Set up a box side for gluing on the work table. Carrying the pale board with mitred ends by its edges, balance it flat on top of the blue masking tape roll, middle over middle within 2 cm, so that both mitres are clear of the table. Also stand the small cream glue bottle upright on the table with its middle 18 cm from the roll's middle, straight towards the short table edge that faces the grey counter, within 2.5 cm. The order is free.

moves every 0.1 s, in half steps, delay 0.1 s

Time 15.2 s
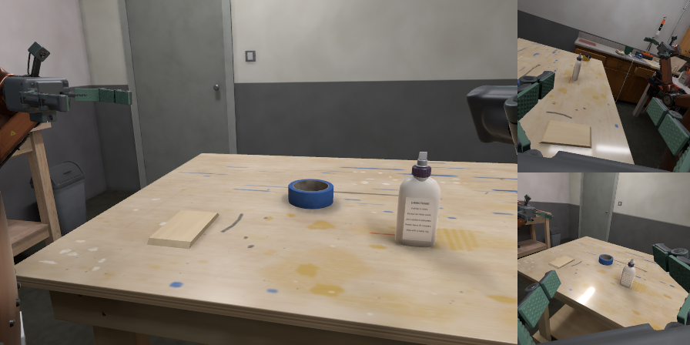C517 R543506301479507597589461522138e517578225 L428521416593507464464496407138e325584403

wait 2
L505502496498502501500
L513508490493504505500e511502510
L525514483491510508500e523504523
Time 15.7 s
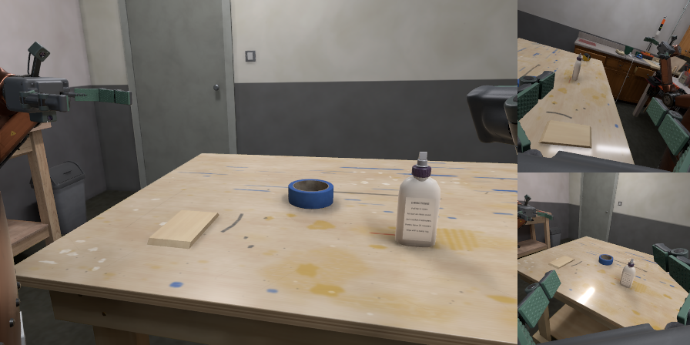C517 R543506301479507597589461522138e517578225 L428521416593507463464495407138e325584404

L536522473487514514500e534506533
L548530464483516521500e544506542
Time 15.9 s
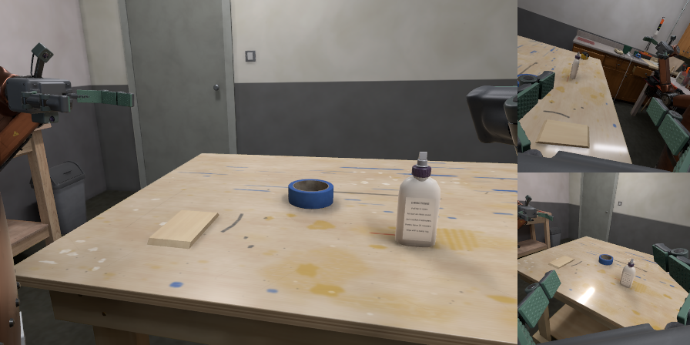C517 R543506301479507597589461522138e517578225 L430522415592508462462493408138e326584405

L556536454479520527500e554506551
L563542444477522534500e564506557
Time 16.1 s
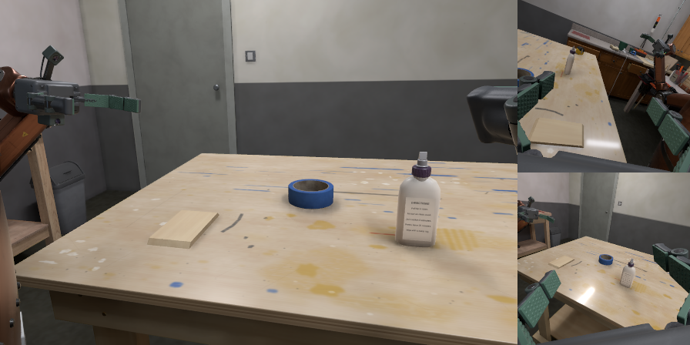C517 R543506301479507597589461522138e517578225 L433524412590510457459487410138e329585408

L568548436475524539500e576500565
L571552428477524547500e585496570
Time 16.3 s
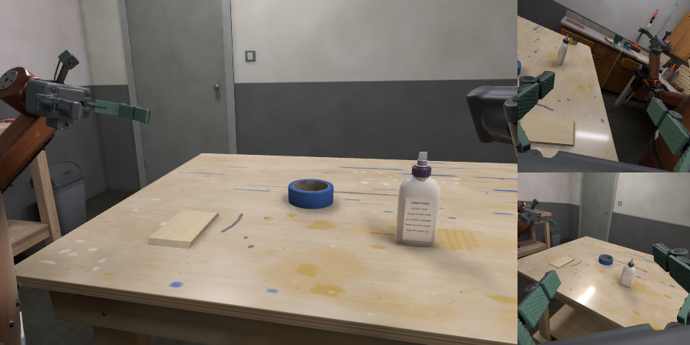C517 R543506301479507597589461522138e517578225 L438527408586514451455478414138e334585412

L572558419479522553500e593488573
L570562415484520559500e600480576
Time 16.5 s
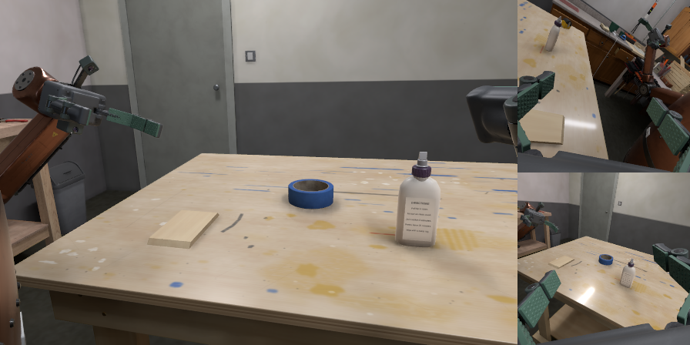C517 R543506301479507597589461522138e517578225 L444531403581520444452467419138e340585417

R499500498 L567568412489516566500e606472579
L559572416493510570500e612462578
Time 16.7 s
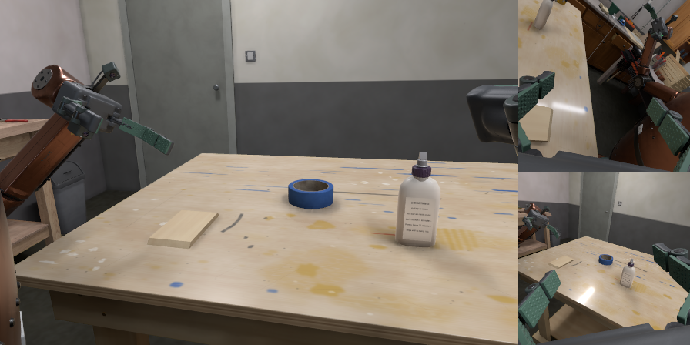C517 R543506301479507597589461522138e517578225 L449536396573529438453455424138e348584423

L553576421499502574500e613452575
L544580431507494577500e612440574
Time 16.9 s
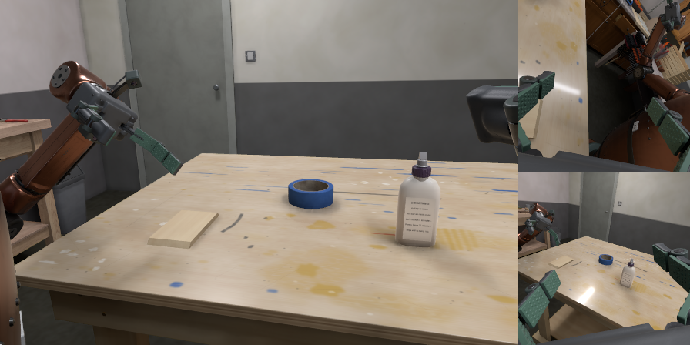C517 R543506301479507597589461522138e516578225 L455542389564540434459445427138e356582429

L536582443514486577500e610430568
L530582459520476576500e608420563
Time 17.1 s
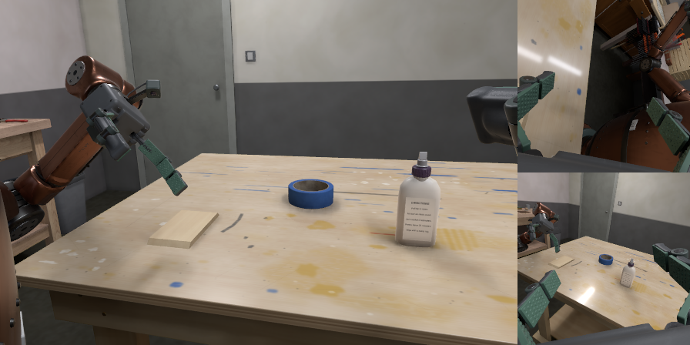C517 R543506301479507597589461522138e517578225 L459550382552556435475437426138e370575438

L523580477527468573500e601412557
L518576497534458568500e594404551
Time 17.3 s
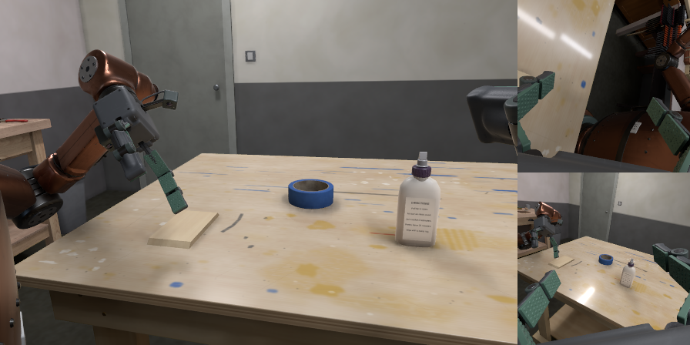C517 R543506301479507597589461522138e517578225 L461555379544566439488437423138e374572440

L512568517537450560500e584400542
L509560535540442552500e571398535
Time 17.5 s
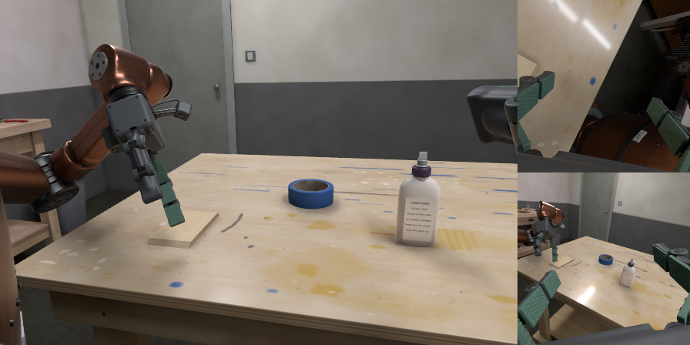C517 R543506301479507597589461522138e516578225 L463561378535578449507443418138e382565444

L505550552543436545500e563398530
L502540565545430535500e551396522
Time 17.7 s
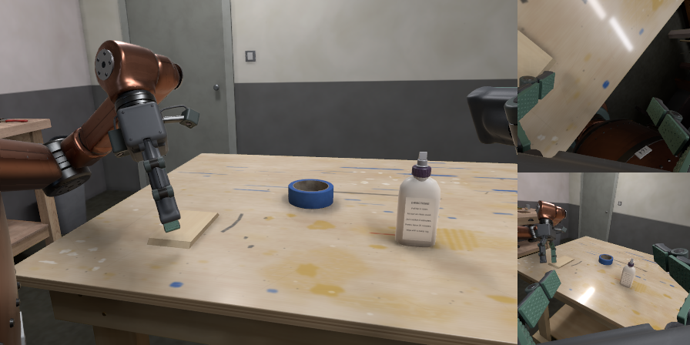C517 R543506301479507597589461522138e517578225 L464566380528588463528455415138e388557447

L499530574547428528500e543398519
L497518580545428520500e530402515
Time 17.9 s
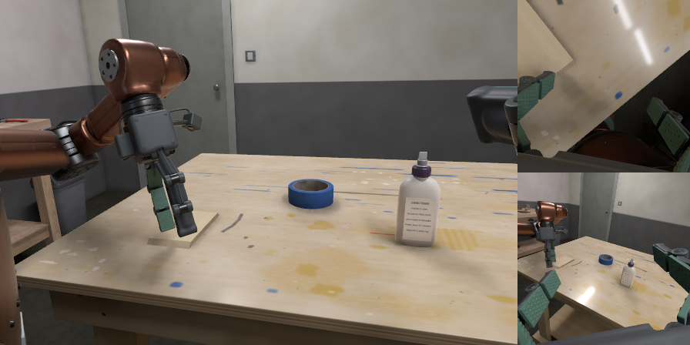C517 R543506301479507597589461522138e517578225 L464571386522596483552474419138e394545450

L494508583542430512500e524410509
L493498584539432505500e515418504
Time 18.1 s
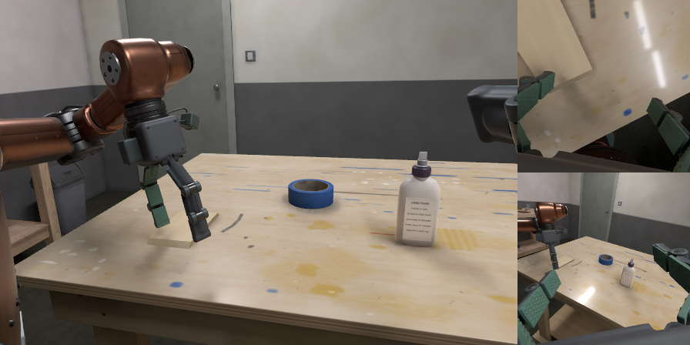C517 R543506301479507597589461522138e517578225 L464572390519598495564484425138e396541451

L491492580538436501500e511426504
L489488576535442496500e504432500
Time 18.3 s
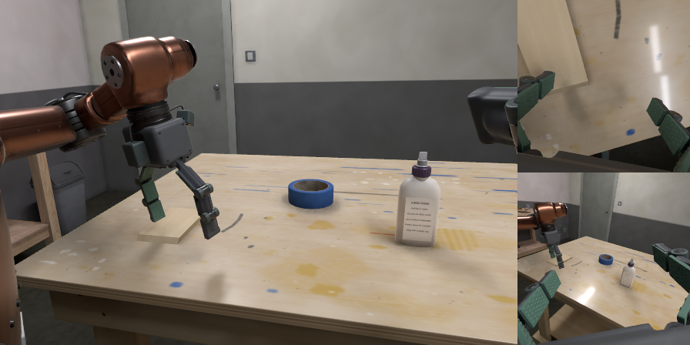C517 R543506301479507597589461522138e517578225 L464573397516598510578493437138e397535451

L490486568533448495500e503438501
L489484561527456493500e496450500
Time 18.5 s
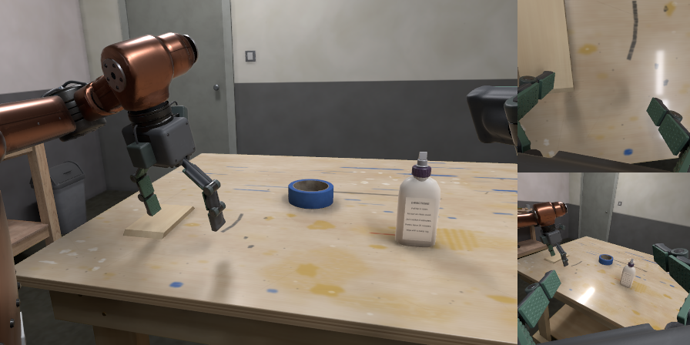C517 R543506301479507597589461522138e517578225 L463572403514597522587499451138e398529451

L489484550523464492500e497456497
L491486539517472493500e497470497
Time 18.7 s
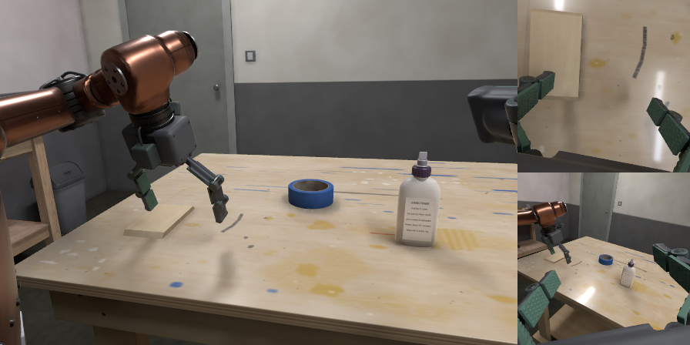C517 R543506301479507597589461522138e516578225 L462571409512594533594501465138e397523451

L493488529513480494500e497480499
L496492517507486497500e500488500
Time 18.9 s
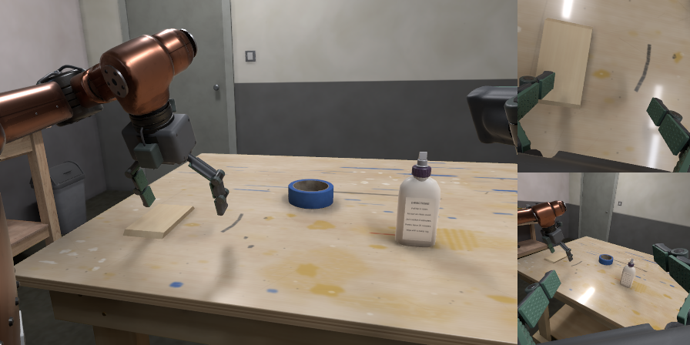C517 R543506301479507597589461522138e516578225 L461570412511592538596500472138e397521451

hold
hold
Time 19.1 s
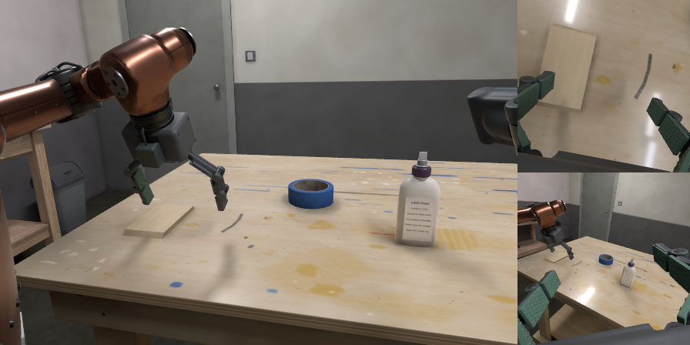C517 R543506301479507597589461522138e517578225 L461569414510591540597500475138e397521451

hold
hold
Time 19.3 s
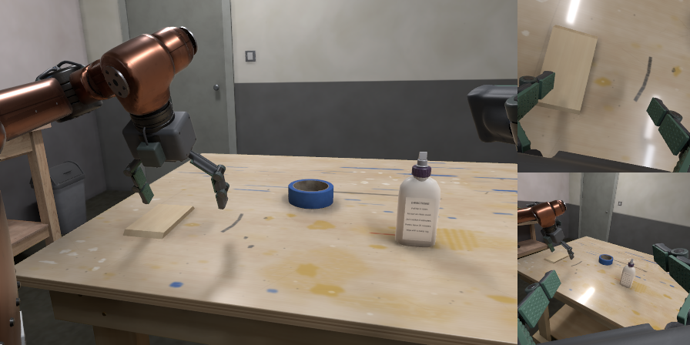C517 R543506301479507597589461522138e516578225 L461569414510591541597500477138e397520451

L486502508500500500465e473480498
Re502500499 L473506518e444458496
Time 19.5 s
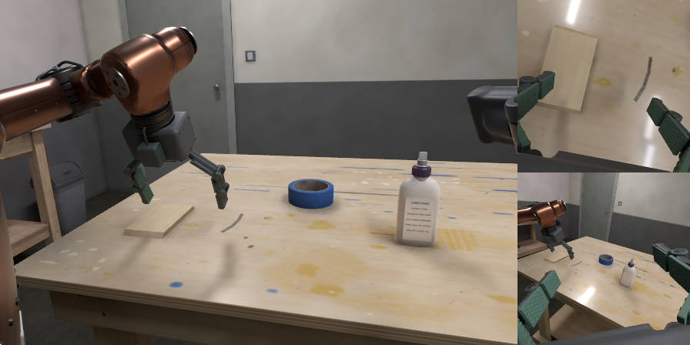C517 R543506301479507597589461522138e516578225 L461569414510591541597500477138e397520451

L453510531e408438488
L442516538
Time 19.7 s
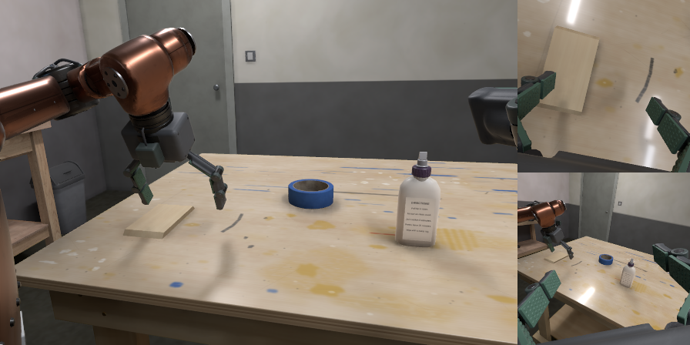C517 R543506301479507597589461522138e517578225 L459570416510591541597500477129e390515451

L439518540
L442520538500498500500
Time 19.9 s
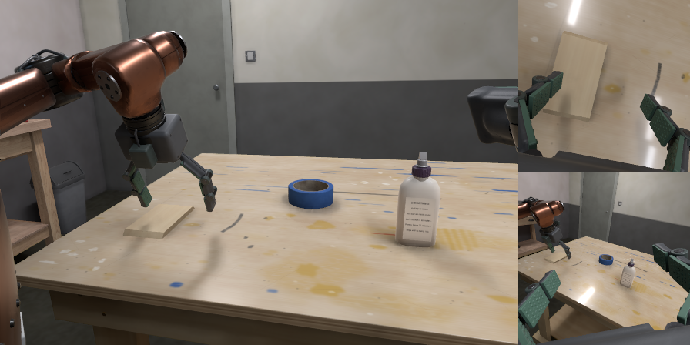C517 R543506301479507597589461522138e517578225 L456570418510591541597500477117e386513450

L454516531
L466514521
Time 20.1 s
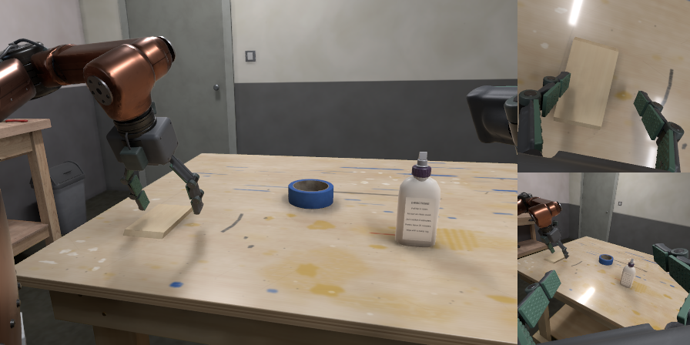C517 R543506301479507597589461522138e517578225 L451572421510591541597500477103e376507448

L480508513
hold
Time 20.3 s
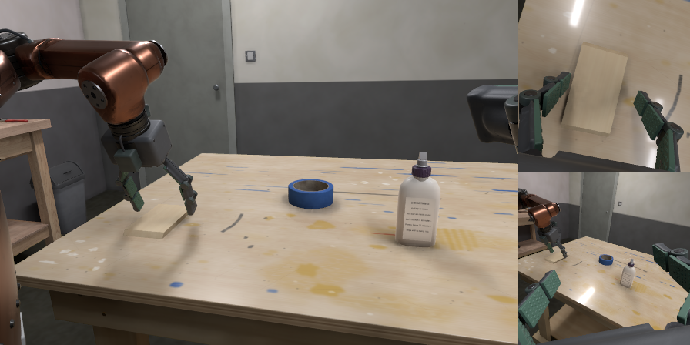C517 R543506301479507597589461522138e517578225 L448573423510591541597500478103e371503445

hold
hold
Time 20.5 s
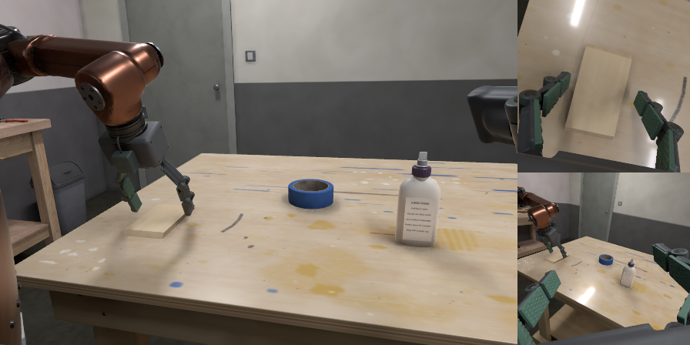C517 R543506301479507597589461522138e517578225 L447574424510591541597500478103e369501444

hold
L499502498
L497508499
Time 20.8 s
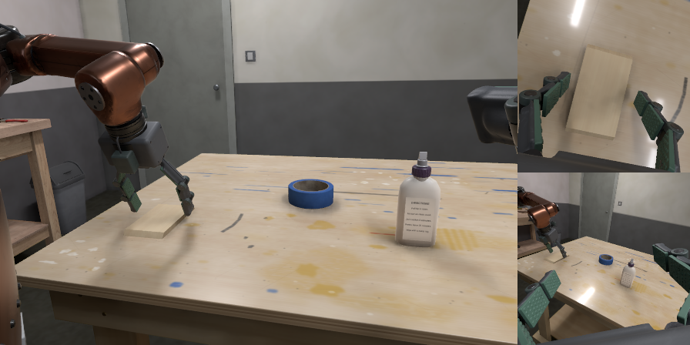C517 R543506301479507597589461522138e517578225 L447574424509591541597500478103e369501444

L497512499
L498514501
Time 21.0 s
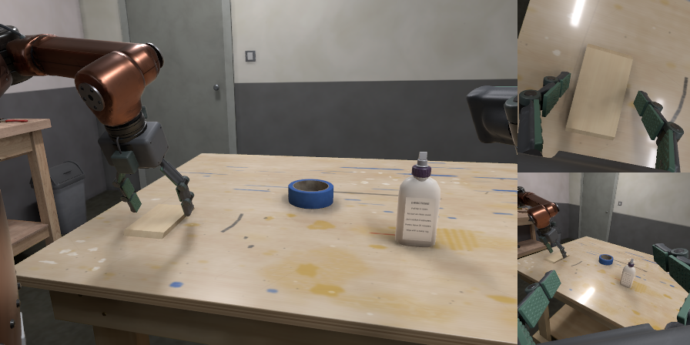C517 R543506301479507597589461522138e517578225 L446575424509591541597500478103e369501444

L500516500
L500516500
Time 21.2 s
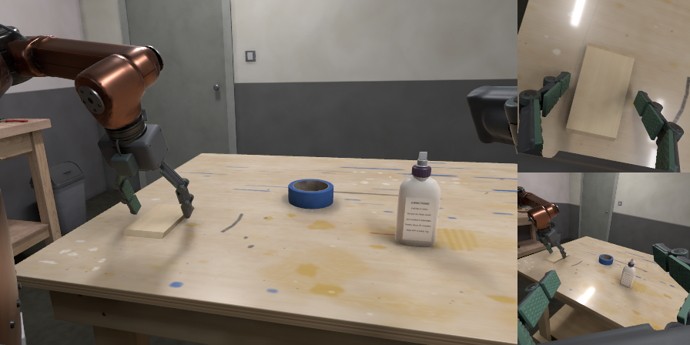C517 R543506301479507597589461522138e517578225 L446576424509591541597500478103e369501444

L500516500
L500514500
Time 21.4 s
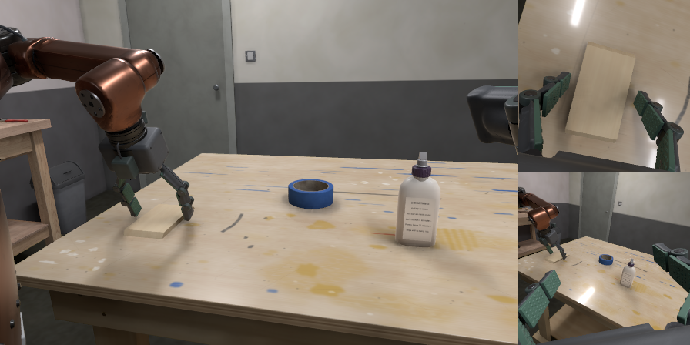C517 R543506301479507597589461522138e517578225 L446577424509591541597500478103e369502444

L500514500
L500514500
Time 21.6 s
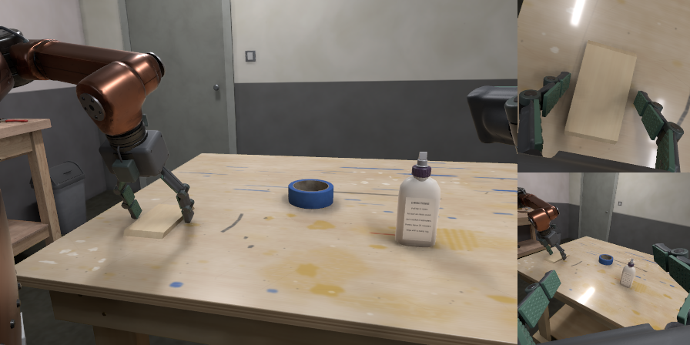C517 R543506301479507597589461522138e517578225 L446578424509591541598500478103e369502445

L500500500
hold
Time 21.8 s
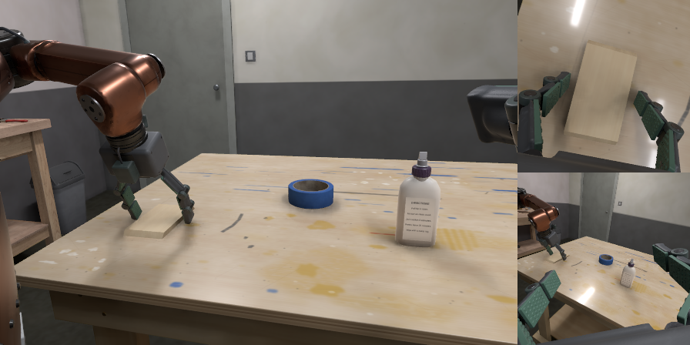C517 R543506301479507597589461522138e517578225 L446578424509590542598500478103e370502445

hold
hold
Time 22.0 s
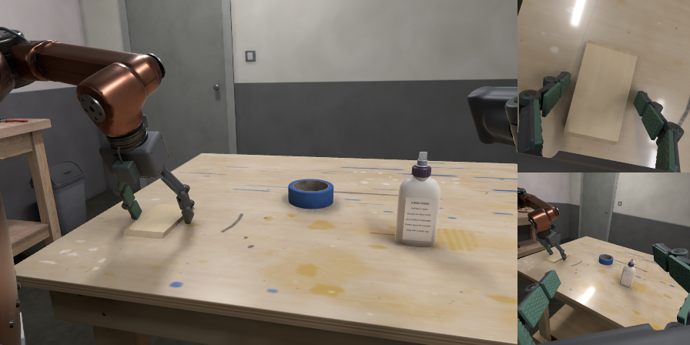C517 R543506301479507597589461522138e517578225 L446578424509591541598500478103e370502445

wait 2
L500496500500500500490
L500492500500500500490
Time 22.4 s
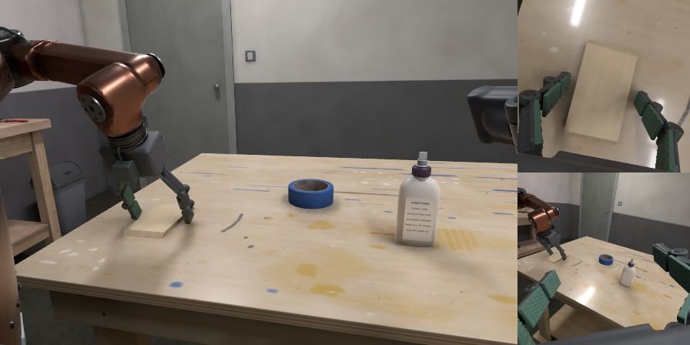C517 R543506301479507597589461522138e517578225 L446578424509591541598500478103e369502445

L500492500500500500490
L500494500500500500476
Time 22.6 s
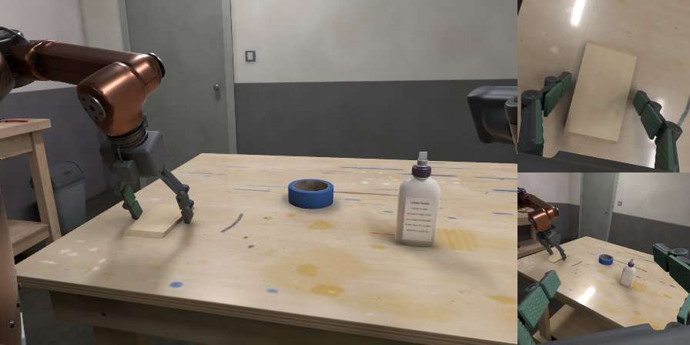C517 R543506301479507597589461522138e517578225 L446578424509591541597500478094e369502445

hold
hold
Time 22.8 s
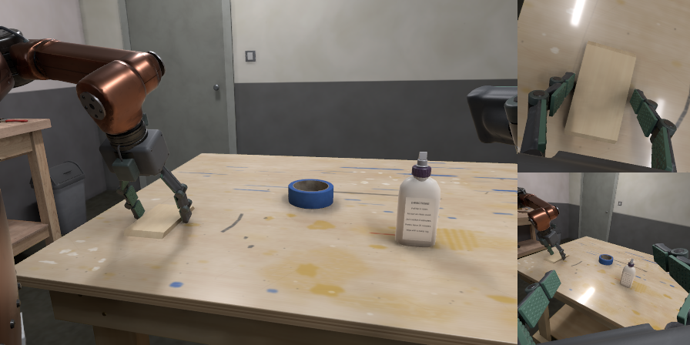C517 R543506301479507597589461522138e517578225 L446577424509591541597500478089e369502445

hold
hold
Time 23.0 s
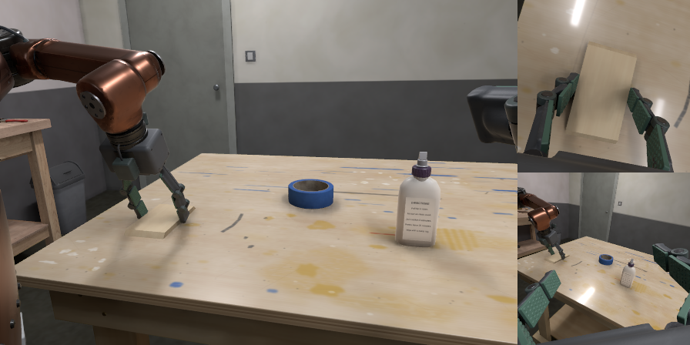C517 R543506301479507597589461522138e517578225 L446577424509591541597500478079e369502445

hold
hold
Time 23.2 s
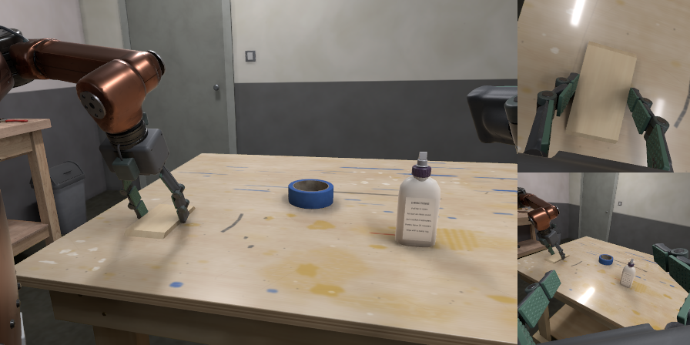C517 R543506301479507597589461522138e517578225 L446577424509591541597500478079e369502445

L503484501500502500500
L510466502500504500500
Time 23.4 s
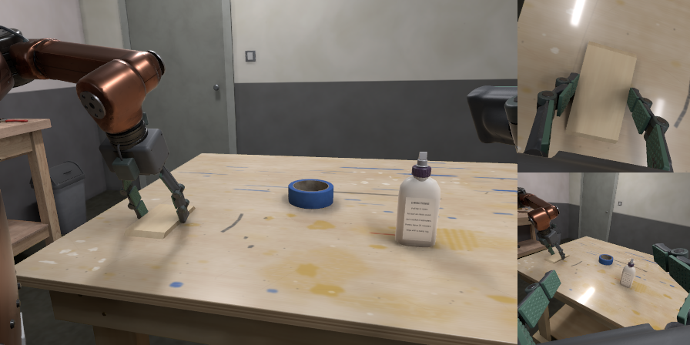C517 R543506301479507597589461522138e517578225 L446577424509591541597500478079e369502445

L525436507500506500500
L540416513500508500500
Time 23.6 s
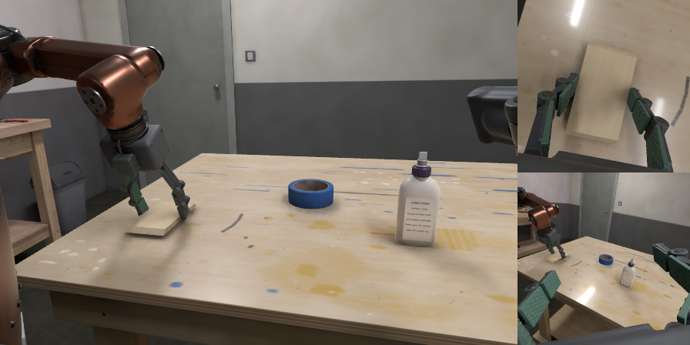C517 R543506301479507597589461522138e517578225 L447574424510591541597500477079e369501444

L568414521500512500500
L593424530500514500500
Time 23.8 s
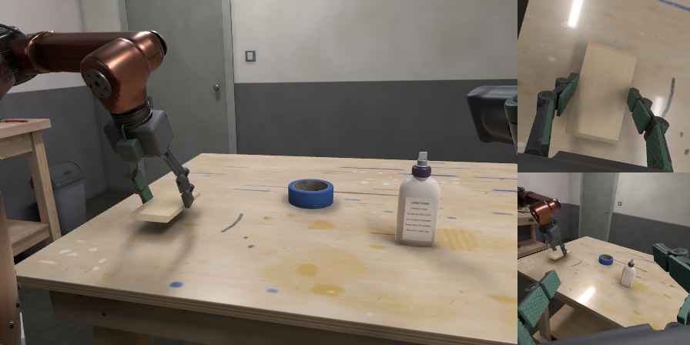C517 R543506301479507597589461522138e517578225 L451568425511591541597500474079e370501444

L615448535502514499500
L628470539502512499500
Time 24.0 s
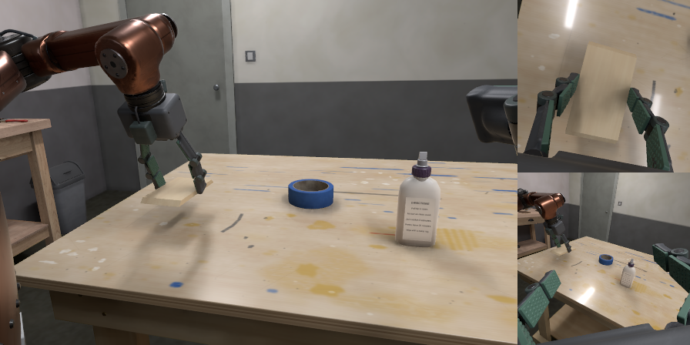C517 R543506301479507597589461522138e517578225 L458562428512591540596500471079e374504446

L635486540502512499500
L636494542502512499500e616552511
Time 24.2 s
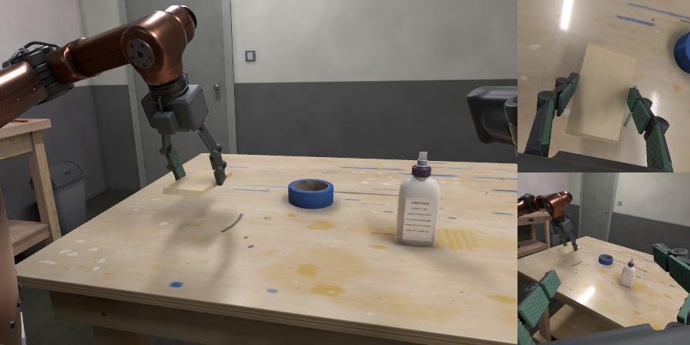C517 R543506301479507597589461522138e517578225 L468559431513591539595500467079e384510449

L638498543502512499500e610538503
L638500543502512499500e601518496
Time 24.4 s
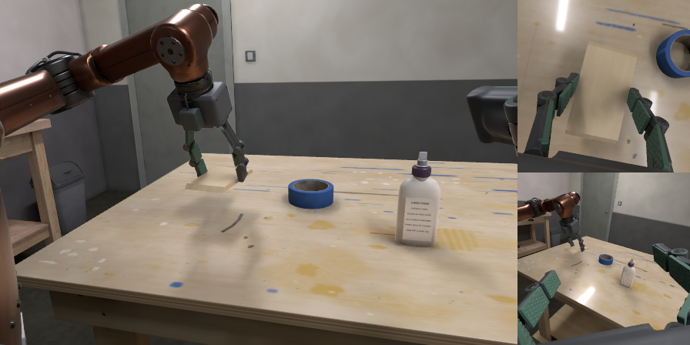C517 R543506301479507597589461522138e517578225 L479559434514591539593501464079e393516451

L638502543503514497500e597508489
L638502543503514497500
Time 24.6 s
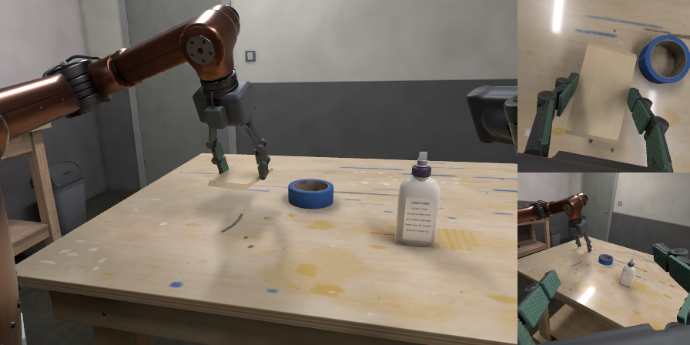C517 R543506301479507597589461522138e517578225 L490559437515591538592501462079e402518450

L636508544503514497500
L631514542501512497500
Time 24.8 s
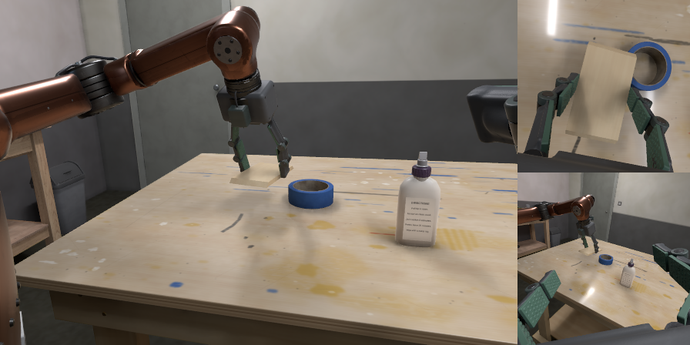C517 R543506301479507598589461522138e517578225 L500559441517591538591501458079e410518449

L616524537501512497500
L596528531503510497500
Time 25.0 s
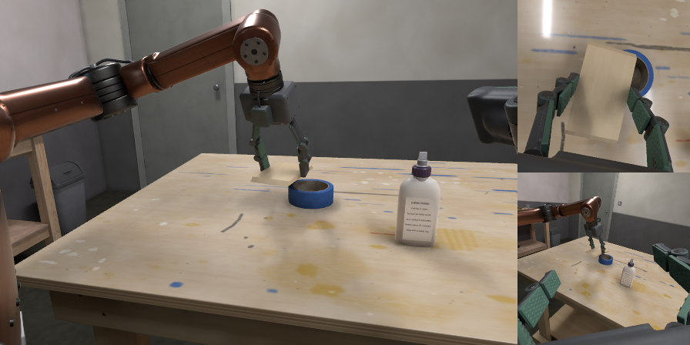C517 R543506301479507598589461522138e516578225 L511560444518591537589501455079e417520448

L571530524503508497500
L551526517
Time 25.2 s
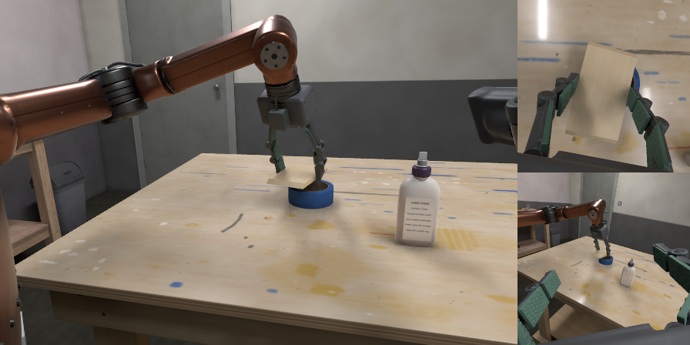C517 R543506301479507597589461522138e516578225 L518563446519591536588500453079e423522446

L531518511
L516510506502502499500
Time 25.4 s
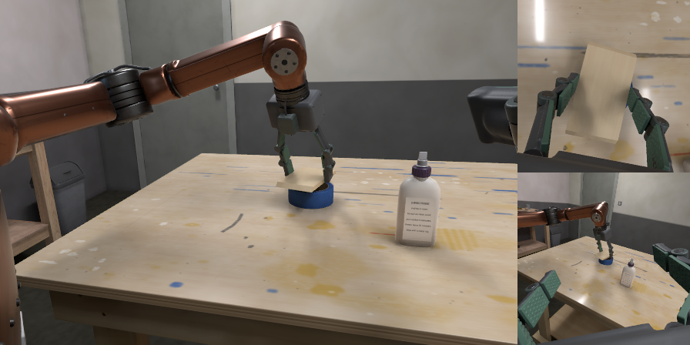C517 R543506301479507597589461522138e516578225 L522565447520591537588500452079e426523445

hold
hold
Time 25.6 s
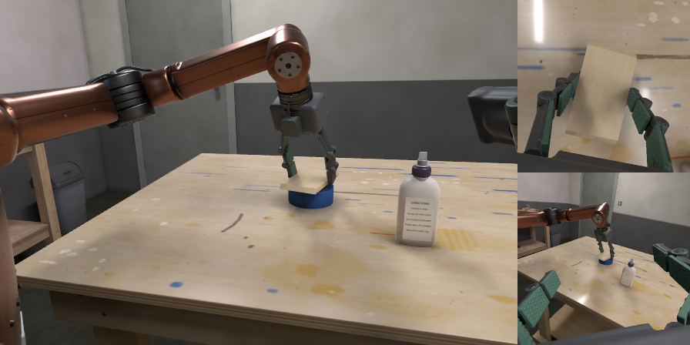C517 R543506301479507597589461522138e516578225 L524566448520591537587500451079e428524445

hold
L498504501
L497508499
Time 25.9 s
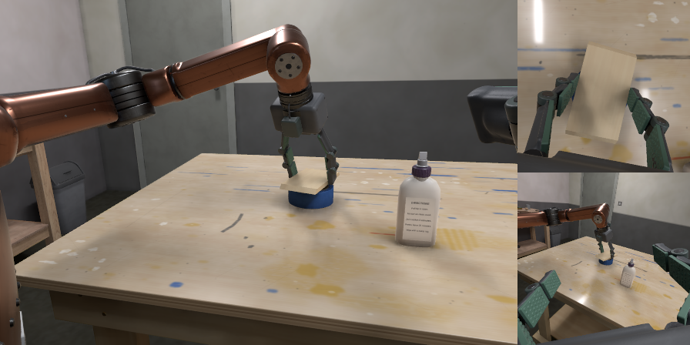C517 R543506301479507597589461522138e516578225 L524566448521591537587500451079e428524445

L497512499
L499512498
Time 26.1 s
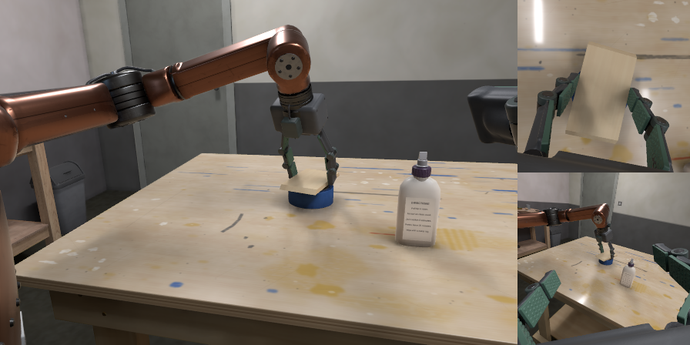C517 R543506301479507597589461522138e516578225 L524567448521591537587500451079e427524445

L500510500
L500508500500500500526
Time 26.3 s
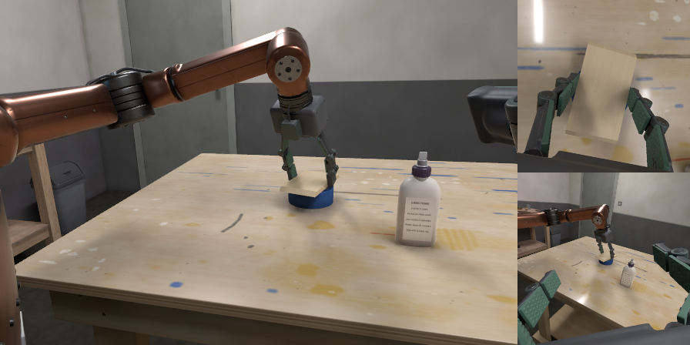C517 R543506301479507597589461522138e516578225 L524567448520591537587500451079e427524445

hold
hold
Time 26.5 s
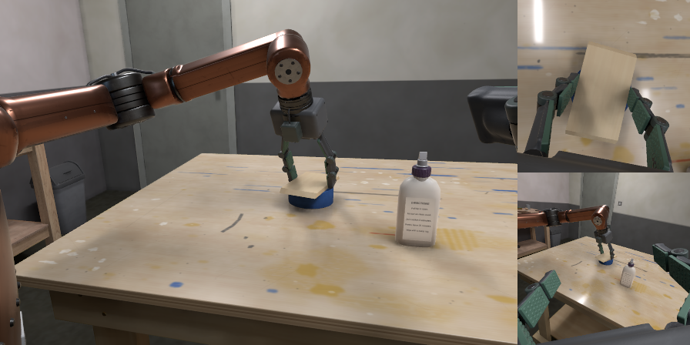C517 R543506301479507597589461522138e516578225 L524568448520591537587500451079e427525445

hold
hold
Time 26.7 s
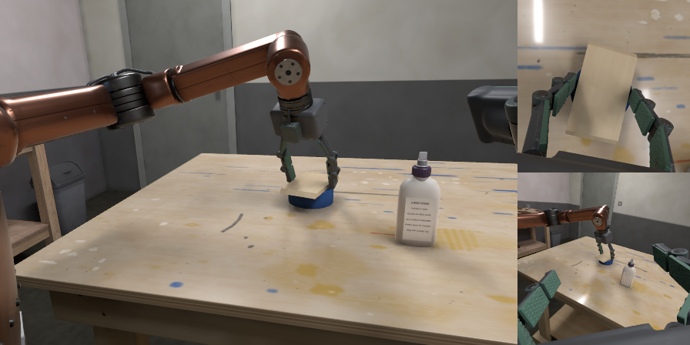C517 R543506301479507597589461522138e516578225 L524568448520591537587500451091e427525445

hold
hold
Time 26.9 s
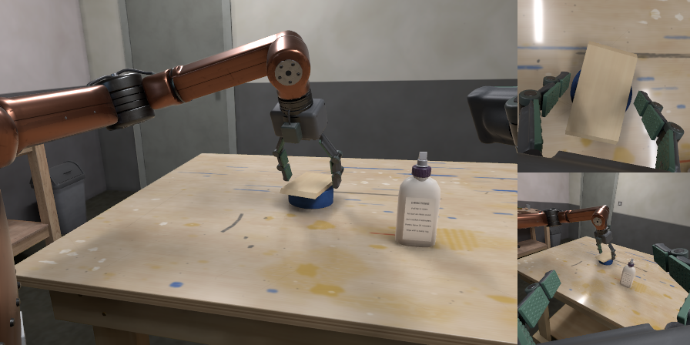C517 R543506301479507597589461522138e516578225 L524569448520591537587500451105e427525445

hold
L499478498
L499454498
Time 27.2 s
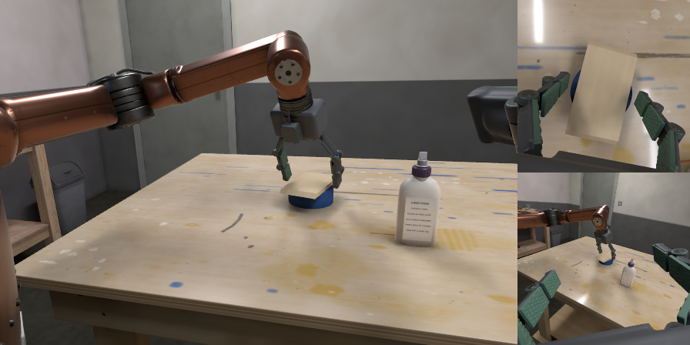C517 R543506301479507597589461522138e516578225 L524569448520591537587500451105e427525445

L502422490499506498500
L505402481499514498473
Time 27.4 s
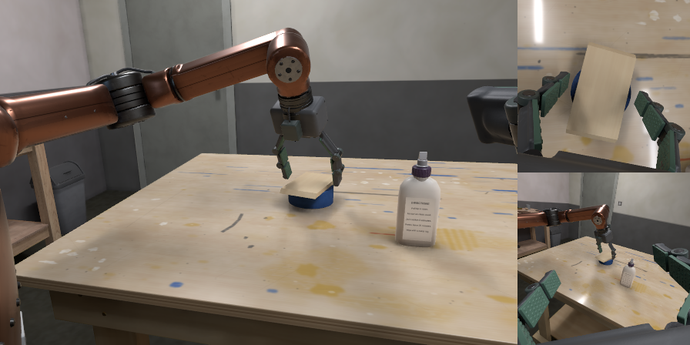C517 R543506301479507597589461522138e516578225 L524566448521591537587500451105e428524445

L513406464501528497500
L518424451503538497500
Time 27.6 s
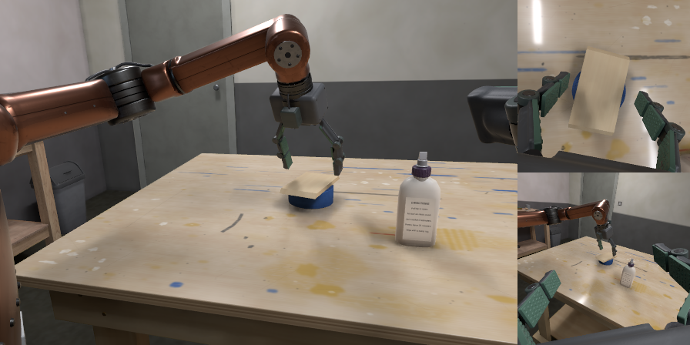C517 R543506301479507597589461522138e516578225 L524559447522591536586500449105e428521444

L522446440503546497500
L523458438502548495500
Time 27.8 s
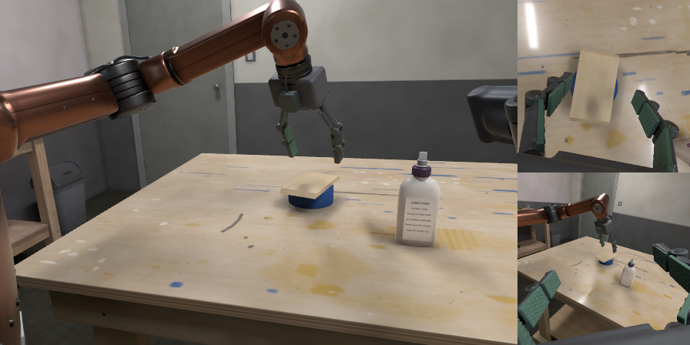C517 R543506301479507597589461522138e516578225 L525552443526590535581499441092e428518444

L522466436502548495500
L524468435502550495500
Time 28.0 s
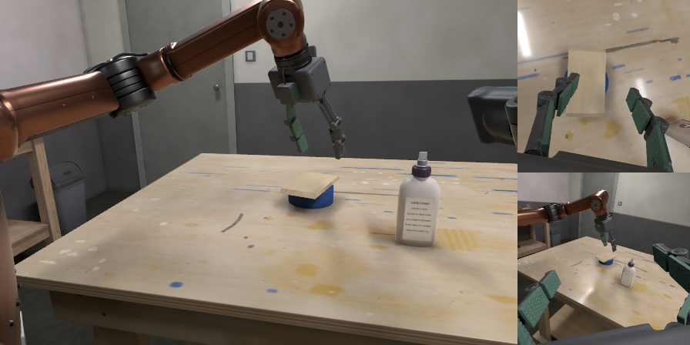C517 R543506301479507597589461522138e516578225 L527549439531590532573499431078e428517444

L524470435502550495500
L526472434502550495500
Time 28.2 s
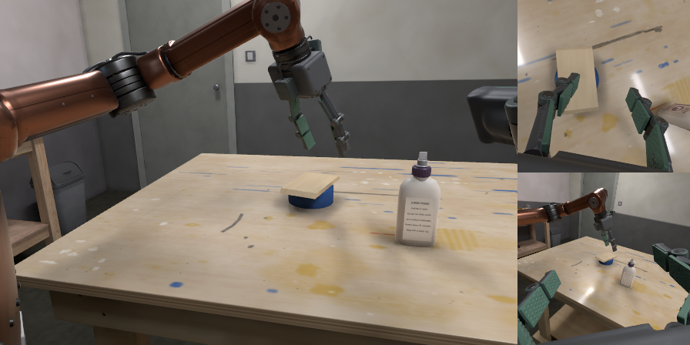C517 R543506301479507597589461522138e516578225 L529546434536589528563499422078e428517444

L524474435502550495500
L524474433502550495500
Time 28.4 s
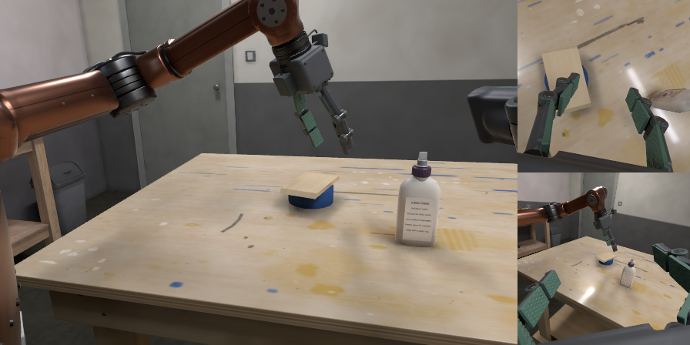C517 R543506301479507597589461522138e516578225 L531544429541588523552498414078e429517444

L524474433502550495500
L524474433501550493500
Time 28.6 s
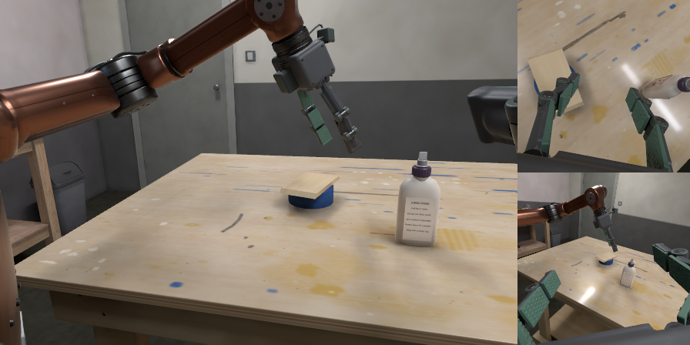C517 R543506301479507597589461522138e516578225 L533542423545588518539498408078e429517443

L524476433502550495500
L524478433502550495500
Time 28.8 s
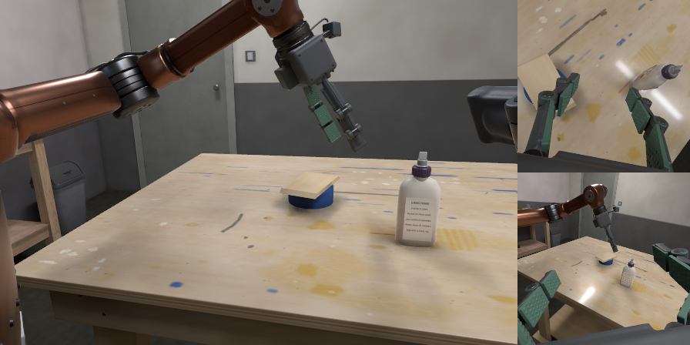C517 R543506301479507597589461522138e516578225 L535540417549587510523499403078e431518443

L524480433502548495500
L524484435502546495500
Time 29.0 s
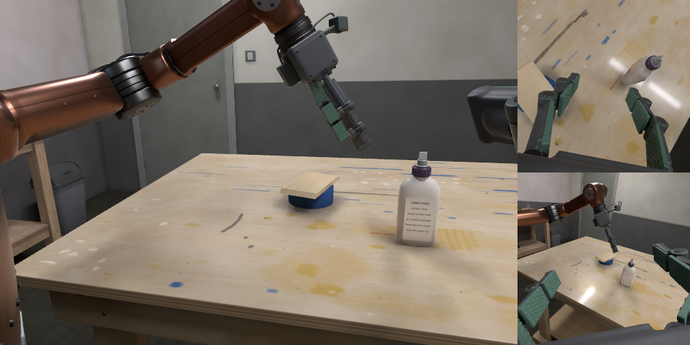C517 R543506301479507597589461522138e516578225 L537538413551586506513499401078e432518442

L522488440500542496500
L517490449500536496500
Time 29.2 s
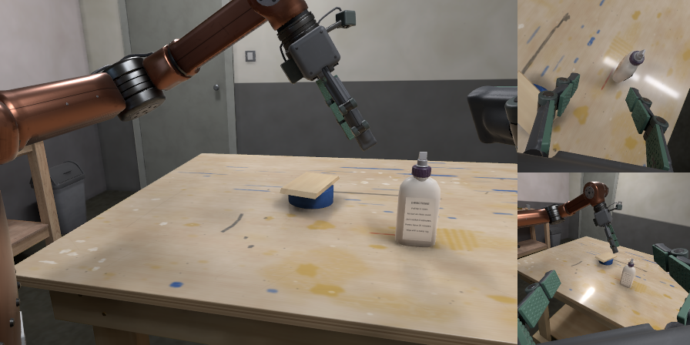C517 R543506301479507597589461522138e516578225 L539537408552585500500499400078e434519442

L514494461500528496500
L509496470501522497500
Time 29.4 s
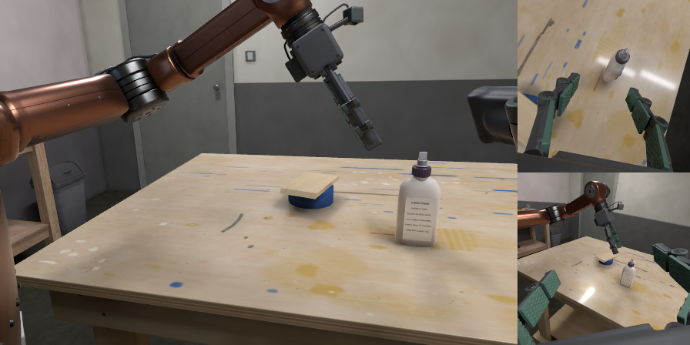C517 R543506301479507597589461522138e516578225 L540536403553585494490500401078e436519441

L505498482
hold
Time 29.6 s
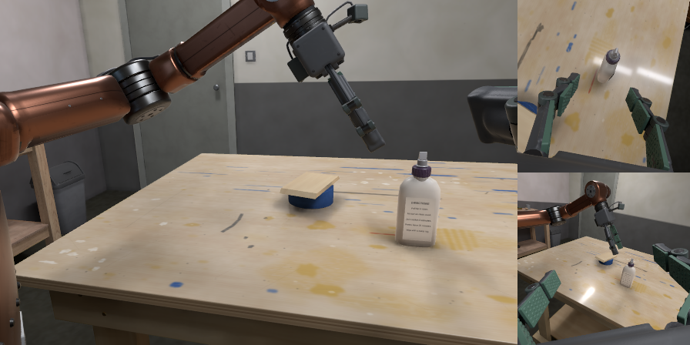C517 R543506301479507597589461522138e516578225 L541536401553584491483500401078e437520440

hold
hold
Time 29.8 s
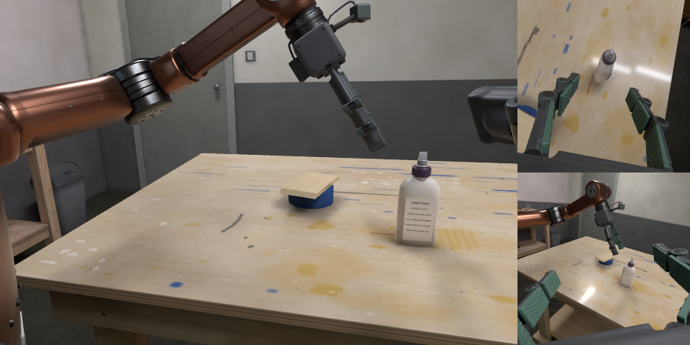C517 R543506301479507597589461522138e516578225 L542536400553584490480500402078e437520440

hold
L510514498500500500480
L522532495
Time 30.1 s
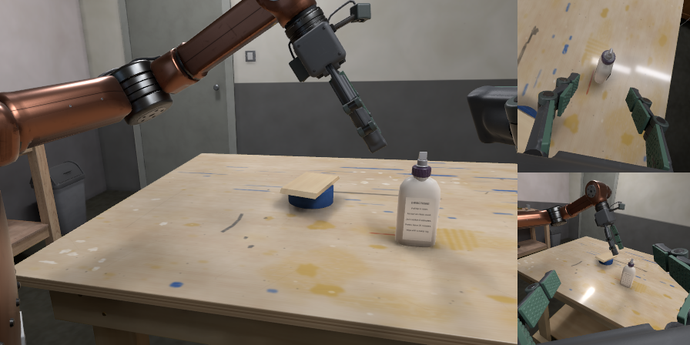C517 R543506301479507597589461522138e516578225 L542536400553584490480500402078e437520440

L542558491
L556578489
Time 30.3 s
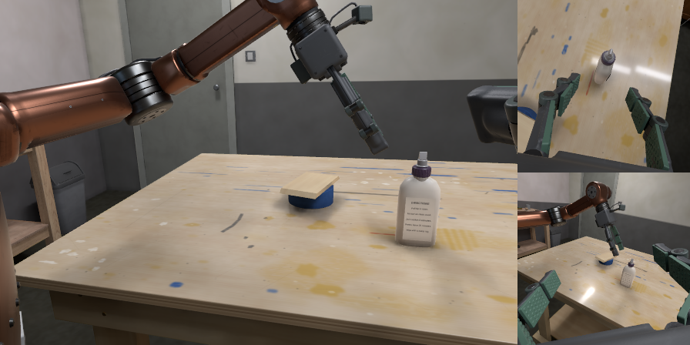C517 R543506301479507597589461522138e516578225 L543537399553584490480500402074e438521440

L564590488
L566592487
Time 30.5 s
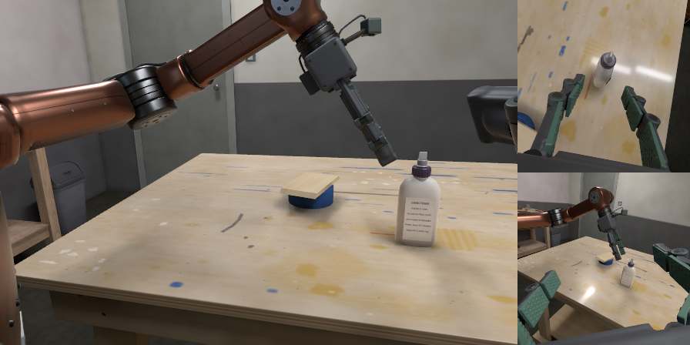C517 R543506301479507597589461522138e516578225 L547543399553584490480500402058e440523438

L560584487499500498500
L550572489
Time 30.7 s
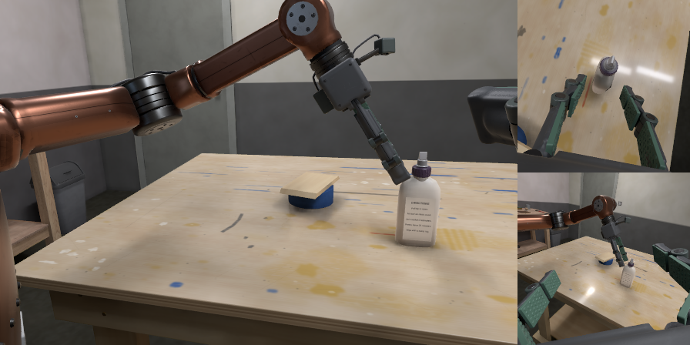C517 R543506301479507597589461522138e516578225 L552550397552585489480500402058e444527437

L538556492
L530542494499500498473
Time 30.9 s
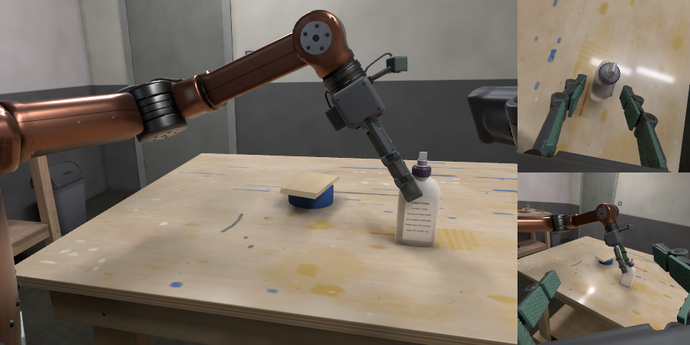C517 R543506301479507597589461522138e516578225 L557556397552584489480500402058e446530435

L520528496
hold
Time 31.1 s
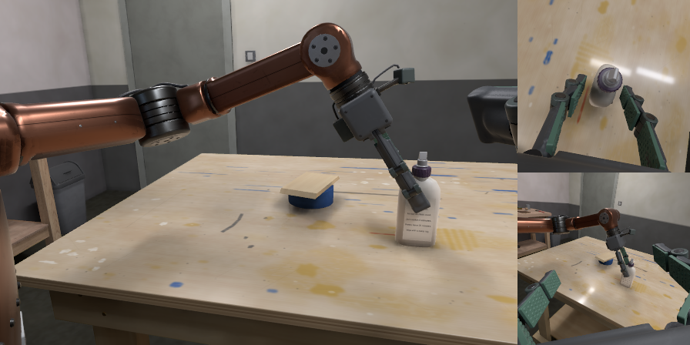C517 R543506301479507597589461522138e516578225 L560561396553584489480500402053e448532433

hold
L500502500
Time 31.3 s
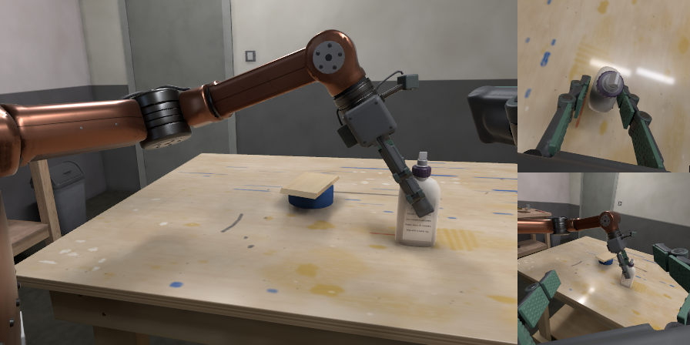C517 R543506301479507597589461522138e516578225 L561562396553584489480500402037e448533433

hold
L500500500
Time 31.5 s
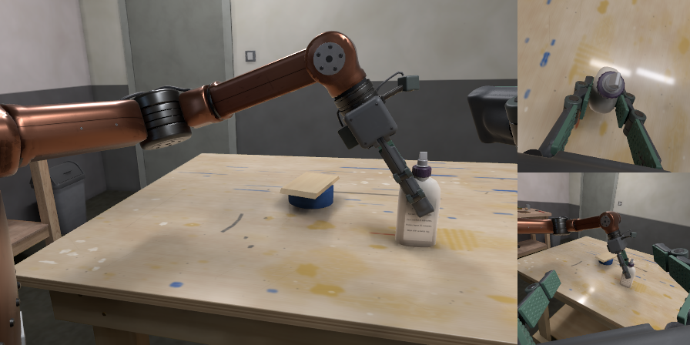C517 R543506301479507597589461522138e516578225 L561562396553584489480500402034e448533433

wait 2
L501484506500496500500
L503468516500492500500
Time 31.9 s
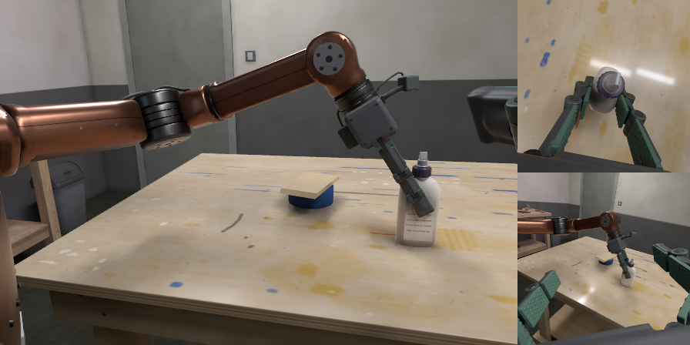C517 R543506301479507597589461522138e516578225 L561562396553584489480500402034e448533433

L506450543500484500500
L508442575500476500500
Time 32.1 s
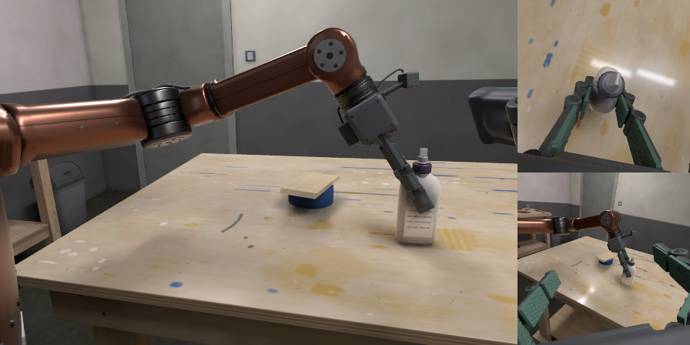C517 R543506301479507597589461522138e516578225 L561560397553584490482500402034e449532433

L514454607500472500500
L517474630500470500500
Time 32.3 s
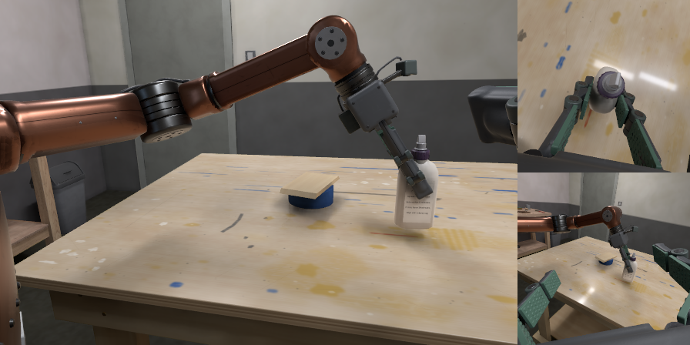C517 R543506301479507597589461522138e516578225 L562556403554584494489500401034e449529433

L519490640502470499500
L517502641502470499500
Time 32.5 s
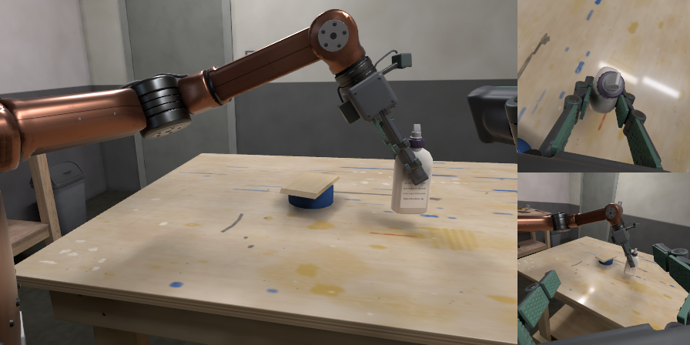C517 R543506301479507597589461522138e516578225 L563554413554584498497499400034e448527433

L514514624502472499500
L512524604502474499500
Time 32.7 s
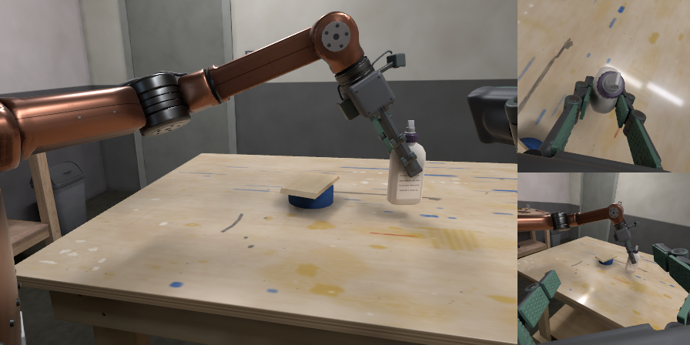C517 R543506301479507597589461522138e516578225 L565554427554584503507500400034e448526434

L508532575502480499500
L506532550502484499500
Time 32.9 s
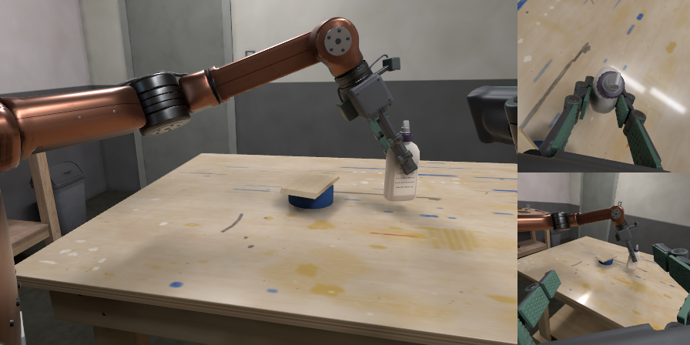C517 R543506301479507597589461522138e516578225 L566557434553584507513500401034e448526434

L503522527
L501512513
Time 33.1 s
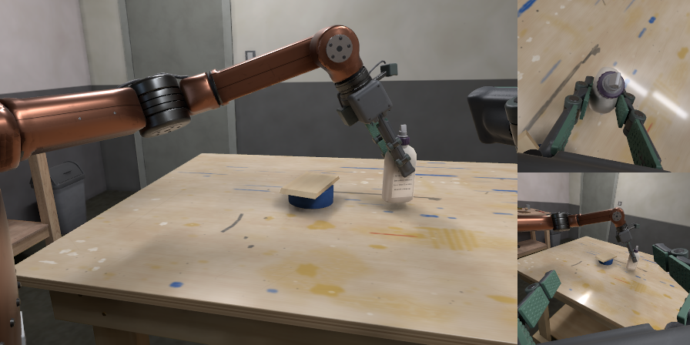C517 R543506301479507597589461522138e516578225 L567559436553584508515500401034e448526434

hold
hold
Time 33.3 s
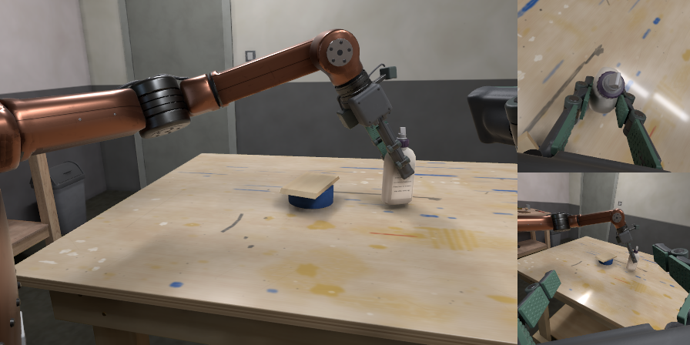C517 R543506301479507597589461522138e516578225 L567560437553584509517500401034e448527434

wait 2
L499504498
L499508498
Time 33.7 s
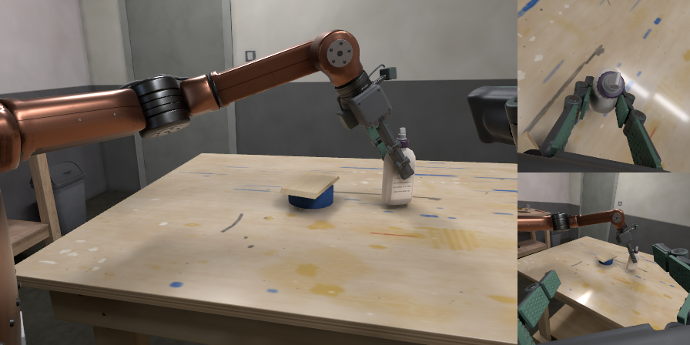C517 R543506301479507597589461522138e516578225 L567560437553584509517500401034e448527434

L498512501
L498512501
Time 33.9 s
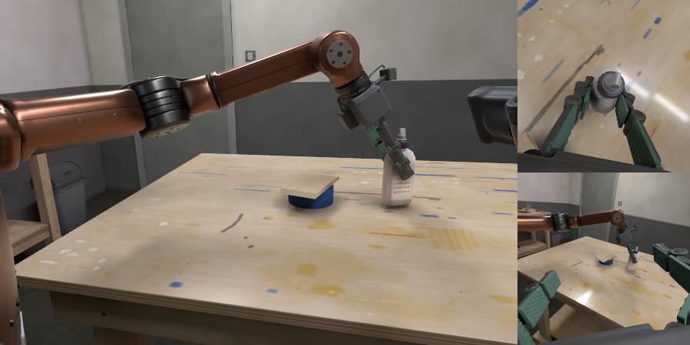C517 R543506301479507597589461522138e516578225 L567561437553584509517500401034e448527434

L498508501
L499506498500500500532
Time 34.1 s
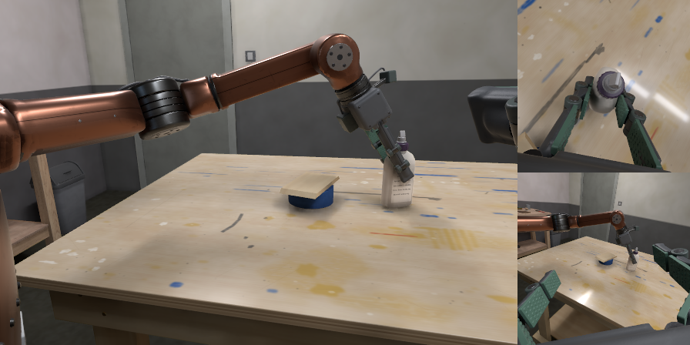C517 R543506301479507597589461522138e516578225 L567562437553584509517500401034e447528434

L499502498
hold
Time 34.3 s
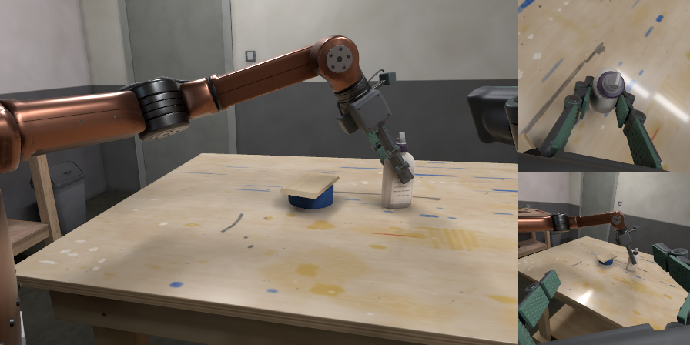C517 R543506301479507597589461522138e516578225 L567562437553584509517500401035e447528434

hold
hold
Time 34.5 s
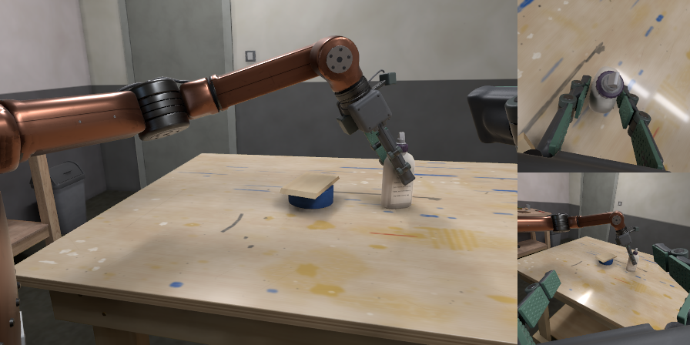C517 R543506301479507597589461522138e516578225 L567563437553584509517500401048e447528434

hold
hold
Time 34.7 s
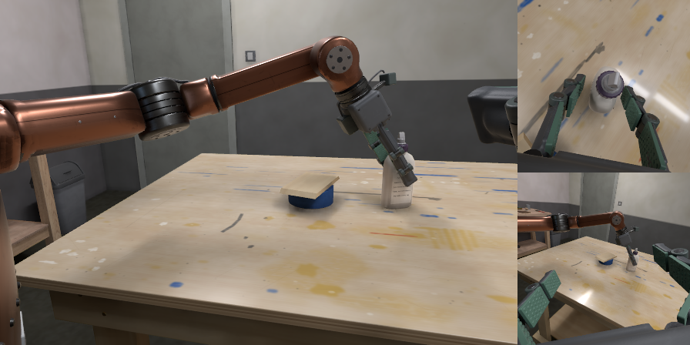C517 R543506301479507597589461522138e516578225 L567563437553584509517500401066e447528434

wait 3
L486488497
L470476496
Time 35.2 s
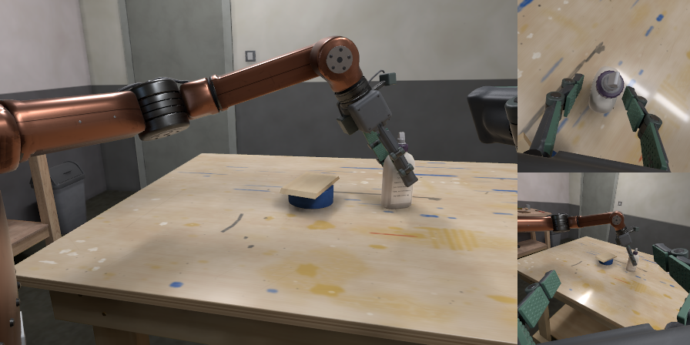C517 R543506301479507597589461522138e516578225 L567563437553584509517500401066e447528434

L442454492
L421434488500500500540
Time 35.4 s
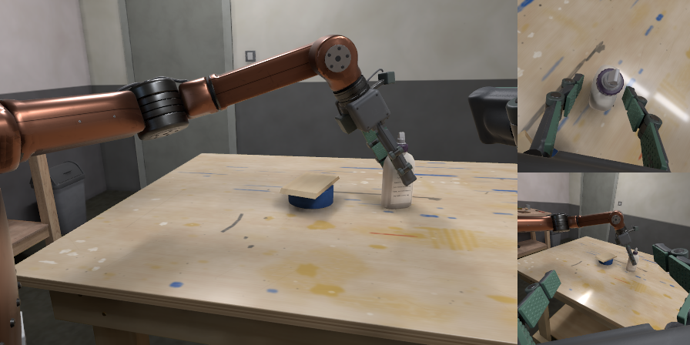C517 R543506301479507597589461522138e516578225 L565561437553584509517500401066e446528435

L407416486500500500540
L403406483498500501540
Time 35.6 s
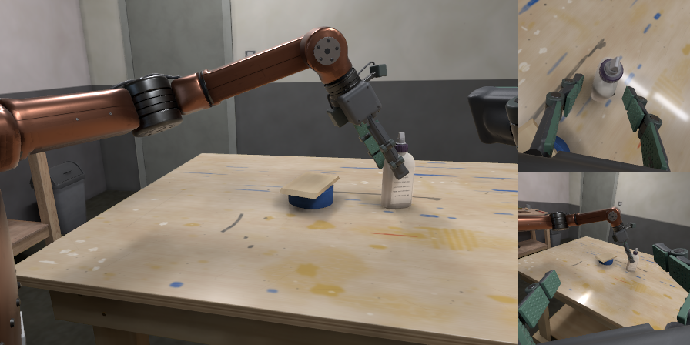C517 R543506301479507597589461522138e516578225 L558556436553584510517501401066e439525439

L412406483498500501540
L425414487498500501540
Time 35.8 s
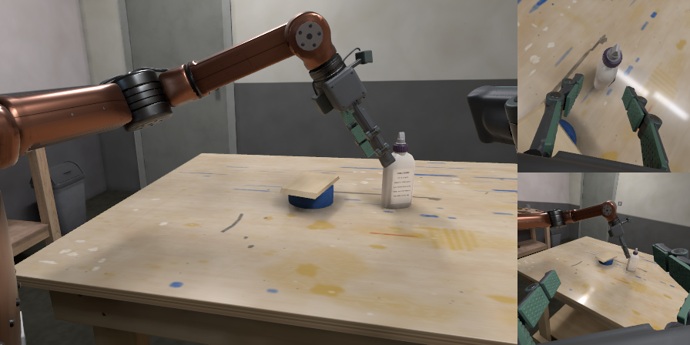C517 R543506301479507597589461522138e516578225 L553550435554584510517501401066e436523441

L443432490498500501540
L459448491498502501540
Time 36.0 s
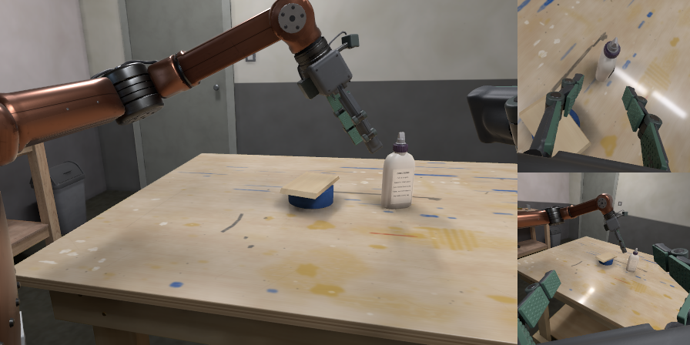C517 R543506301479507597589461522138e516578225 L546543434554584510517500401067e431520443

L476468495499502503540
L488482497501500502540
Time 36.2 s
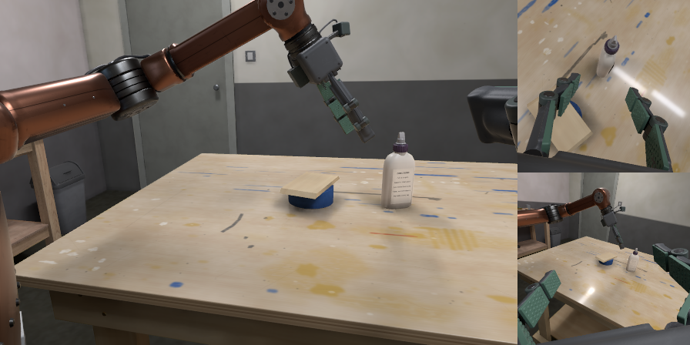C517 R543506301479507597589461522138e516578225 L542538433554584509517500401081e429518444

L495494498501500502540
L497498499500500500540
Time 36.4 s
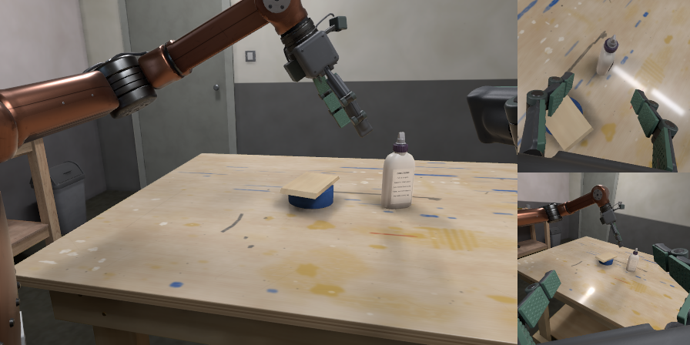C517 R543506301479507597589461522138e516578225 L541537433553584509517500401098e429517444

hold
hold
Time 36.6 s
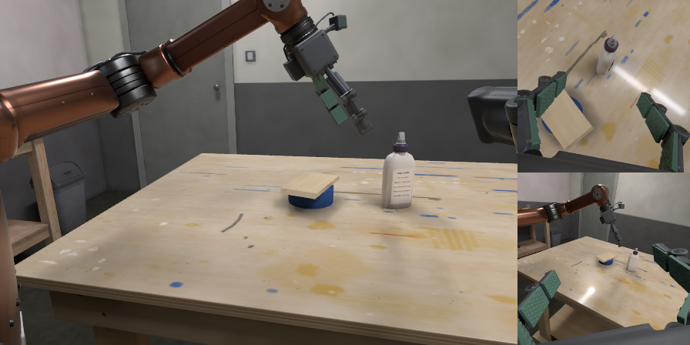C517 R543506301479507597589461522138e516578225 L541536433553584509517500401116e429517444

hold
hold
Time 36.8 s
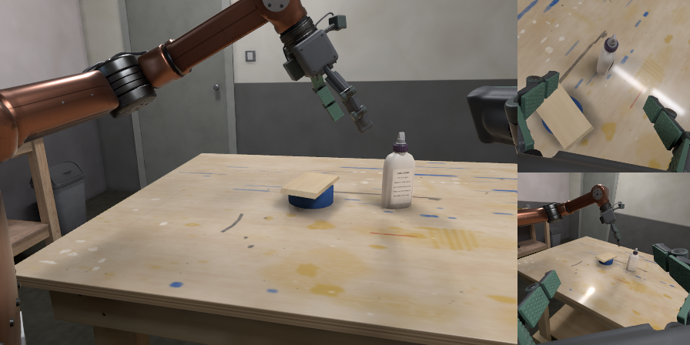C517 R543506301479507597589461522138e516578225 L541536433553584509517500401134e428517444

hold
hold
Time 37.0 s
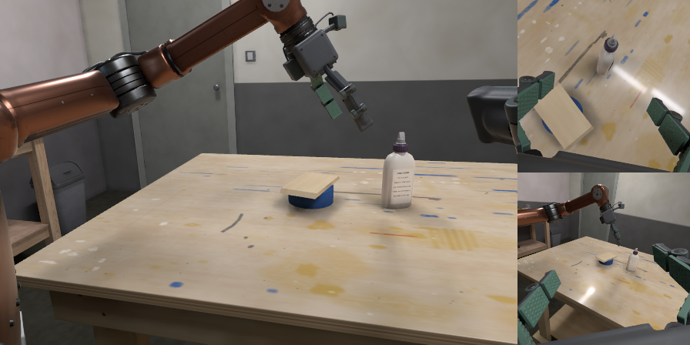C517 R543506301479507597589461522138e516578225 L541536433553584509517500401138e428517444

hold
hold
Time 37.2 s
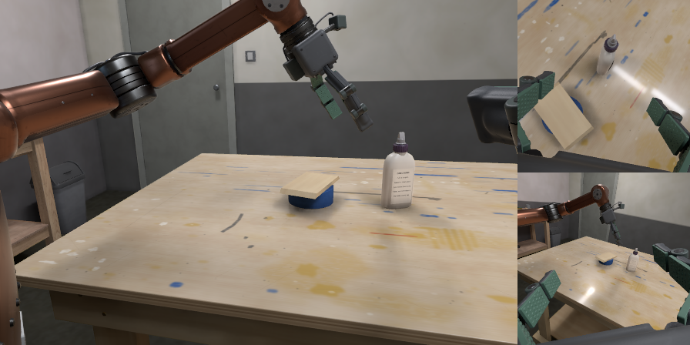C517 R543506301479507597589461522138e516578225 L541536433553584509517500401138e428517444

hold
hold
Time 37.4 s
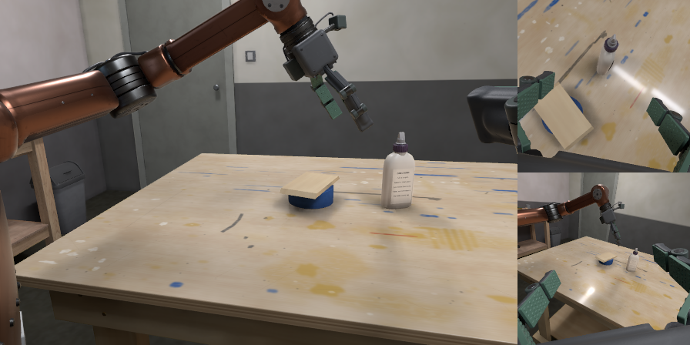C517 R543506301479507597589461522138e516578225 L541536433553584509517500401138e428517444

hold
hold
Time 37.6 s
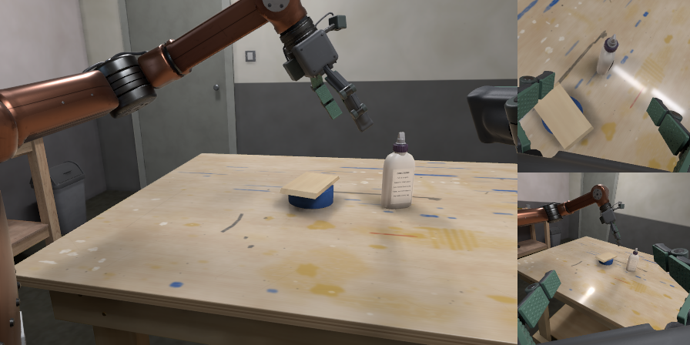C517 R543506301479507597589461522138e516578225 L541536433553584509517500401138e428517444

done
